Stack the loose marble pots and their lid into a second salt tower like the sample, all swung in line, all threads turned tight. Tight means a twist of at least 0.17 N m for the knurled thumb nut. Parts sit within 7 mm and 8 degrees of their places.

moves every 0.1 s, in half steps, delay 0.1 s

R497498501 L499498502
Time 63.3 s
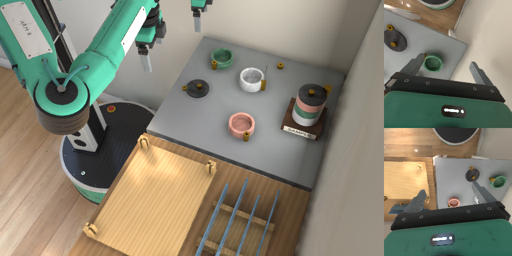C556 R464690446500600500522500598110e431635360 L498727532500600501522499598110e423705574

B500497500
B501488500
B502476500
L496498494 B503464500
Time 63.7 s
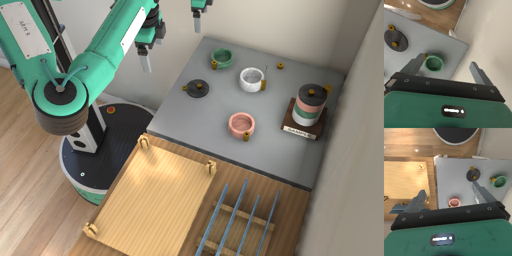C556 R464689443500600499522501598110e430635355 L498727529500600500522500598110e422705569

B503454500
B503446501
B504439501
B505436500
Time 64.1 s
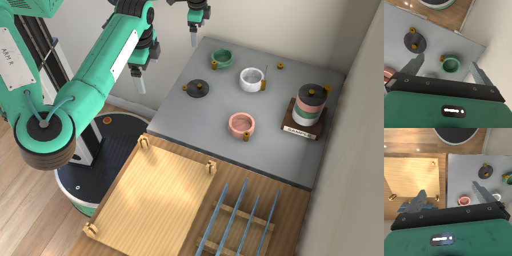C556 R460690419500600500522500598110e427635333 L494727506500600501521499598110e419705547

B505433500
B504433500
B504436501
B504442500
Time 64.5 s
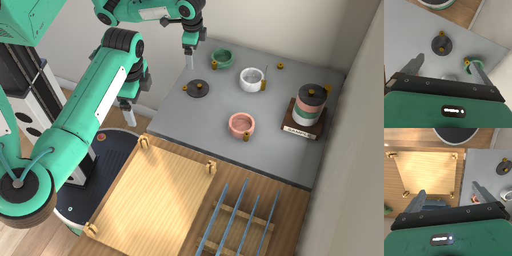C556 R456690391500600500522500598110e423635306 L490727478500600501521499598110e415705520

B504448500
R500498509 B503458500
B502469501
B501481500
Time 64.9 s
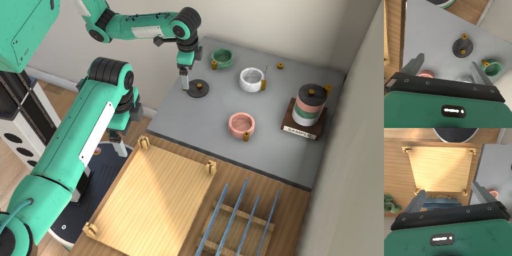C556 R454690373500600500522500598110e421635288 L488727459500600501521499598110e412705502

hold
hold
hold
hold
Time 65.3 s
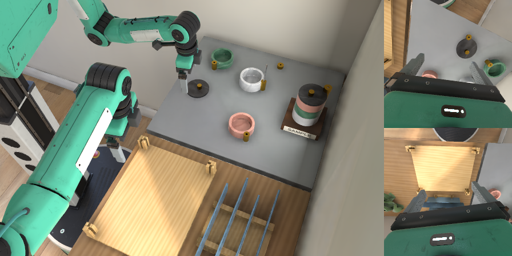C556 R453690373500600500522500598110e420635286 L487727459500600501521499598110e412705500

hold
hold
hold
hold
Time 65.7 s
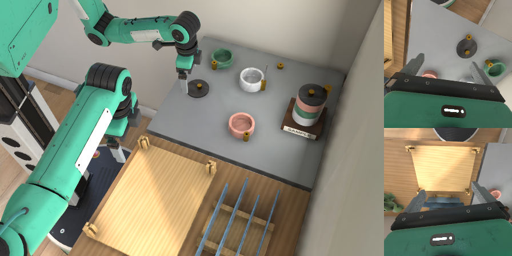C556 R453690372500600500522500598110e420635286 L487727458500600501521499598110e412705500

L499498506
L505494516500494500500
L515490532500488500500
L530484557500478500500e527490536
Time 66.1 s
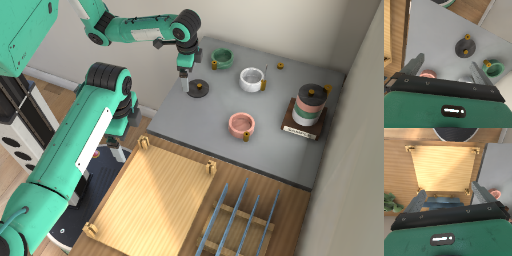C556 R453690372500600500522500598110e420635286 L490726463500600501515499599110e413705500

L542478578500470500500e541482565
L550474594500464500500e545476571
L552474597498462499500e542476563
L550474594498462499500e538476554
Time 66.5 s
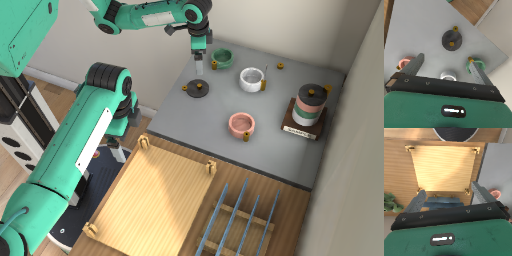C556 R453690372500600500522500598110e420635286 L499721479500600500492499600110e421701514

L551472592500464500500e537476547
L551472592500464500500e535476537
L550478594500464500500e534476535
L547498590500464500500e530468553
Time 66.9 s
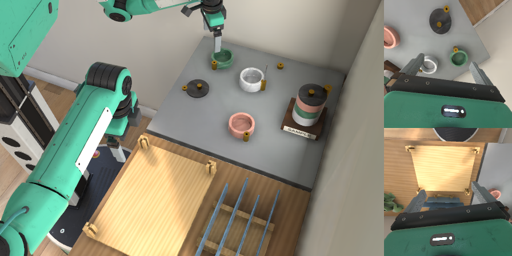C556 R453690372500600500522500598110e420635286 L510716499499600500466500594110e428696523

L545518585501466498500e523462567
L535546569501474498500e510474547
L522570546500482500500e498494513
L509586522500490500500e490508493
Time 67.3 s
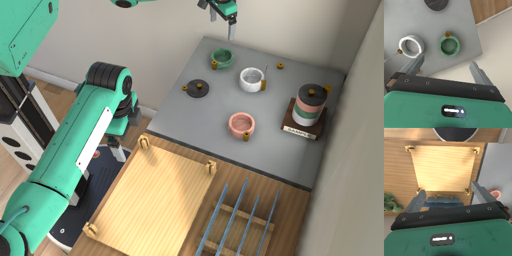C556 R453690372500600500522500598110e420635286 L518725514499600500448500585110e430691532

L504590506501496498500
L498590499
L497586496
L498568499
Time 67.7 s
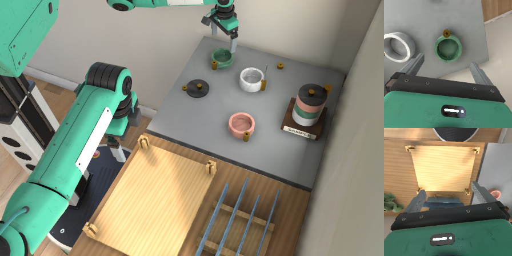C556 R453690372500600500522500598110e420635286 L519744515500600500446500584110e427693529

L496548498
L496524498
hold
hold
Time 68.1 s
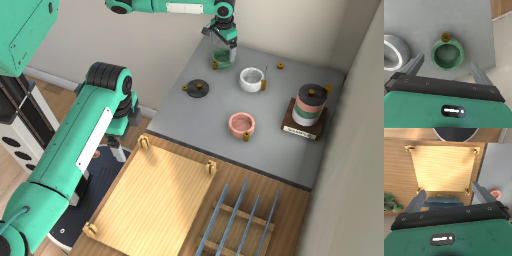C556 R453690372500600500522500598110e420635286 L519751515500600500447500585110e427694528

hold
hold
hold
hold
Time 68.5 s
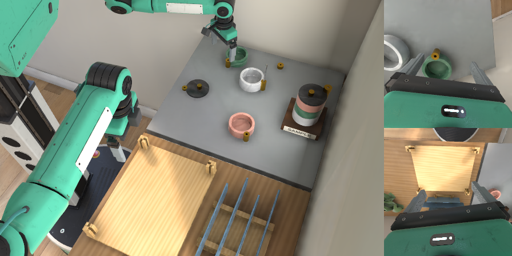C556 R453690372500600500522500598110e420635286 L519751515500600500447500585110e427694528

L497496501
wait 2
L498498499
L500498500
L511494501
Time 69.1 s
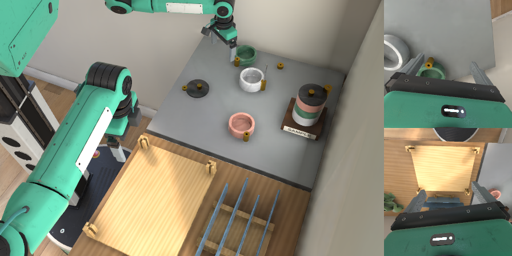C556 R453690372500600500522500598110e420635286 L519751515500600500447500585110e427694528

L530492503500502500500
L556486508500504500500
L578482509500506500500
L586486511498508499500
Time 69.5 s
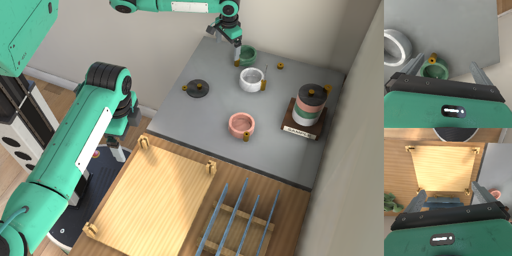C556 R453690372500600500522500598110e420635286 L527749516500600500448500586110e438690526

L580498510498508499500
L550512507501504498500
L521522502
L503516499
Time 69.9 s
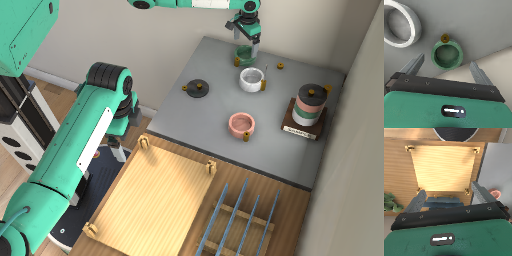C556 R454690372500600500522500598110e420635286 L542750518500600500452500588110e449685522

L498504499
hold
hold
L497510501
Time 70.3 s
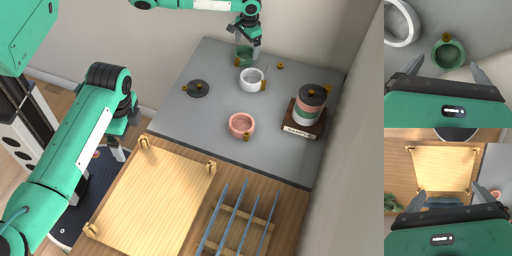C556 R453690372500600500522500598110e420635286 L542752518500600500452500588110e449685521

L496522500
L496532498
L498538499
L497536501500498500500
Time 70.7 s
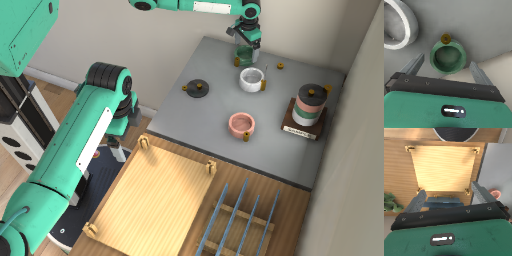C556 R453690372500600500522500598110e420635286 L542759517500600500452500588110e450685519

L497526501
L498512499
L498502499
hold
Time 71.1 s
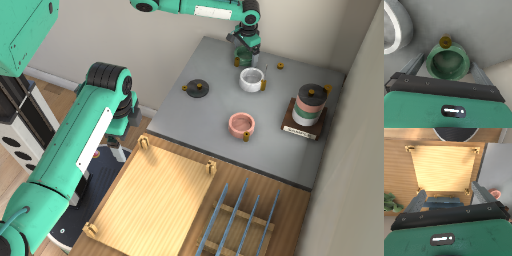C556 R453690372500600500522500598110e420635286 L542763518500600500451500587110e451685518

hold
L497498501500500500460
L497498501500500500460
L498498499500500500460
L498496499500500500490
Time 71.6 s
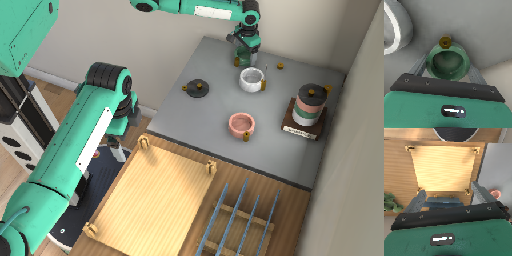C556 R453690372500600500522500598110e420635286 L542763518500600500451500587089e451685518

L498486499500500500490
L498468499500500500490
L498436499500496500500
L498402495500488500500
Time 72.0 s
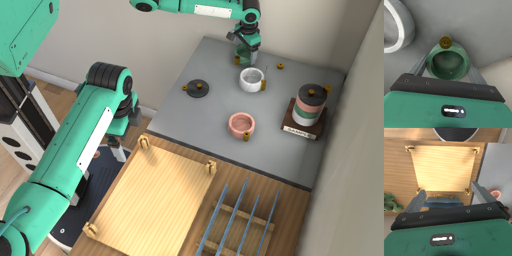C556 R453690372500600500522500598110e420635286 L542757517500600500450500587089e450686520

L497388483500470500500
L496390467500444500500
L498408450500418500500
L500434437499398502500
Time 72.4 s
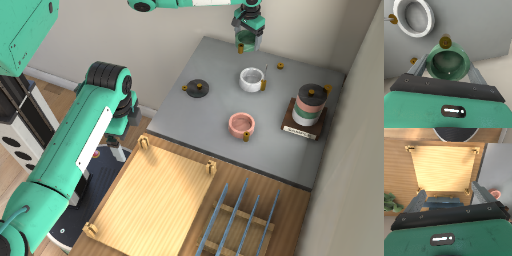C556 R453690372500600500522500598110e420635286 L542736512500600500422500562089e449687518

L499456430499386502500
L498468432500384500500
L497472434500386500500e508508412
L497474434500390500500e509502413
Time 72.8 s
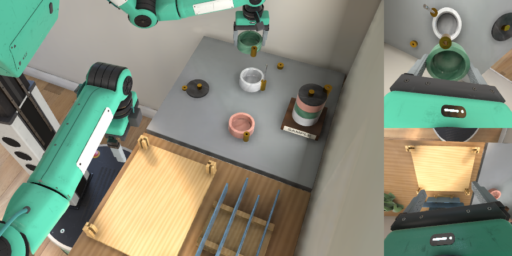C556 R453690372500600500522500598110e420635286 L542729497500600500401500483089e450691500

L496478445500406500500e509498422
L497484461500434500500e508496444
L497490479499462502500
L497494492500484500500
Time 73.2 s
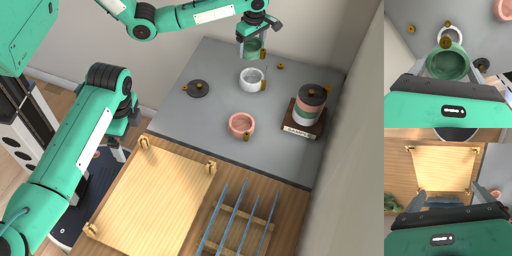C556 R453690372500600500522500598110e420635286 L542726488500600500423500437089e450690487

hold
hold
hold
L508496488500502500500
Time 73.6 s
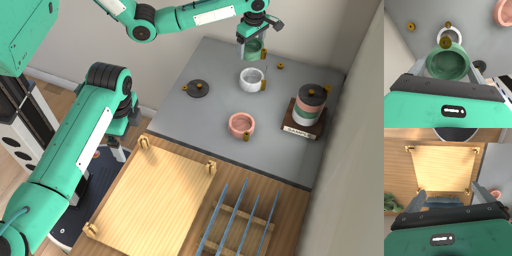C556 R453690372500600500522500598110e420635286 L542726488500600500424500435089e450691487

L515500478
L515508478
L509516487
L504514493
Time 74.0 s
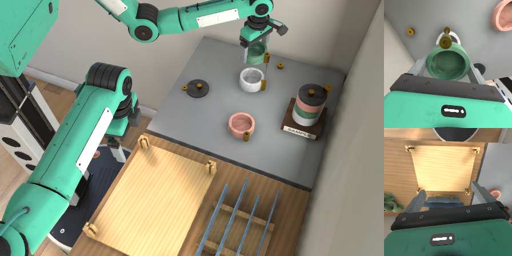C556 R453690372500600500522500598110e420635286 L545729484500600500424500436089e453689485

L499510497
L497506501
L497504501
hold
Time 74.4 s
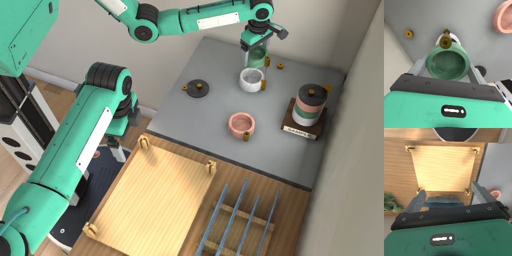C556 R453690372500600500522500598110e420635286 L545731484500600500424500436089e452689485

hold
hold
L497512501
L497530501
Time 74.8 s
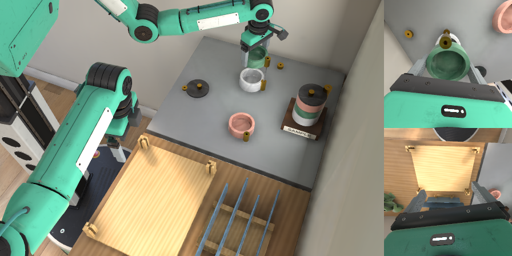C556 R453690372500600500522500598110e420635286 L545732484500600500424500436089e452689485

L497548501
L498556499
L498562499
L497558501
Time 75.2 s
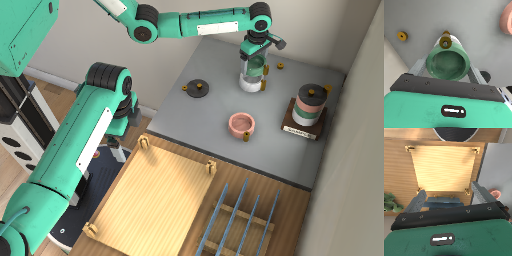C556 R453690372500600500522500598110e420635286 L545745484500600500423500436089e452689484

L497544501
L497524501
L497508501
hold
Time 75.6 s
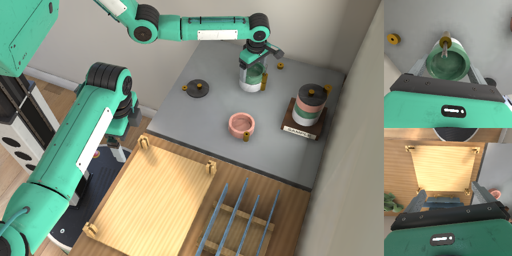C556 R453690372500600500522500598110e420635286 L545752484500600500423500436089e452690484

hold
hold
L498498499500500500521
hold
L497498501
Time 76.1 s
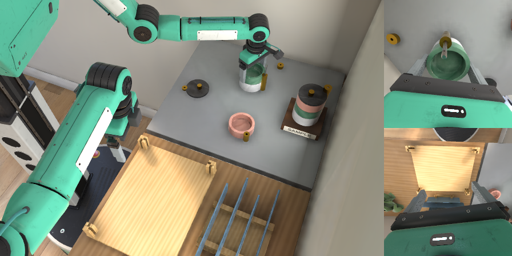C556 R453690372500600500522500598110e420635286 L545752484500600500423500436110e452689484

hold
L497490501
L497474501
L497446501
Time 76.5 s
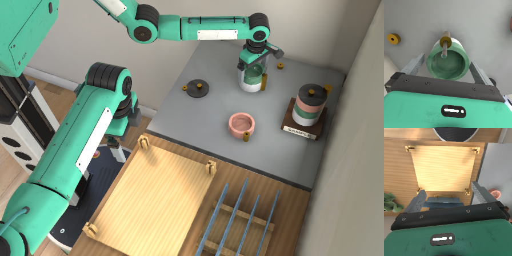C556 R453690372500600500522500598110e420635286 L545750484500600500423500436110e452690484

L497418501500502500500e506496505
L495402491500504500500
L491400478500510500500
L486420451499520502500
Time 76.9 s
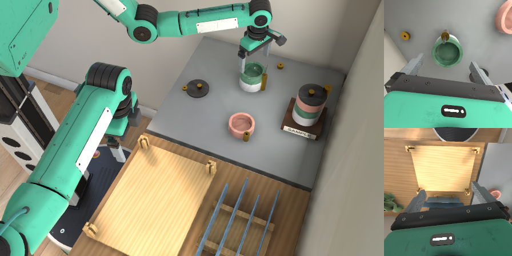C556 R453690372500600500522500598110e420635286 L544729481501600500420500440110e452689484

L480456423499530502500
L475494405500534500500
L473524402500536500500
L473538406500536500500e486506473
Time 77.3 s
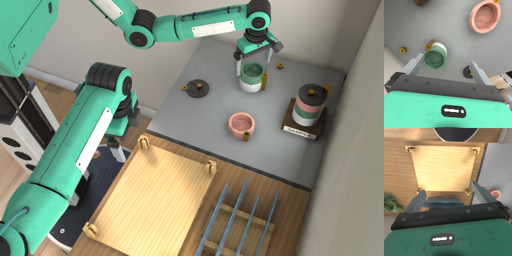C556 R453690372500600500522500598110e420635286 L539729461500600500408500462110e449690477

L473544406500536500500
L474544407500536500500
L475542405498536499500
L477548415498532499500
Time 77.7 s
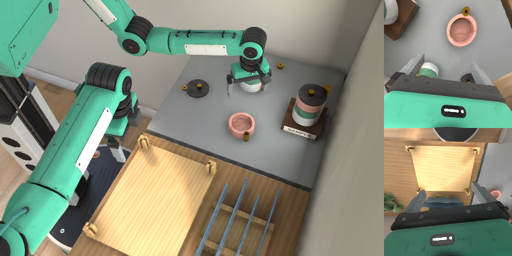C556 R453690372500600500522500598110e420635286 L535738443500600500401500484110e446691470

L478558427498528499500
L485558450498520499500
L492550476
L498532495500502500500
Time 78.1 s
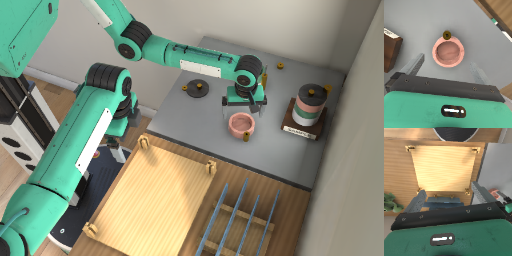C556 R453690372500600500522500598110e420635286 L532750432500600500400500499110e445691466

L497514501
hold
hold
hold
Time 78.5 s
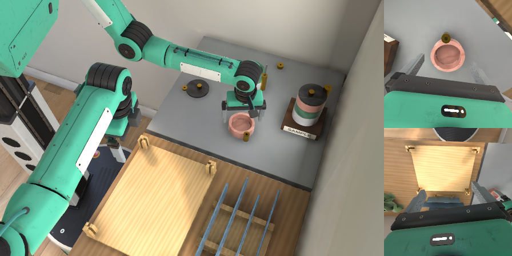C556 R453690372500600500522500598110e420635286 L532752431500600500400500499110e445690466

hold
L500498504
hold
hold
hold
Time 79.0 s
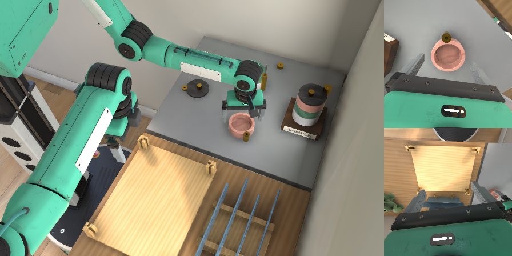C556 R453690372500600500522500598110e420635286 L532752432500600500400500499110e446690466

L496508503
L496522503
L498534504
L499540502
L498536504
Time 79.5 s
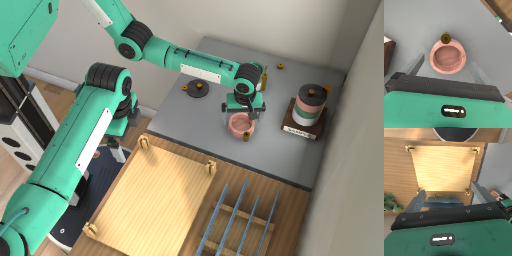C556 R453690372500600500522500598110e420635286 L532759432500600500400500499110e446690466

L496528503498502499500
L498514504
hold
hold
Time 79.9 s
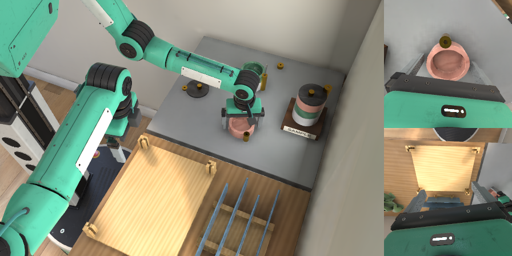C556 R453690372500600500522500598110e420635286 L532763432500600500400500500110e447690466

hold
L497498501500500500460
L497498501500500500460
L497498501500500500460
L499498502500500500460
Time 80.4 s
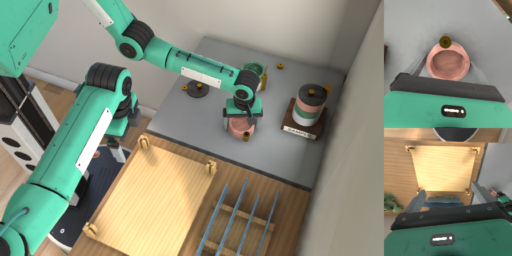C556 R453690372500600500522500598110e420635286 L532763432500600500400500500089e447690466

L499494502500500500490
L498480504500498500490
L499456506500498500490e501502507
L502426514500496500500e498504513
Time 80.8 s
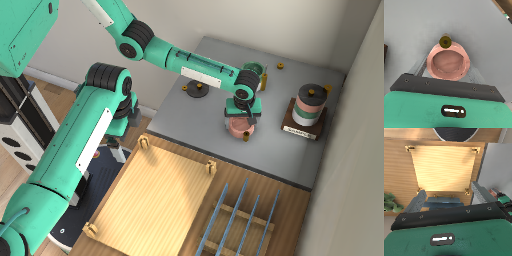C556 R453690372500600500522500598110e420635286 L532759432500600500400500499089e446690467

L504400529500492500500e499504515
L506398552500484500500
L509410572500476500500
L514430589500470500500
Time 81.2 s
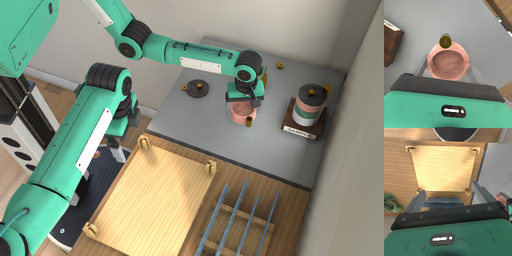C556 R453690372500600500522500598110e420635286 L533742440500600500400500491089e445692471

L518444600500466500500
L516452608500464500500
L516454608500462500500
L516456608500462500500e521492539
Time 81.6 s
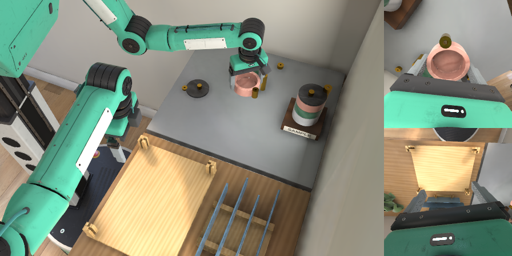C556 R453690372500600500522500598110e420635286 L537730463500600499407500463089e446693478

L517456606500464500500e524488541
L515462605500464500500e525488539
L514472598500466500500e523488534
L508496569502478501500
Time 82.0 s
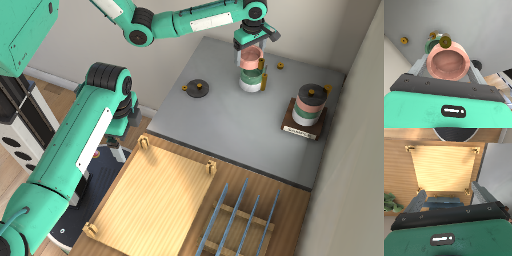C556 R453690372500600500522500598110e420635286 L540723482500600499418500442089e450691486

L504518533502490501500
L500520509500496500500
L497506501
hold
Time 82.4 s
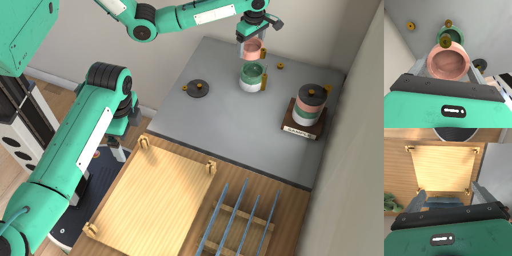C556 R453690372500600500522500598110e420635286 L541726489500600499423499436089e450691487

hold
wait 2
L498496499
hold
hold
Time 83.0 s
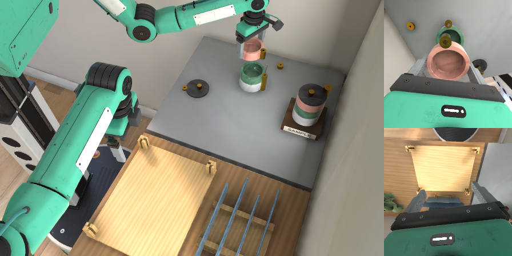C556 R453690372500600500522500598110e420635286 L541726489500600500423499436089e450691487

L498494499
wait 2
L505498489
L515500478
L517506475
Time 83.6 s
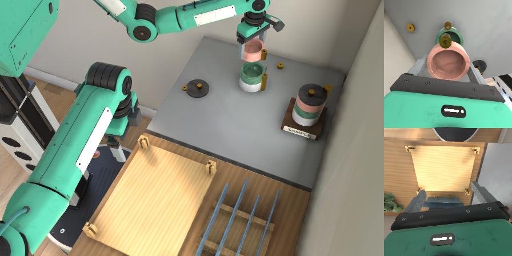C556 R453690372500600500522500598110e420635286 L543726487500600499423499436089e452690486

L512514481501502498500
L504514491
L499510497
L497506501
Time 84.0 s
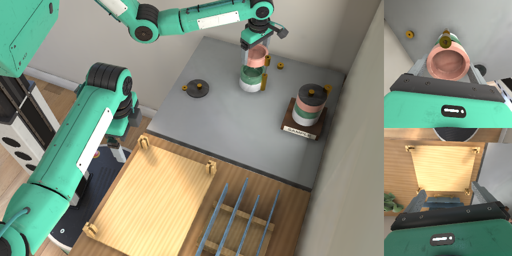C556 R453690372500600500522500598110e420635286 L545730484500600500422500437089e453689484

L497504501
L497502501
hold
hold
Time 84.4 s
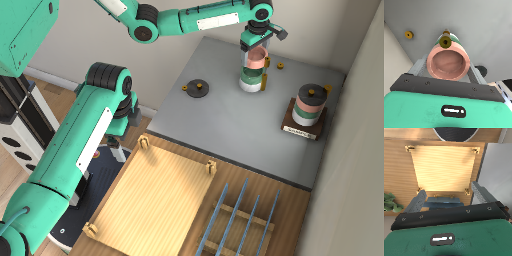C556 R453690372500600500522500598110e420635286 L545731484500600500422500437089e452689484

hold
L497510501
L497526501
L497542501
L498548499
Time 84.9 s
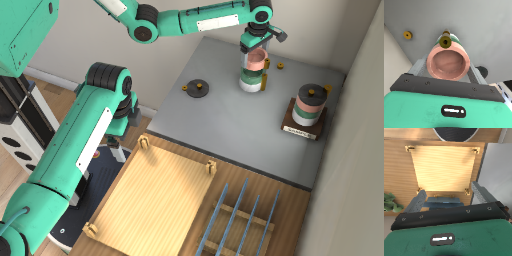C556 R453690372500600500522500598110e420635286 L545735484500600500422500437089e452690484

L498540499
L497522501
L497506501
hold
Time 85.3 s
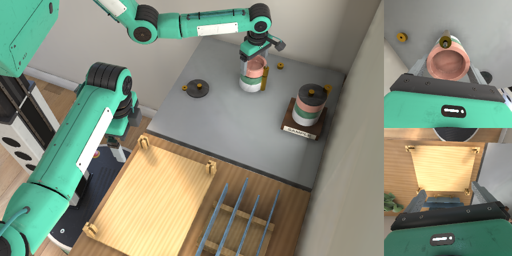C556 R453690372500600500522500598110e420635286 L545743484500600500422500437089e451690484

L497496501
hold
L497498501500500500521
hold
hold
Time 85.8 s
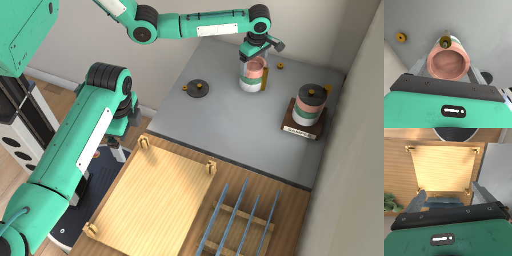C556 R453690372500600500522500598110e420635286 L545743484500600500422500437106e451690484

hold
L497496501
L497480501
L496458500500502500500
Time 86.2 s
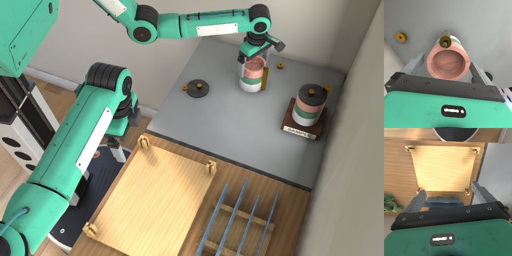C556 R453690372500600500522500598110e420635286 L545742484500600500422500437110e451690484

L483436498500518500500e498502513
L466426497500542500500
L442452496500574500500
L425488494500600500500
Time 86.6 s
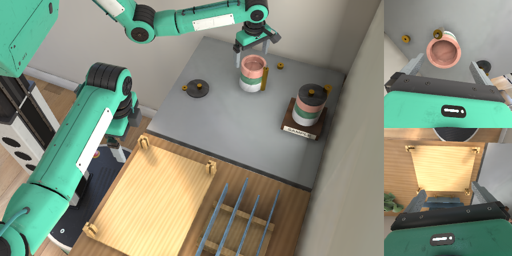C556 R453690372500600500522500598110e420635286 L539729483501600500407501462110e447693489

L414508493500612500500
L414510493500614500500e441522578
L413512491499616502500e447514585
L413512491501616503500e450506587
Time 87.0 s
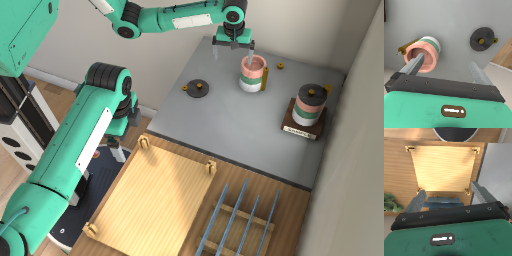C556 R453690372500600500522500598110e420635286 L519732481501600500414500552110e433698505

L413510491500614500500
L413514491500614500500
L417534492499608502500
L425556494499598502500
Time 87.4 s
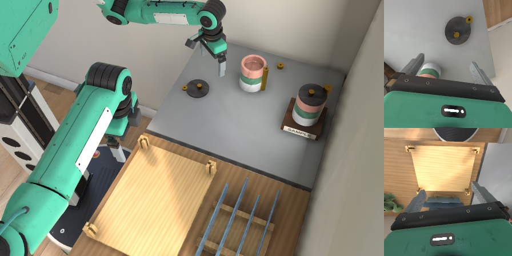C556 R453690372500600500522500598110e420635286 L504735479501600501469500595110e423698523

L445576495499572502500
L466586497499542502500
L483574498499520502500
L494552499
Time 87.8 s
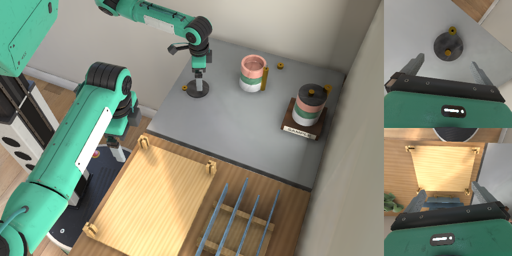C556 R453690372500600500522500598110e420635286 L496752478500600500506500600110e418697529

L498526499
L497510501
hold
L497498501
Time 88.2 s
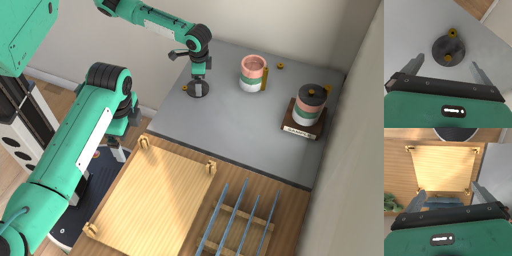C556 R453690372500600500522500598110e420635286 L496755478500600500507500600110e417697528

L498498499501500498460
L498510499501500498460
L498522499500502500460
L497528501500502500460
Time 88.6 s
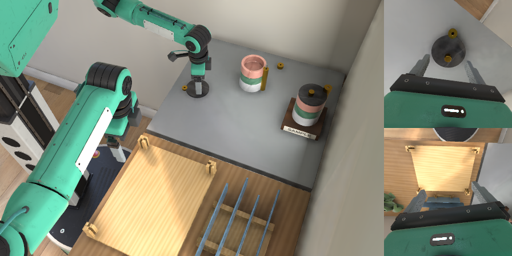C556 R453690372500600500522500598110e420635286 L495758478500600500507500600066e417697528

L497526501
L498516499
hold
hold
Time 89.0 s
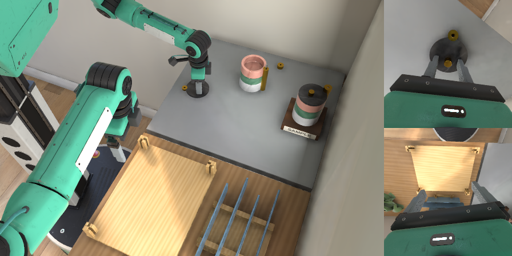C556 R453690372500600500522500598110e420635286 L496762478500600500508500600045e417698527

L497498501
L497498501500500500460
L499498502500500500460
L499498502498500499468
hold
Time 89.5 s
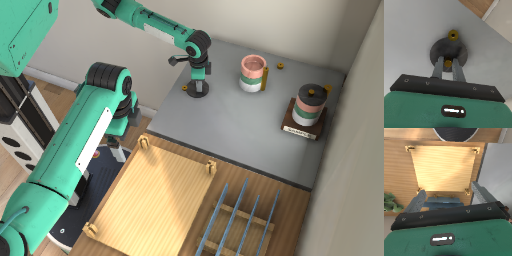C556 R453690372500600500522500598110e420635286 L495762478500600500508500600017e417698527

L497496501500500500500
L498480499
L500456500
L504424502500492500500
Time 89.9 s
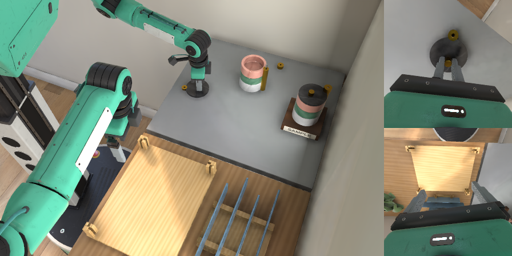C556 R453690372500600500522500598110e420635286 L495759478500600500508500600017e417697528

L508398502500480500500
L524392505500456500500
L539402508500428500500
L555428507499404502500
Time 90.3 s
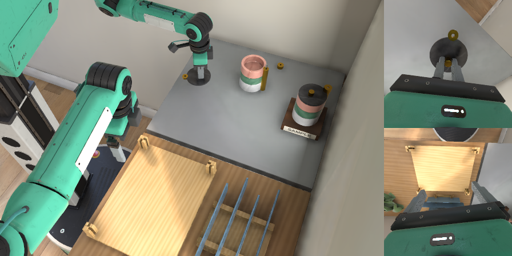C556 R453690372500600500522500598110e420635286 L499739479501600500484500599017e421698524

L563456509499390502500
L564474510502386501500
L564482510502384501500e542504414
L564484510500384500500e546498416
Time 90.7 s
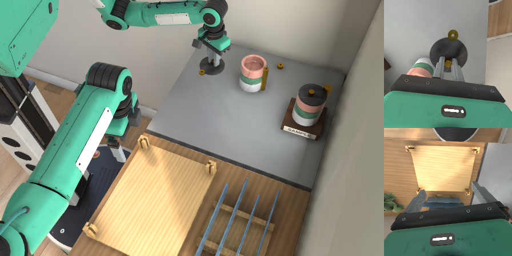C556 R453690372500600500522500598110e420635286 L512731481500600500419500559017e428700507

L564484511500384500500e548492417
L564482511500384500500e551486418
L564482510501386498500e556478423
L564484510501388498500e559472426
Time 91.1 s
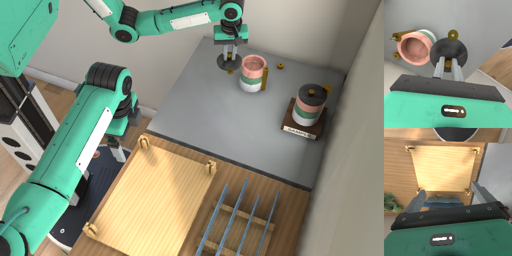C556 R453690372500600500522500598110e420635286 L526728483500600499402500478017e439698490

L558484509502396501500e556466436
L544486506500418500500e545470453
L530490503501446498500
L513496504501472498500
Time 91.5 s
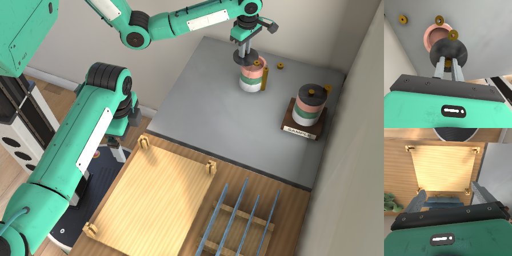C556 R453690372500600500522500598110e420635286 L537726485500600500437500422017e447692480

hold
hold
hold
L511498501
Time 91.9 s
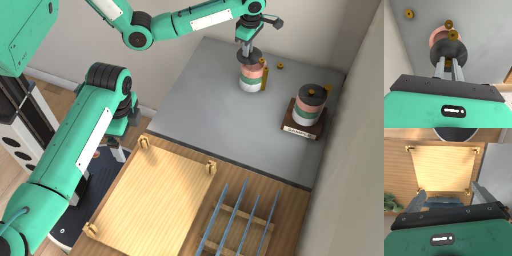C556 R453690372500600500522500598110e420635286 L538725485500600500443500418017e448692479

L523500503
L525506503
L515516501500502500500
L504516500
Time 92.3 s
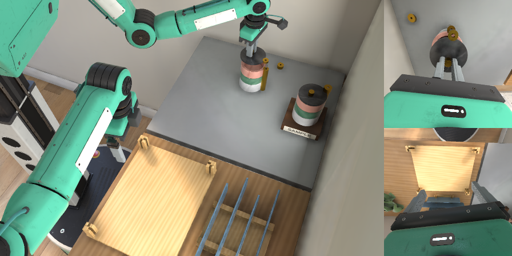C556 R453690372500600500522500598110e420635286 L543728485500600500443500418017e451689480

L500510500
L497508501
L497506501
hold
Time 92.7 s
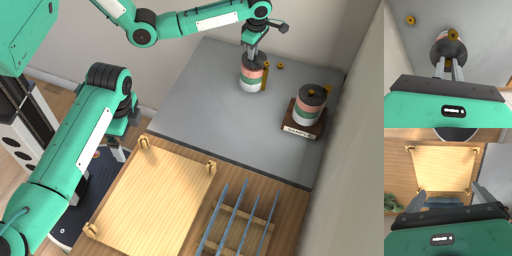C556 R453690372500600500522500598110e420635286 L543730485500600500443500418017e451690480

hold
hold
L497506501
L497514501
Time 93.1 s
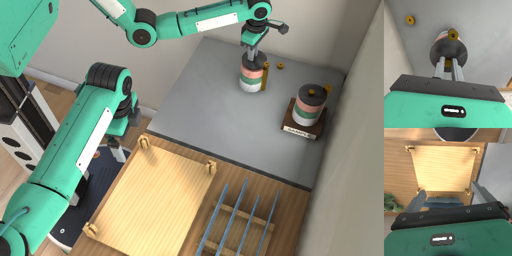C556 R453690372500600500522500598110e420635286 L543732485500600500443500418017e451690480

L497516501
L497512501
hold
hold
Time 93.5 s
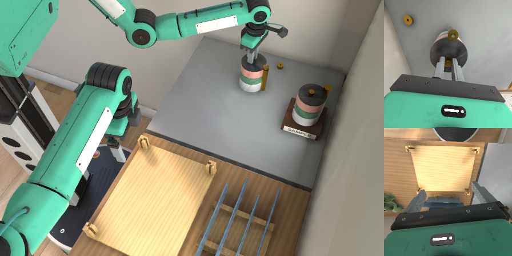C556 R453690372500600500522500598110e420635286 L543734485500600500443500418017e451690480

hold
L497498501500500500527
hold
hold
hold
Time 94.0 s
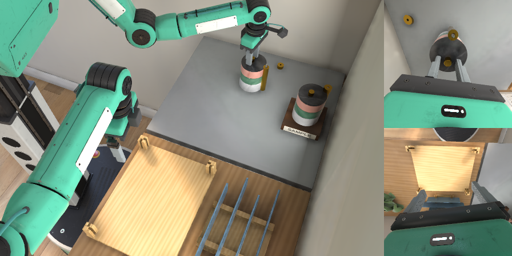C556 R453690372500600500522500598110e420635286 L543734485500600500443500418044e451690480

R497492501 L499490502
R497478501 L499472502
R497458501 L499444502
R497436501 L497414501
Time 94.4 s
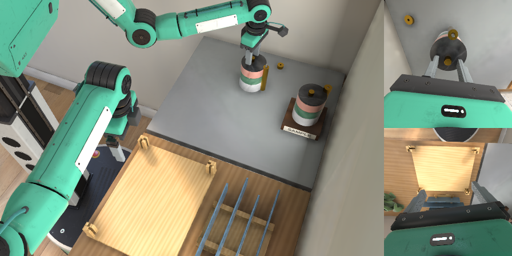C556 R453687372500600500522500598110e420633286 L543730485500600500443500418044e451689479

R497432501 L497412501e521484502
R497446501 L497430501e521486503
R499470502 L497460501
R499488502 L499482502
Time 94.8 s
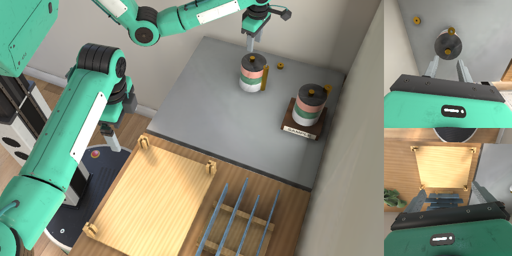C556 R453674372500600500522500598110e422628285 L543714485501600500443500418044e454687479

hold
hold
L497498501
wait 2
R496498503
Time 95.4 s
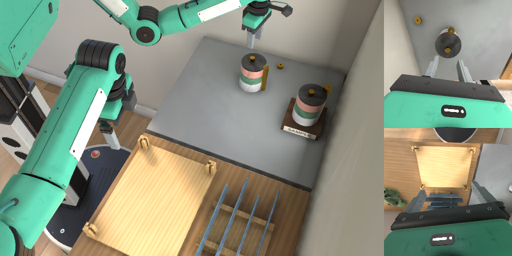C556 R453674372500600500522500598110e422628285 L543713485500600500443500418044e455687479

R496496503
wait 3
L500496500
L509490495499504497500e512492508
L525480486498510495500e522484518
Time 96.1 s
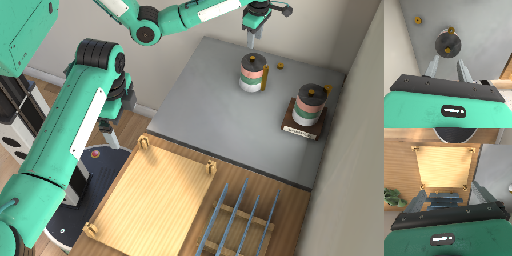C556 R453674372500600500522500598110e422628286 L544713485500600500443500418044e455687480

L541468476499518493500e535474528
L553458470500524491500e547464536
R497500501 L561452467498530490500e555454547
L562450470499532493500e560444554
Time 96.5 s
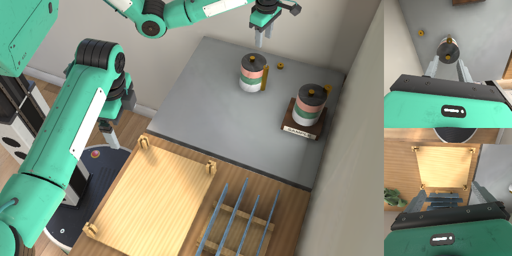C556 R453674372500600500522500598110e422628285 L553706479506600500431503427044e464680487

L556454481500530496500e561436561
L548460497501526498500e557430566
L541466516502522501500e552424570
L533474536501516503500e544424569
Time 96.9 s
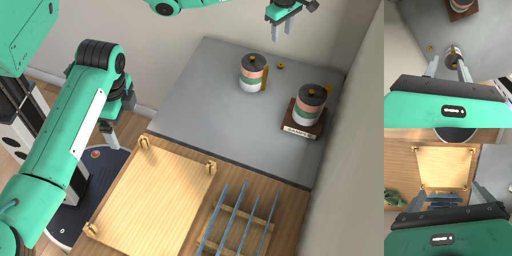C556 R453674372500600500522500598110e422628285 L565698476507600499418506443044e475666501

L525480553500510504500e536426567
L520484563501504507500e531426560
L514486567501498507500e524434550
R497498501 L509486563499496506500e516446539
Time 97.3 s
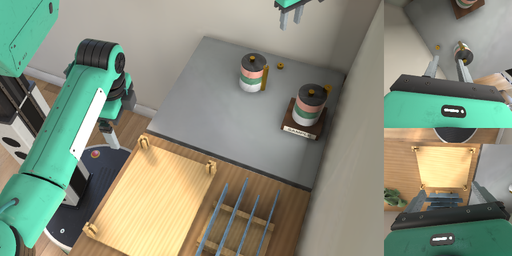C556 R453674372500600500522500598110e422628285 L571695487503600501414503448044e481652514

L504488551498496504500e511460528
L500492531e509476513
L497496514e508488502
L496496503500500500500
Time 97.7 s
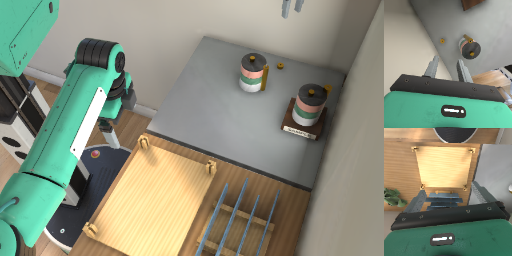C556 R453674372500600500522500598110e422628286 L572693496500600500416500446044e482647520

hold
hold
hold
L497498501
hold
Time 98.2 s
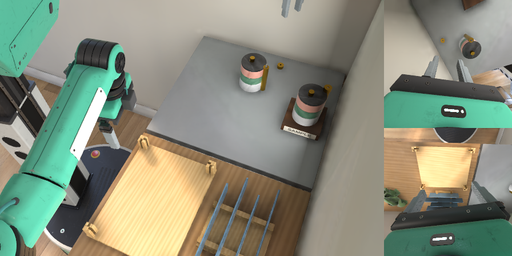C556 R453674372500600500522500598110e422628286 L572693496500600500416500446044e482647520

R497506501e502506501 L497504501e504502491
R498518499e502518501 L496516498e504514491
R498530499e502532501 L496530498e506528492
R498538499e502542501 L498538499e506536492
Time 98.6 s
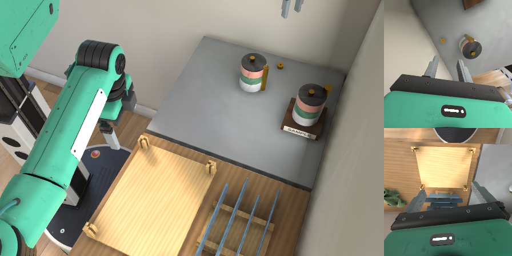C556 R453677372500600500522500598110e422631286 L572696496500600500416500447044e482650520

R497546501e502548501 L497546501e504542491
R497554501e499550502 L497552501e503544490
R496548500e500546500 L496548500e503542490
R496542498e500542500 L496540500e504538491
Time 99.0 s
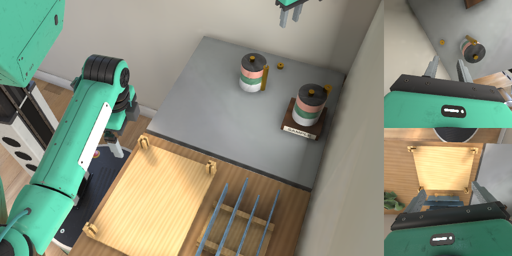C556 R453687372500600500522500598110e422641286 L572706496500600500416500446044e482660519

R498538499e502540501 L496536500e506536492
R497540501e502542501 L497538501e506536492
R497538501e504542502 L497536501e506536492
R498540499e502542501 L497538501e504538491
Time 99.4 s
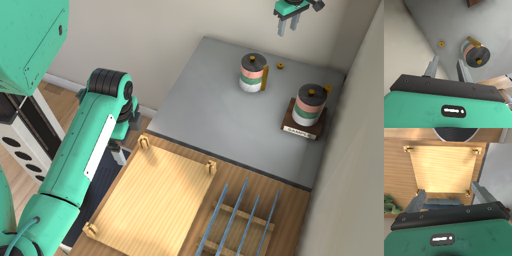C556 R453696372500600500522500598110e422650286 L572715496500600500416500446044e482669519

R498536499e502540501 L498536499e504536491
R496538500e502542501 L496540498e504536491
R497538501e502540501 L496536498e505536494
R498540499e502542501 L496538500e504538493
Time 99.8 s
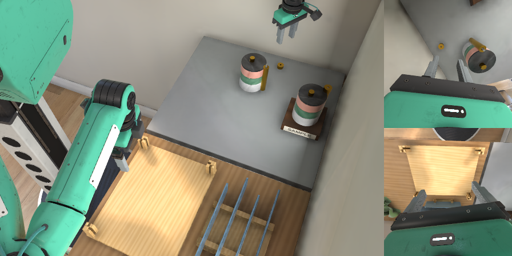C556 R453705372500600500522500598110e422658286 L572724496500600500416500447044e482677519

R498540499e502542501 L497538501e504538491
R498540499e502542501 L497540501e504538491
R497538501e502540501 L497538501e505536494
R497538501e502540501 L497538501e504536493
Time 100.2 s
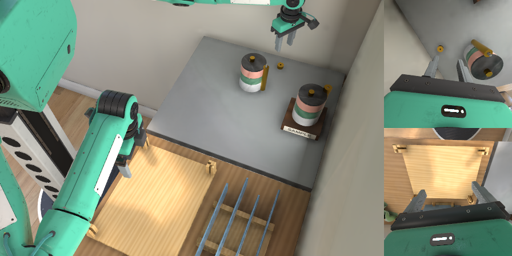C556 R453713372500600500522500598110e422667286 L572732496500600500416500447044e482686519

R497536501e502538501 L498534499e504534491
R498532499e502536501 L496530498e505534494
R498522499e504530500 L496518498e506528496
L497508501
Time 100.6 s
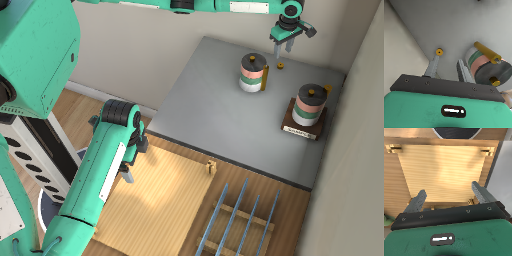C556 R453721372500600500522500598110e422674285 L572740496500600500415500447044e482693520

hold
hold
hold
hold
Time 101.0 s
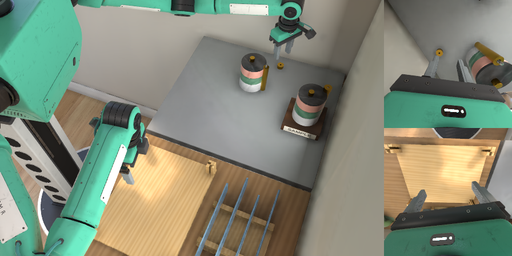C556 R453721372500600500522500598110e423675285 L572740496500600500416500446044e482694520

L500504504500508500504
L503512513500518500500
L508524524500536500500
L511536532500550500500
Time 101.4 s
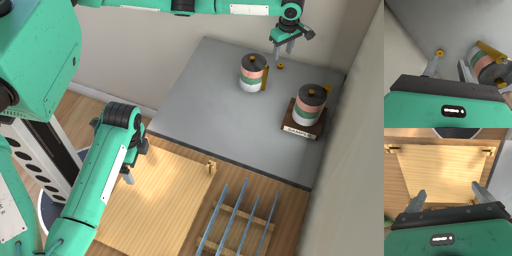C556 R453721372500600500522500598110e423675285 L573742498500600500411500454048e483693520

L511552532500548500500
L506560523500536500500
L503552513500522500500
L498534504
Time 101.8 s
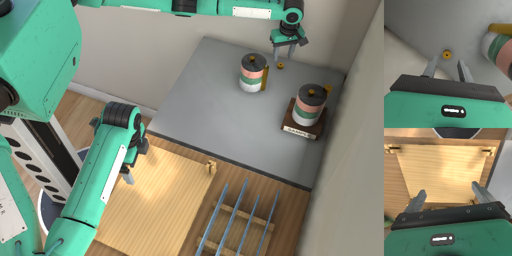C556 R453721372500600500522500598110e423675285 L576754504499600500401499484048e484693516

L496514500
hold
L497498501
hold
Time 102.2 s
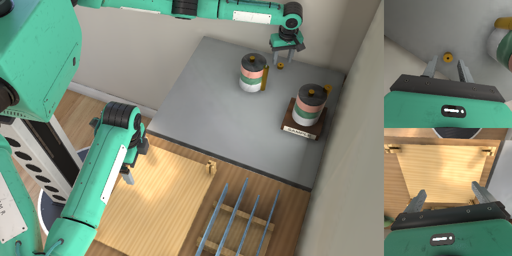C556 R453721372500600500522500598110e423675285 L576757504499600500401499486048e484694516

hold
L496510500
L496522500
L496530500
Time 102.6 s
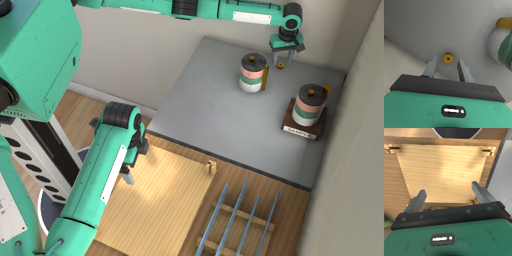C556 R453721372500600500522500598110e423675285 L576761504499600500401499486048e484695515

L498526499
L496516500
L496504500
hold
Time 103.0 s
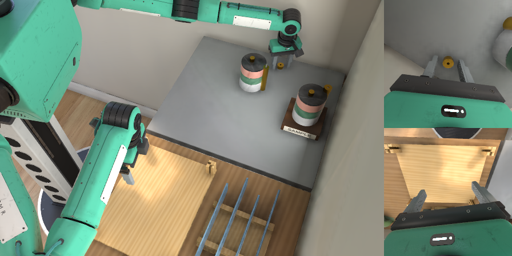C556 R453721372500600500522500598110e423675285 L576764504499600500401499486048e484695513

hold
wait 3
L496496500
hold
hold
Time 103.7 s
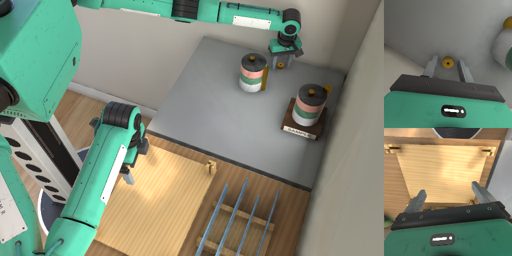C556 R453721372500600500522500598110e423675285 L576764504499600500401499486048e484695513

hold
L496496498498500499460
L496496498498500499460
L496498500500500500462
hold
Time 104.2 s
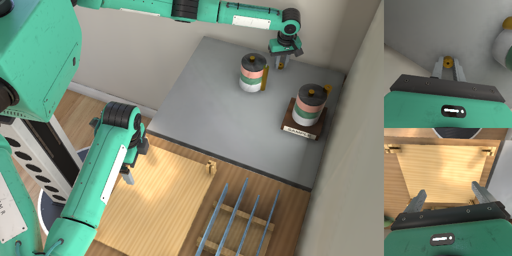C556 R453721372500600500522500598110e423675285 L576764504499600500401499486022e484696514

L496488500
L496474500
L496448500
L491420496500496500500
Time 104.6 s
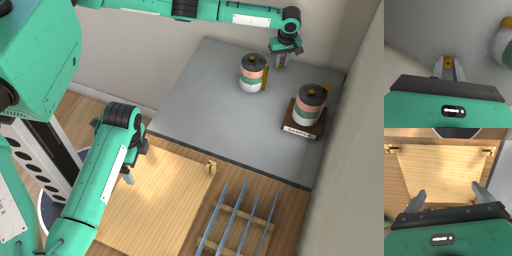C556 R453721372500600500522500598110e423675285 L575759504500600500401499486022e483695516

L485400490500492500500e496482531
L474398480500486500500e494484535
L460406472500478500500
L448416461499470502500
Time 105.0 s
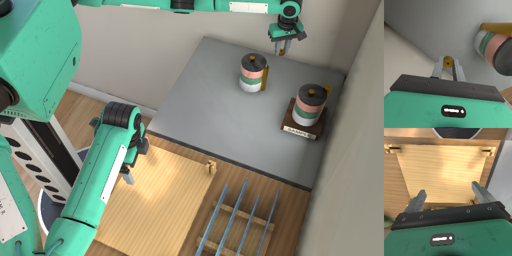C556 R453721372500600500522500598110e423675285 L571739501501600500403501476022e481693525

L439428452499464502500
L431442446499458502500
L426454441499456502500
L425466443499456502500
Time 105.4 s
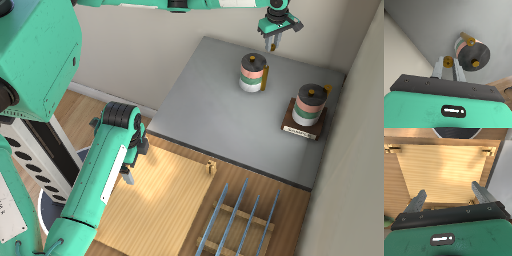C556 R453721372500600500522500598110e423675285 L557726490501600500414501449022e477698528

L441488453499464502500
L466514474499480502500
L486524488499492502500
hold
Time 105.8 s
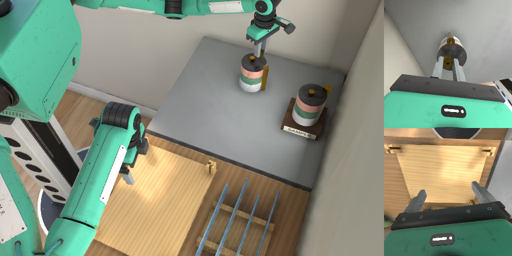C556 R453721372500600500522500598110e423675285 L549727483500600500424500435022e474704528

hold
hold
L508498488
L519502476e520486474
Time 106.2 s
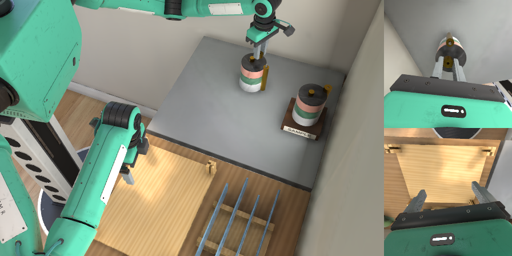C556 R453721372500600500522500598110e423675285 L550727482500600499424500435022e474704527

L525508468
L525514468
L516516481
L504514493
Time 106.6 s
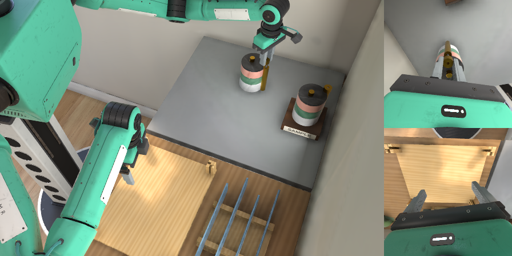C556 R453722372500600500522500598110e423675285 L555730476500600500424500435022e478702521

L497514501
L497512501
L497512501
L497506501
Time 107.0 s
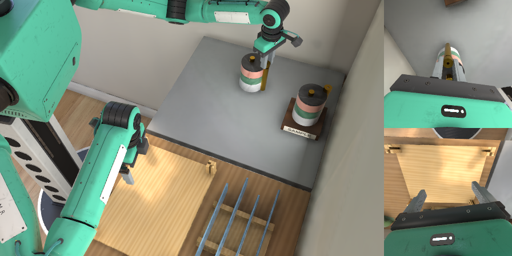C556 R453721372500600500522500598110e423675285 L555733477500600500424500435022e477703521

L497502501
hold
hold
hold
R508498515499498497460 L496500500500550500504
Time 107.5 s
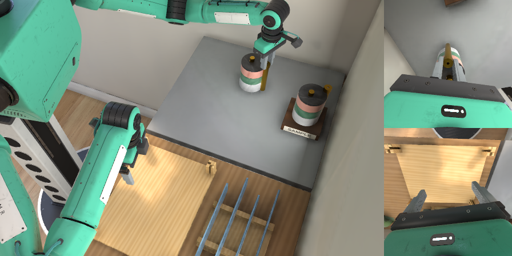C556 R453721372500600500522500598110e423675285 L555733477500600500424500435022e477703521

R523498534497494492460 L496498498500600500500
R541498561496488485460 L497498501500622500500e509472518
R556498581496484480460 L497498501501622498500
R563498594497482479460 L496498503501622498500
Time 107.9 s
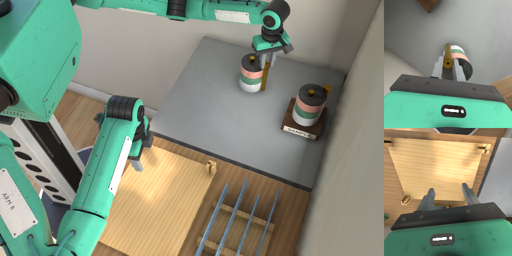C556 R460721381507600499516500599047e435676295 L555733476500600500400500497022e478699524

R566496597498482477479 L495498502501624498500
R564494596498482477500 L495498502500622500500e507474512
R564494596501482476500 L495498502500622500500
R564496596501482476500 L495498502501622498500
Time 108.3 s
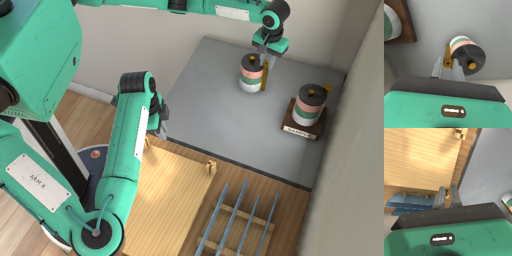C556 R476721404525597499501501600016e450676314 L555733476500600500444500583022e479694528

R564496596501480476500 L496498503501622498500
R566494597503480477500 L496500503500624500500e507476508
R566494597504482478500 L496498503502622501500
R566494597504482478500 L496498504501622498500
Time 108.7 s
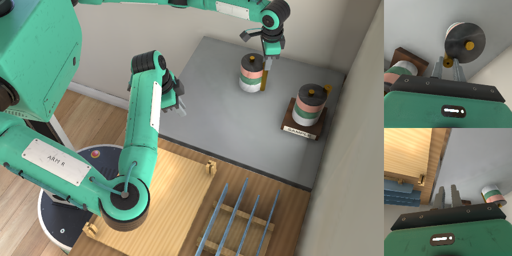C556 R488720422538592503489501599016e460675331 L555733476500600499519500598022e480689530

R565494599505480476500 L496498504501622498500
R563494598505480476500 L496498504501622498500
R564492596507482477500e516506571 L496500503503622499500
R566492597507482477500 L496500503503624499500
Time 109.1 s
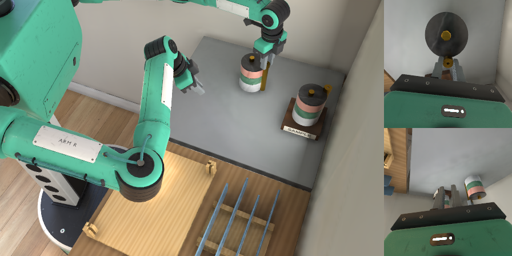C556 R504719446553584513475501597016e465674347 L555733476500600499593500537022e480686532

R565494599509482478500 L496500503503624499500
R564498596509482478500 L496498503501622498500e509480500
R564504592509482478500 L498498504501622498500
R564518578511486478500 L498498504501620498500
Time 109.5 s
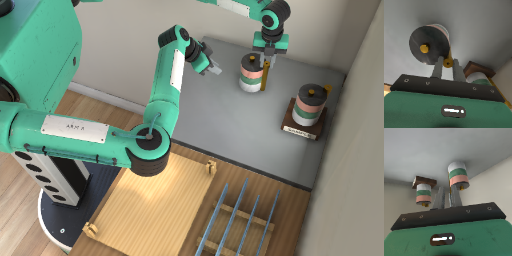C556 R517720464562575523464501593016e467675362 L555733476500600500591500459022e481683533

R562532564510490480500 L497498501501620498500
R549536542508494484500 L497498501501624498500
R531530522505496489500 L497498501501624498500
R515516505 L496498500501622498500e508484497
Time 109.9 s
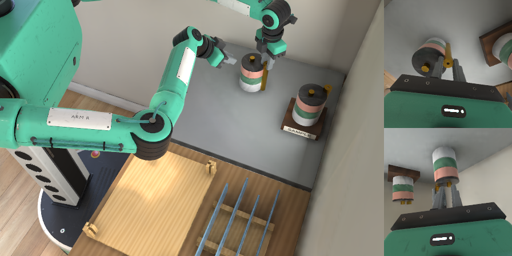C556 R529727477569565531458501591016e466680371 L556733477500600500514500401022e482681533

L496498498501612498500
L496498498501572498500
R496498498 L496498498500528500500
hold
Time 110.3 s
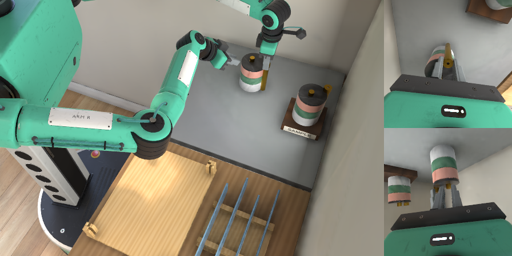C556 R530728477569565532458501591016e466680371 L556734477500600500461500408022e482678534

hold
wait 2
R497498496
R498498495
hold
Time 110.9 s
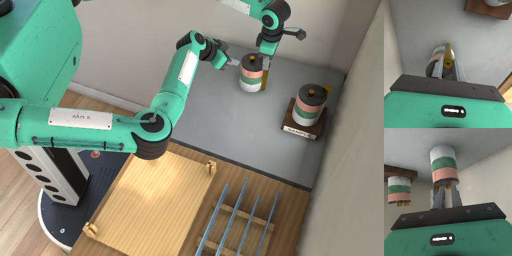C556 R530728476569565532458501591016e466681371 L556734477500600500461500408022e482678534

R497496496
hold
hold
R514500503501500498500 L497498501500450500512
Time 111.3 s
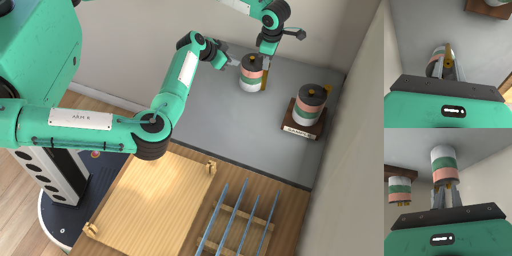C556 R530728476569565532458501591016e466680370 L555734477500600500463500407026e482678534

R530502506e497508521 L497498501500400500500
R544506511 L498498499500378500500
R547510512 L496498498500378500500
R534518508 L496496498500378500500
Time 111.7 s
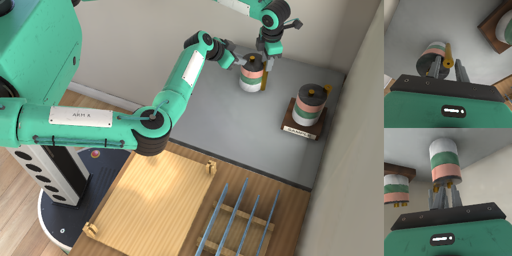C556 R540730479569564532458501591016e465681376 L555734477500600500548500412034e481681533

R514522503 L496496498500376500500e502510492
R501516498 L496496498500376500500
R497508496 L498496499500376500500
L496498498499378502500
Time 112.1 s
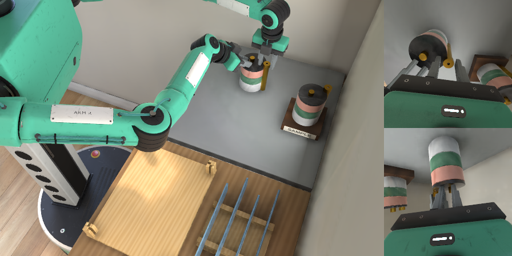C556 R541733479570564532458500591016e464683377 L555733477500600500599500483034e481684533

L496498498499378502500
R498500499 L498498499500378500500e503508490
L498498499502378501500
L498496499502376501500
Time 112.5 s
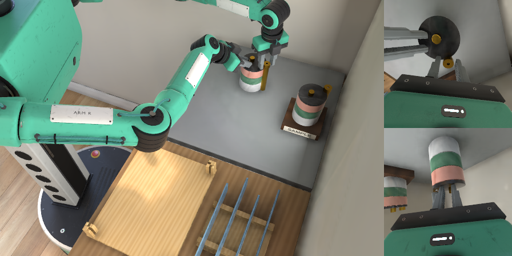C556 R541733479570564532458500591016e464683378 L555733477500600500582500557034e481686532

L496498498500376500500
L496498498500378500500
L496498498499378502500
L499496497500378500500
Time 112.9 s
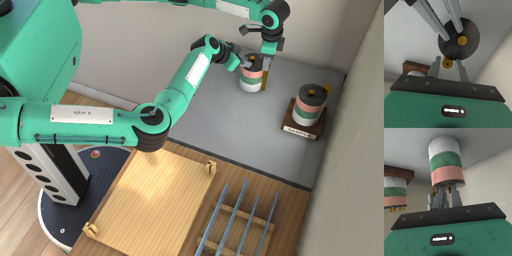C556 R541733479570564532458500591016e464683378 L555733477500600500505500600034e480691530

L499496497500378500500e500514487
L496498498500378500500
L496496498500378500500
L496498498500378500500
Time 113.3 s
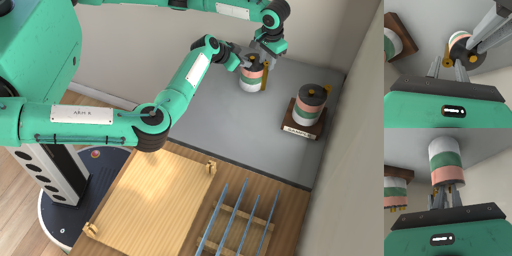C556 R541733479570564532458500591016e464683378 L555733477500600500426500567034e479695527

L498498499500378500500
L498498499500378500500e499520479
L498498499500376500500
L498496499500376500500
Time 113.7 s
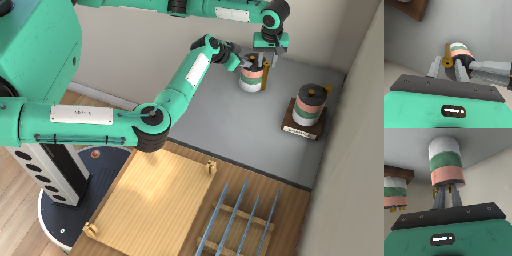C556 R541733479570564532458500591016e464683378 L555733477500600500401500484034e478700524

L497498496500386500500e499520475
L498496499502428501500
L496498498
L496498498
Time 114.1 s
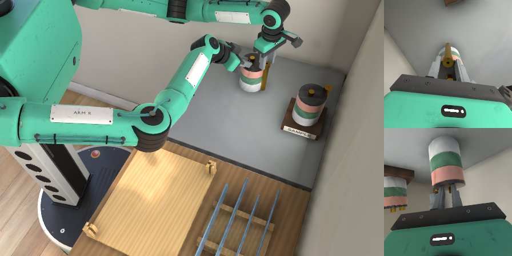C556 R541733479570564532458500591016e464683378 L555733477500600500425500434034e477703521

hold
R498502499 L498498499500508500482
R498506499 L498498499498550499500
R496510498 L498498499498596499500
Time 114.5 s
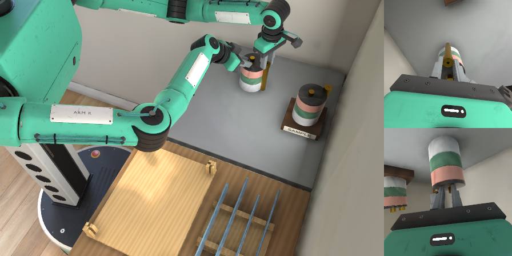C556 R541733479570564532458500591016e464683378 L555733477500600500416500446024e478702522

L498498499501618498500
L498498499501622498500e509470518
L498498499500622500490
L496498500500624500500
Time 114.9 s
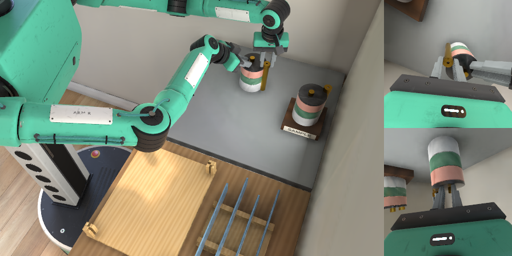C556 R541733479570563532458501591016e464683378 L556733477500600500408500540024e479697526

L496498500500622500500
L496498500500624500500
L496498500500624500500e508476511
L496498500501622498500
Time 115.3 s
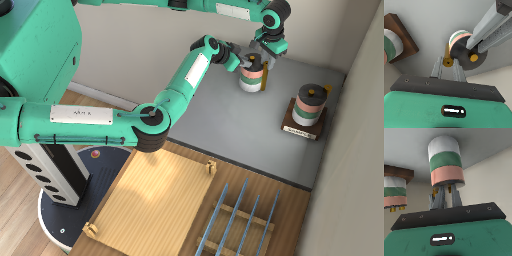C556 R541733479570563533458501591016e464683378 L556733477500600500465500594024e480692528

L496498500501620498500
L495498502500624500500
L495498502502624501500
L496498503502622501500e505480503
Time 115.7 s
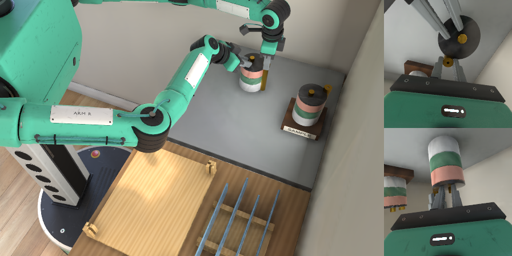C556 R541733479570563532458501591016e464683378 L556733476501600500550500586024e480689531

L496498503502622501500
L496498503502622501500
L496498503501624498500
L496498504501622498500e507480504
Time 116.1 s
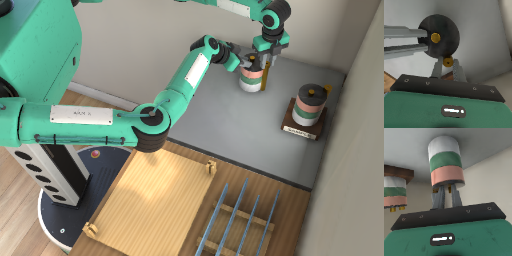C556 R541733479570563532458501591016e464683378 L556733476500600499599500514024e481685532

L496498504501622498500
L496498503503622499500
L496498503503622499500
L496498503501622498500
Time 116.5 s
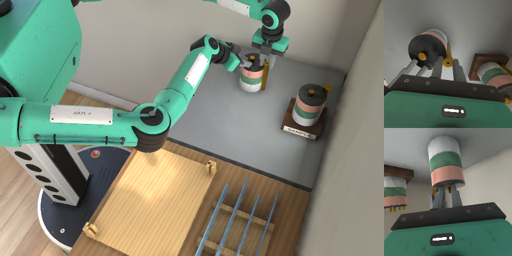C556 R541733479570563532458501591016e464683378 L555733477500600500573500431024e481682533

L497498501500622500500
L499498502500624500500e504482500
L497498501501622498500
L497498501501614498500
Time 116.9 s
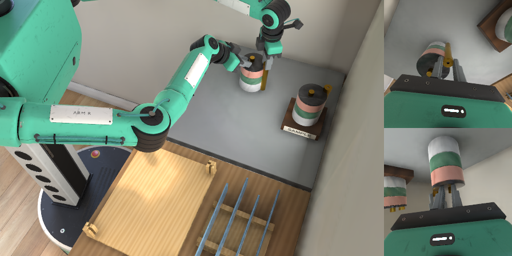C556 R541733479570563533458501591016e464683378 L555733477500600500492500400024e482679534

L497498501500572500500
L497498501500528500500
hold
hold
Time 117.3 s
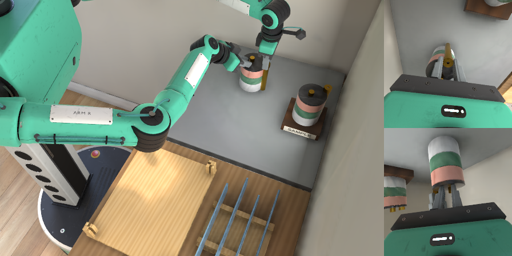C556 R541733479570563533458500591016e464683378 L555733477500600500460500408024e482678534

R499512497 L497498501500450500510
R499514497 L497498501500400500500
L498498499499376502500e502508492
R497516496 L499498497499376502500
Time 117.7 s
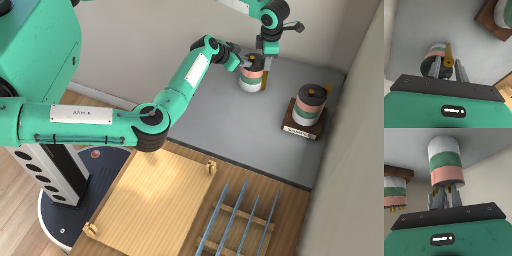C556 R541733479570563533458501591016e464683378 L555733477500600500517499401034e481680534

L499498497502378501500
L498500499502378501500
L498498499500376500500
L498498499500378500500
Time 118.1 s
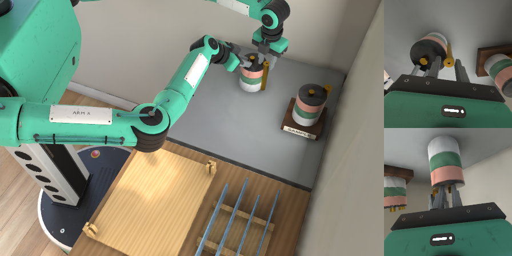C556 R541733479570563533458500591016e464683378 L555733477500600500588500452034e481683533

L499498497500378500500e502510492
L501500498499378502500
L500500500499378502500
L498500499500378500500
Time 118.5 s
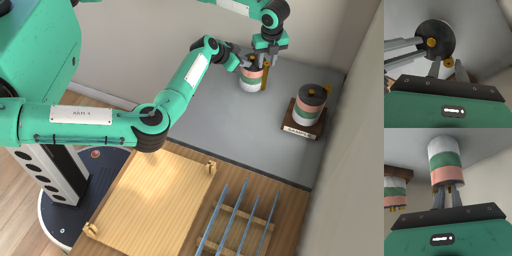C556 R541733479570563533458500591016e464683378 L555733477500600500593500538034e481686532

L498498499502376501500
L498498499499378502500
L499498497500378500500e499514488
L498500499500378500500
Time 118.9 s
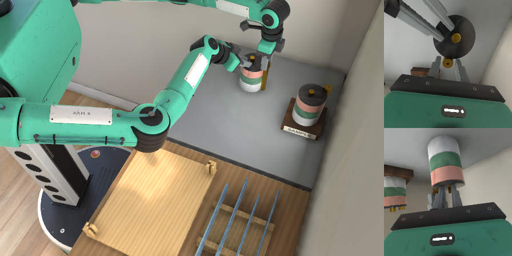C556 R541733479570563533458500591016e464683378 L555733477500600500517500599034e480690530

L500498500500378500500
L498500499499378502500
L498500499499378502500e500516487
L499500497500378500500
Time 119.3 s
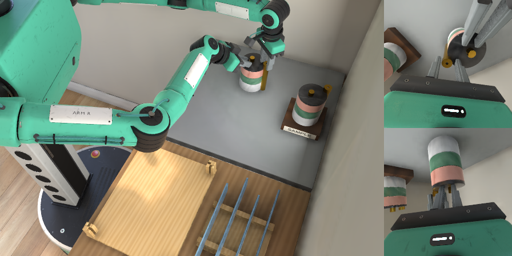C556 R541733479571563533458500591016e464683378 L555733477500600500433500575034e479694528

L500498500502378501500
L498500499500378500500
L499498497500378500500
L499500497500378500500e498518481
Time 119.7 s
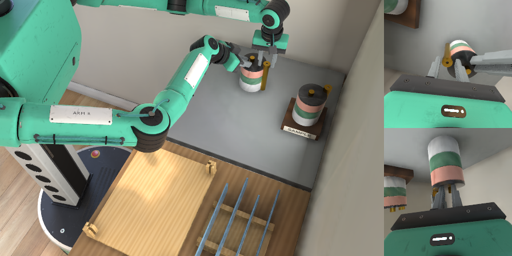C556 R541733479570563533458500591016e464683378 L555733477500600500400500506034e478699525

L500498500500376500500
L498500499500386500500
L498500499500428500500
L498498499500474500500
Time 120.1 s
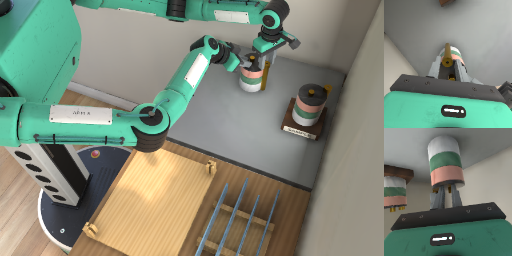C556 R541733479570563533458500591016e464683378 L555733477500600500423500436034e477703522

hold
hold
L501500498502500501500
hold
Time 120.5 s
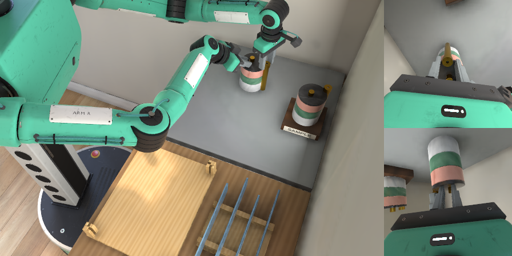C556 R541733479571563533458500591016e464683378 L555733477500600500424500435034e477703521

L498498499500526500483
L499498502500574500500
L499500502500610500500e505474521
L499498502500622500500
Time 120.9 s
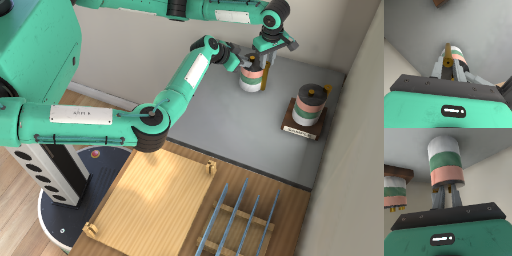C556 R541733479571563533458500591016e464683378 L556733477500600500403500475024e478700524

L499498502500622500500
L497498501500622500490
L497498501500622500500
L497498501501624498500e507474512
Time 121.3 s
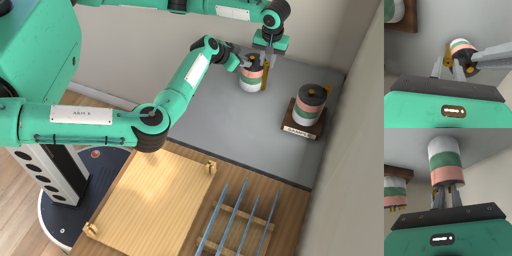C556 R541733479571563533458500591016e464683378 L556733477500600500419500559024e479695527

L497498501501624498500
L497498501500624500500
L497500501500624500500
L497498501500624500500
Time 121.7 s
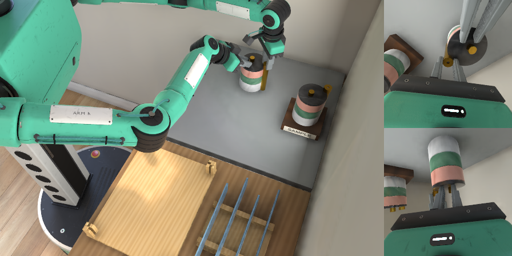C556 R541733479571563533458500591016e464683378 L556733477500600500497500600024e480691529

L497498501500622500500e506478505
L497498501502624501500
L496498500503622499500
L496498500501622498500
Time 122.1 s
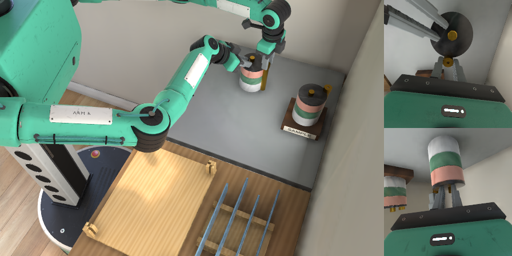C556 R541733479571563533458500591016e464683378 L556733477500600500576500565024e481687531

L496498503500624500500
L496500503502624501500e504480504
L496500503503622499500
L496500503501622498500
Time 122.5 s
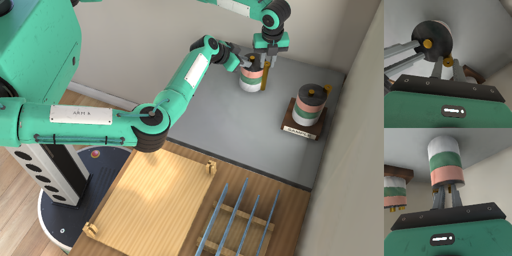C556 R541733479571563533458500591016e464683378 L555733476500600500595500470024e481683532

L496500503501624498500
L496500503501622498500
L496498503500622500500
L496500503500622500500e504484502
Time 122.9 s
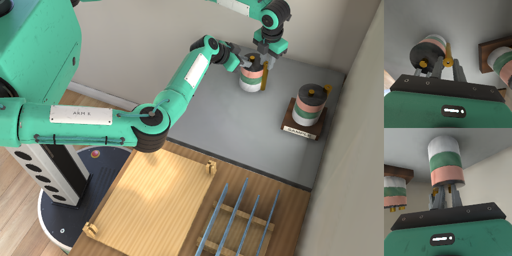C556 R541733479571563533458500591016e464683378 L555733477500600500547500412024e481681533

L496500503500624500500
L496500503501624498500
L496498503501596498500
L496498503500546500500
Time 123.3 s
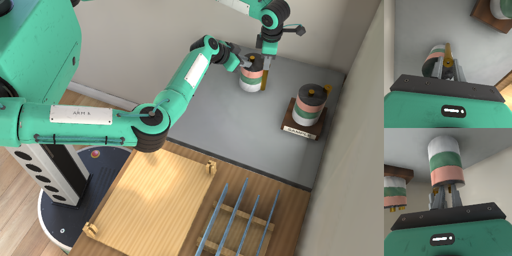C556 R541733479570563533458500591016e464683378 L555733477501600499466500406024e482679534

L496498503502512501500
L496498503502502501500
hold
hold
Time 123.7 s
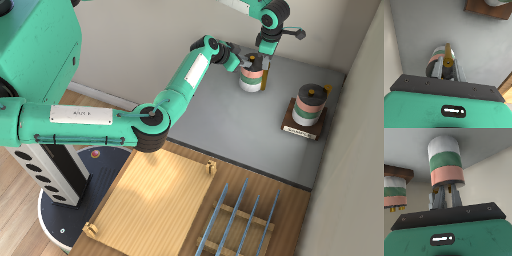C556 R541733479570563533458500591016e464683378 L555733477501600500460500408024e482679534

L497498501502450501510
L498500499501400503500e502506492
L498500499499376502500
L499498497500376500500
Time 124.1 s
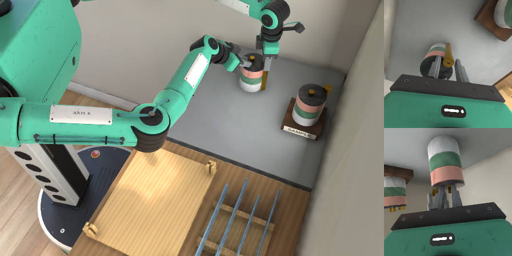C556 R540733479570563533457500591016e464683378 L555733477500600499517499401034e482680534

L499500497502378501500
L501500498502378501500
L501500498500378500500e500512491
L499500497500378500500
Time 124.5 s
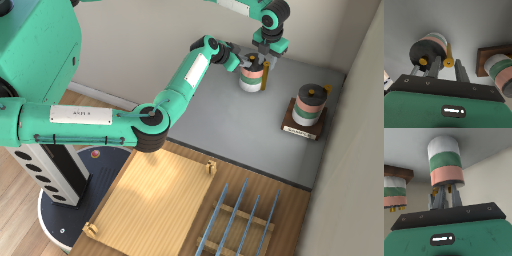C556 R541733479570563533458500591016e464683378 L555734477500600500592500462034e481683533

L499498497500378500500
L498500499499378502500
L500500500499376502500e500512491
L500498500500378500500
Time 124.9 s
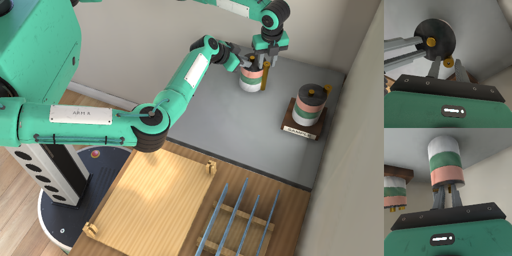C556 R541733479570563533458500591016e464683378 L555734477500600500592500538034e481686532

L500498500502378501500
L500500500500380500500
L500500500500376500500
L498500499499378502500e499514488
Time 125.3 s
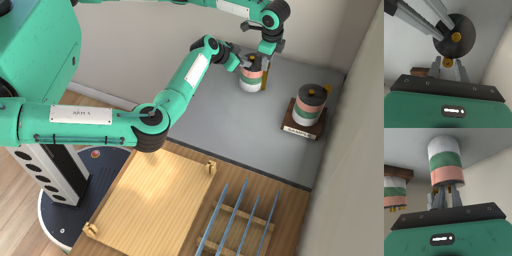C556 R541733479570563533458500591016e464683378 L556734477500600500528500596034e480690530

L498500499499378502500
L498498499500378500500
L498500499500378500500
L498500499500378500500e498520486
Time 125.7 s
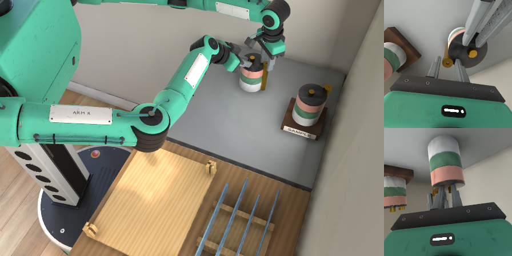C556 R541733479570563533458500591016e464683378 L556734477500600500434500575034e479693528

L498500499500376500500
L498498499500378500500
L499498497500378500500e498520481
L499500497499376502500
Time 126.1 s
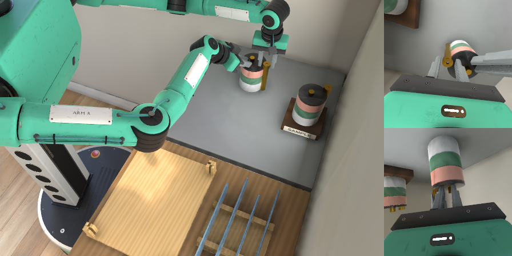C556 R541733479570563533458500591016e464683378 L555734477500600500400500506034e478698525

L500500500499378502500
L498500499500386500500
L498500499502428501500
L499498497502472501500e503498495
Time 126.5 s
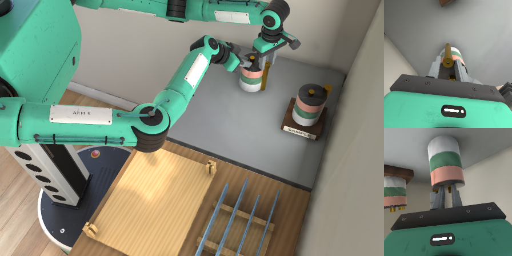C556 R541733479570563533458500591016e464683378 L555734477500600500423500436034e477703521

hold
hold
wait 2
L500500500
L501502498
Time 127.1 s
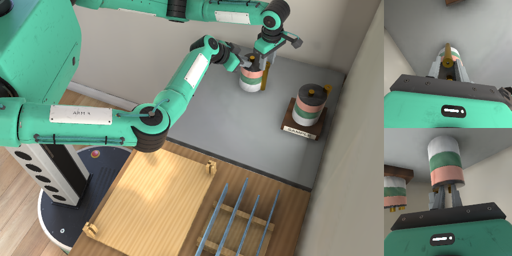C556 R541733479570563533458500591016e464683378 L555734477500600500425500434034e478702522

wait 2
L500498500
hold
L498498499500528500483
L499500497500574500500
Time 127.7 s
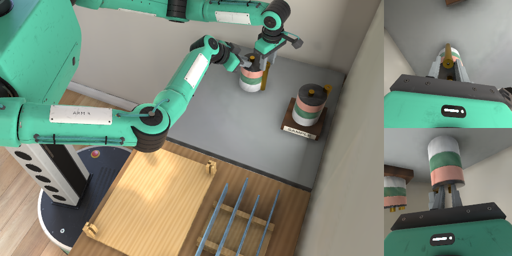C556 R541733479570563533458500591016e464683378 L556734477500600500423500436034e478702522

L499500497500610500500
L498500499498622499500
L498500499498624499500e506474519
L498500499501624498491
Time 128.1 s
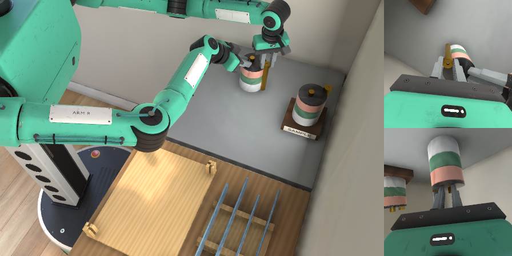C556 R541733479570563533458500591016e464683378 L556734477500600500400500508023e479697525

L498500499501622498500
L498500499500622500500
L497500501500622500500
L497500501500622500500e505476512
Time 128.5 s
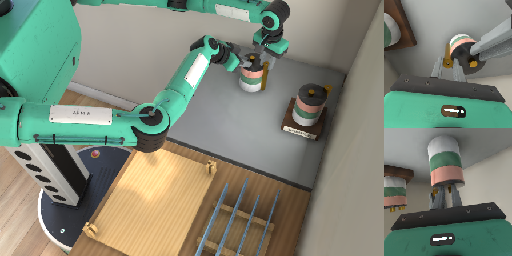C556 R541733479570563533458500591016e464683378 L556734477500600500445500583023e479693528

L497500501500622500500
L497500501500622500500
L497500501500622500500
L499500502500622500500
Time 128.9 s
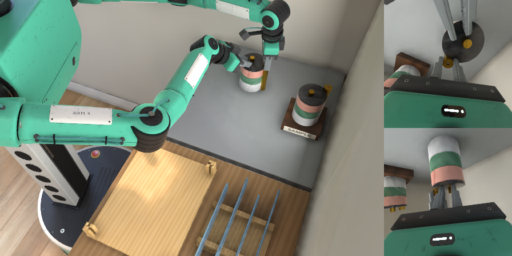C556 R541733479571563533458500591016e464683378 L556734477500600500530500595023e480689531

L499500502501622498500e506480505
L499500502501624498500
L499500502503622499500
L501500503503620499500
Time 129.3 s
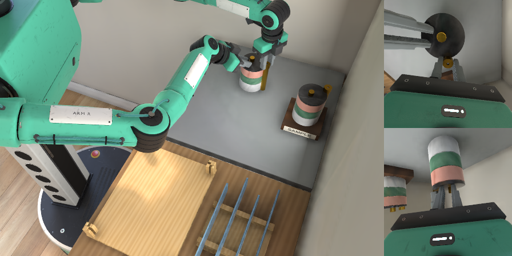C556 R541733479571563533458500591016e464683378 L556734477500600499593500536023e481685532

L501500503500622500500
L501500503500624500500e504482502
L501500503501622498500
L501500503501622498500
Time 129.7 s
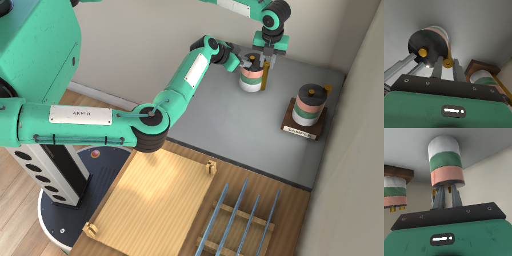C556 R541733479570563533458500591016e464683378 L556734477499600499586500450023e481682533

L502500501501622498500
L502500501501622498500
L500500500501624498500
L500500500501624498500e504484500
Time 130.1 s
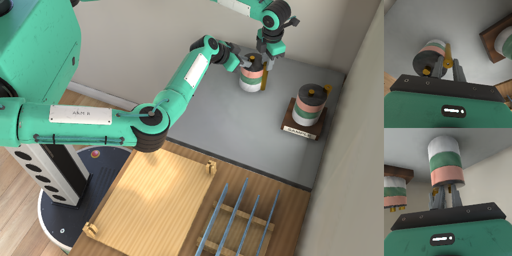C556 R541733479570563533458500591016e464683378 L556734477500600500515500401023e482680533

L500500500500596500500
L500500500500546500500
hold
hold
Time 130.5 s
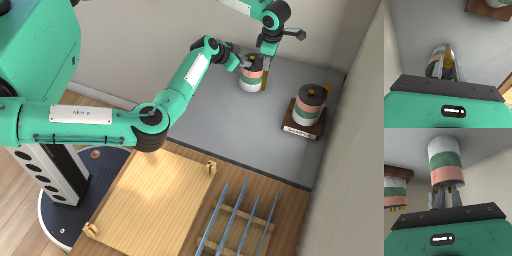C556 R541733479570563533458500591016e464683378 L556734477500600500461500408023e482678533

L500500500500450500511
L500500500500400500500
L500498500500380500500
L498498499500380500500
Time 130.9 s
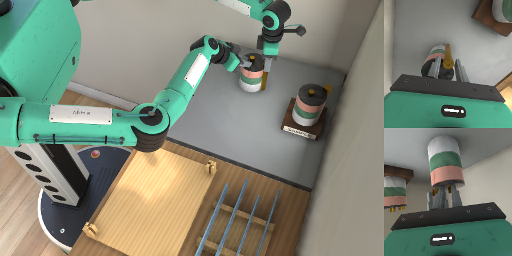C556 R541733479570563533458500591016e464683378 L556734477500600500506500400034e482680533

L498498499500378500500e501510494
L496498498500376500500
L498498499500378500500
L498500499499378502500
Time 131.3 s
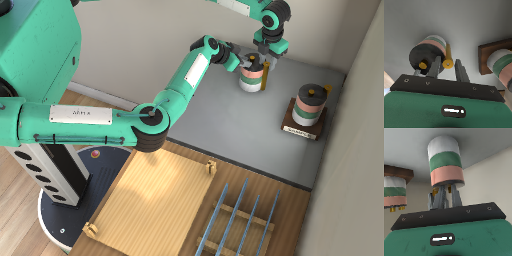C556 R541733479570563533458500591016e464683378 L556734477501600500588499452034e481683533

L498498499499378502500e502510492
L496498498501378503500
L498498499502378501500
L499500497500378500500
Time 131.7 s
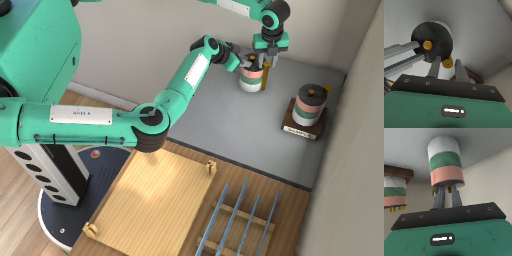C556 R541733479570563533458500591016e464683378 L555734477500600500593500538034e481686532

L499498497500376500500
L498498499500376500500e500512491
L498498499500376500500
L498500499500378500500
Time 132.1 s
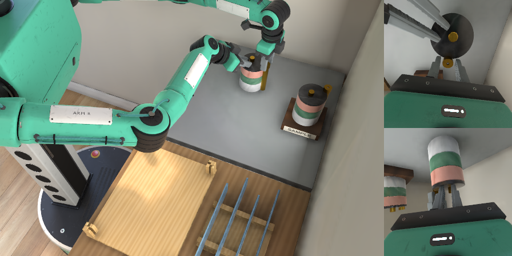C556 R541733479570563533458500591016e464683378 L556734477500600500538500592034e480689531

L499500497499378502500
L501498498499378502500
L499498497500378500500e498516486
L498500499500378500500
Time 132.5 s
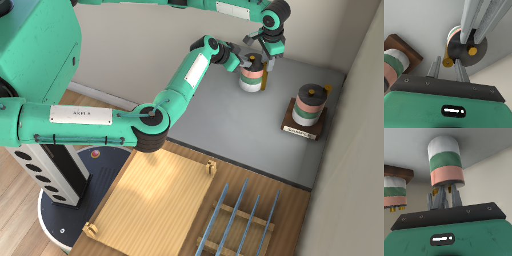C556 R541733479570563533458500591016e464683378 L556734477500600500451500587034e479693528

L500498500500378500500
L498500499500376500500
L499498497500378500500e499518484
L498500499500386500500
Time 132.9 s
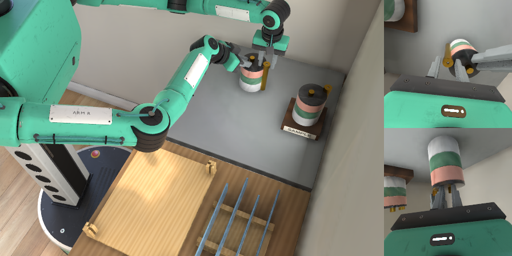C556 R541733479570563533458500591016e464683378 L556734477500600500401500517034e479698525

L500498500500426500500
hold
hold
L498500499
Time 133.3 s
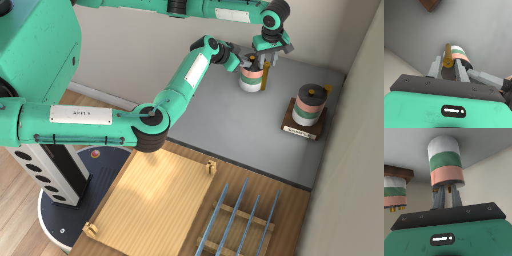C556 R541733479570563533458500591016e464683378 L556734477500600500404500474034e478699524

L498500499500508500482
L498500499500546500500
L500498500500588500500
L500498500500608500500
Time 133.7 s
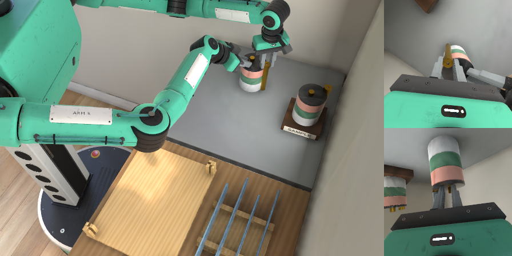C556 R541733479570563533458500591016e464683378 L556734477500600500400500496024e479698525

L498498499501610498500e507474512
L498498499501612498490
L498498499500614500500
L498498499500612500500
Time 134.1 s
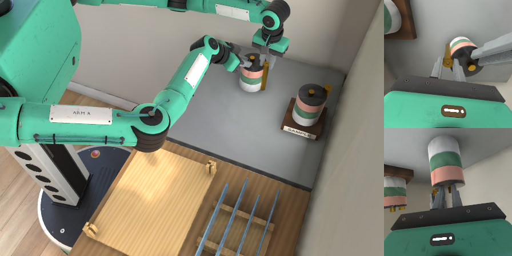C556 R541733479570563533458500591016e464683378 L556734477500600500429500570024e479693528

L497498501500612500500
L499498502500612500500
L499498502500612500500e505478507
L499498502501612498500
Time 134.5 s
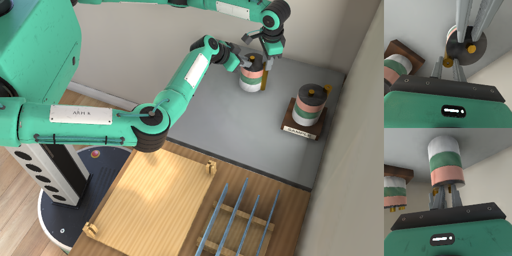C556 R541733479571563533458500591016e464683378 L556734477500600500514500599024e480689530

L499498502501612498500
L499498502500612500500
L499498502500612500500
L499498502501614498500
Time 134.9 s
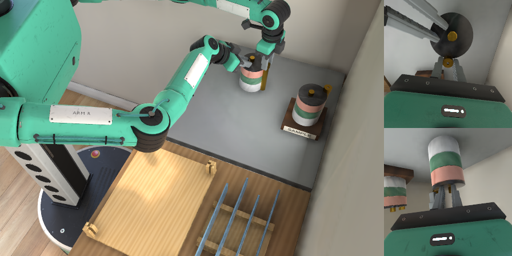C556 R541733479571563533458500591016e464683378 L556734477500600500575500566024e481686531

L501498503501606498500e505482503
L501498503500568500500
L502498501500526500500
hold
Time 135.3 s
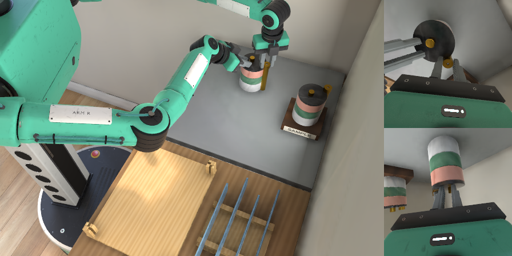C556 R541733479570563533458500591016e464683378 L556734477500600500599500511023e481684532

hold
L500498500501532498500
L501498498501566498500
L501498498500578500500
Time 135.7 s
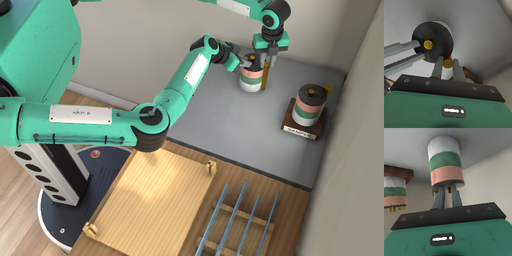C556 R541733479570563533458500591016e464683378 L556734477500600500599500488023e481683532

L501498498500580500500
L501498498501582498500
L500498500501584498500
L500498500500584500500e504486500
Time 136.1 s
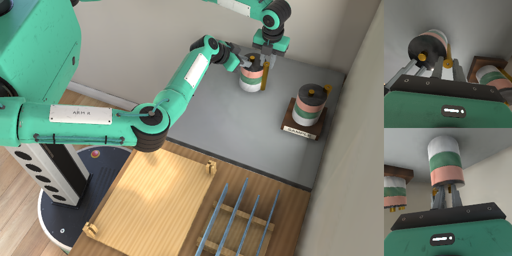C556 R541733479570563533458500591016e464683378 L556734477500600500581500442022e481682533

L500498500500580500500
L498498499500552500500
hold
hold
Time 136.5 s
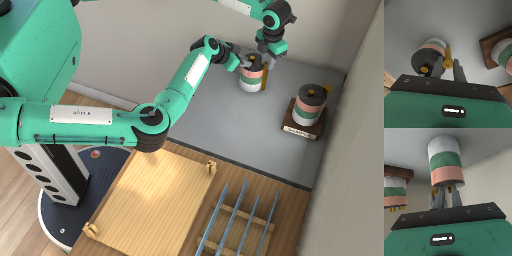C556 R541733479570563533458500591016e464683378 L556734477500600500548500412024e482680533

L498498499500502500500
hold
hold
L498498499500544500500
L498498499500578500500
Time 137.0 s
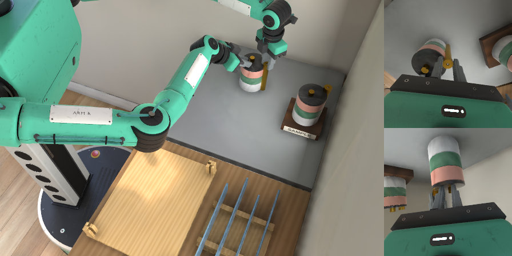C556 R541733479570563533458500591016e464683378 L556734477500600500537500407024e482680533

L498500499500560500500
L497500501500524500500
hold
hold
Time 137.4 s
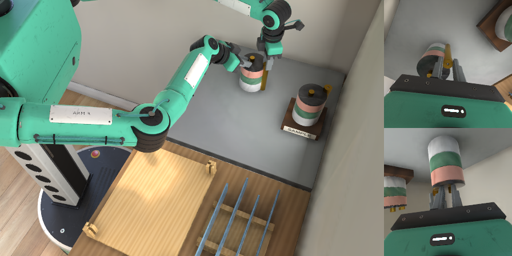C556 R541733479570563533458500591016e464683378 L556734477500600500510500401023e482680533

L497500501500498500525
hold
hold
hold
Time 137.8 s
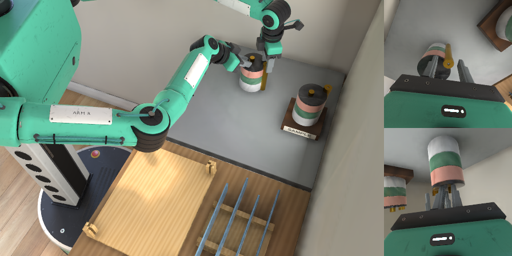C556 R541733479570563533458500591016e464683378 L556734477500600500511500401048e482680533

R498512495 L501496498
R496500494 L501486498
R492482494 L498470499
R473464487 L496448498
R449452477 L495430497
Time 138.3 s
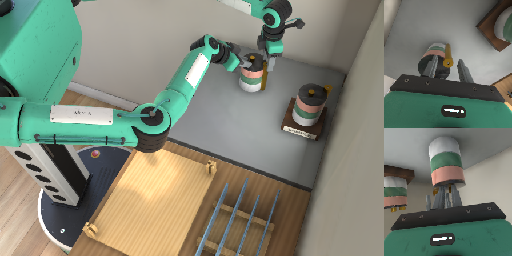C556 R540731478570564532458500591016e465681375 L557731477500600500511500401048e482678534

R430460465 L495420497
R426472464e500502446 L496426498e509466495
R439482470 L498440499
R457488479 L498462499
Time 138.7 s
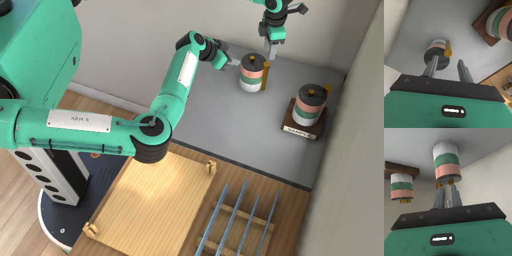C556 R526724472570564532458500591016e466680364 L556715477500600500511500401048e483671534

R477494488 L497482501
hold
hold
hold
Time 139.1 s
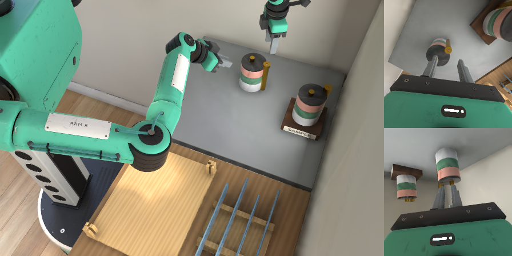C556 R523723470570564532458501591016e466680362 L556712477500600500511500401048e484670534

hold
hold
L496496498
L495496497
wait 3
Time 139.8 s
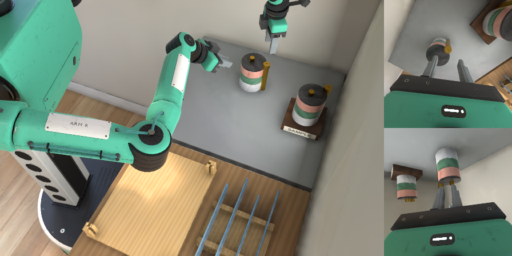C556 R523723470570564532458501591016e466680362 L556712477500600500511500401048e484670534

hold
hold
hold
hold
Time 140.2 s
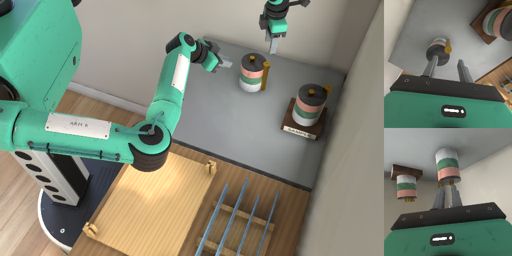C556 R523723470570564532458501591016e466680362 L556712477500600500511500401048e484670534

hold
hold
hold
hold
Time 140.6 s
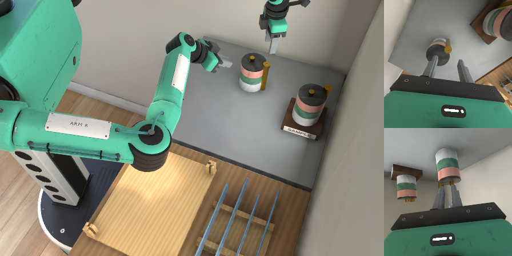C556 R523723470570564532458501591016e466680362 L556712477500600500511500401048e484670534

done
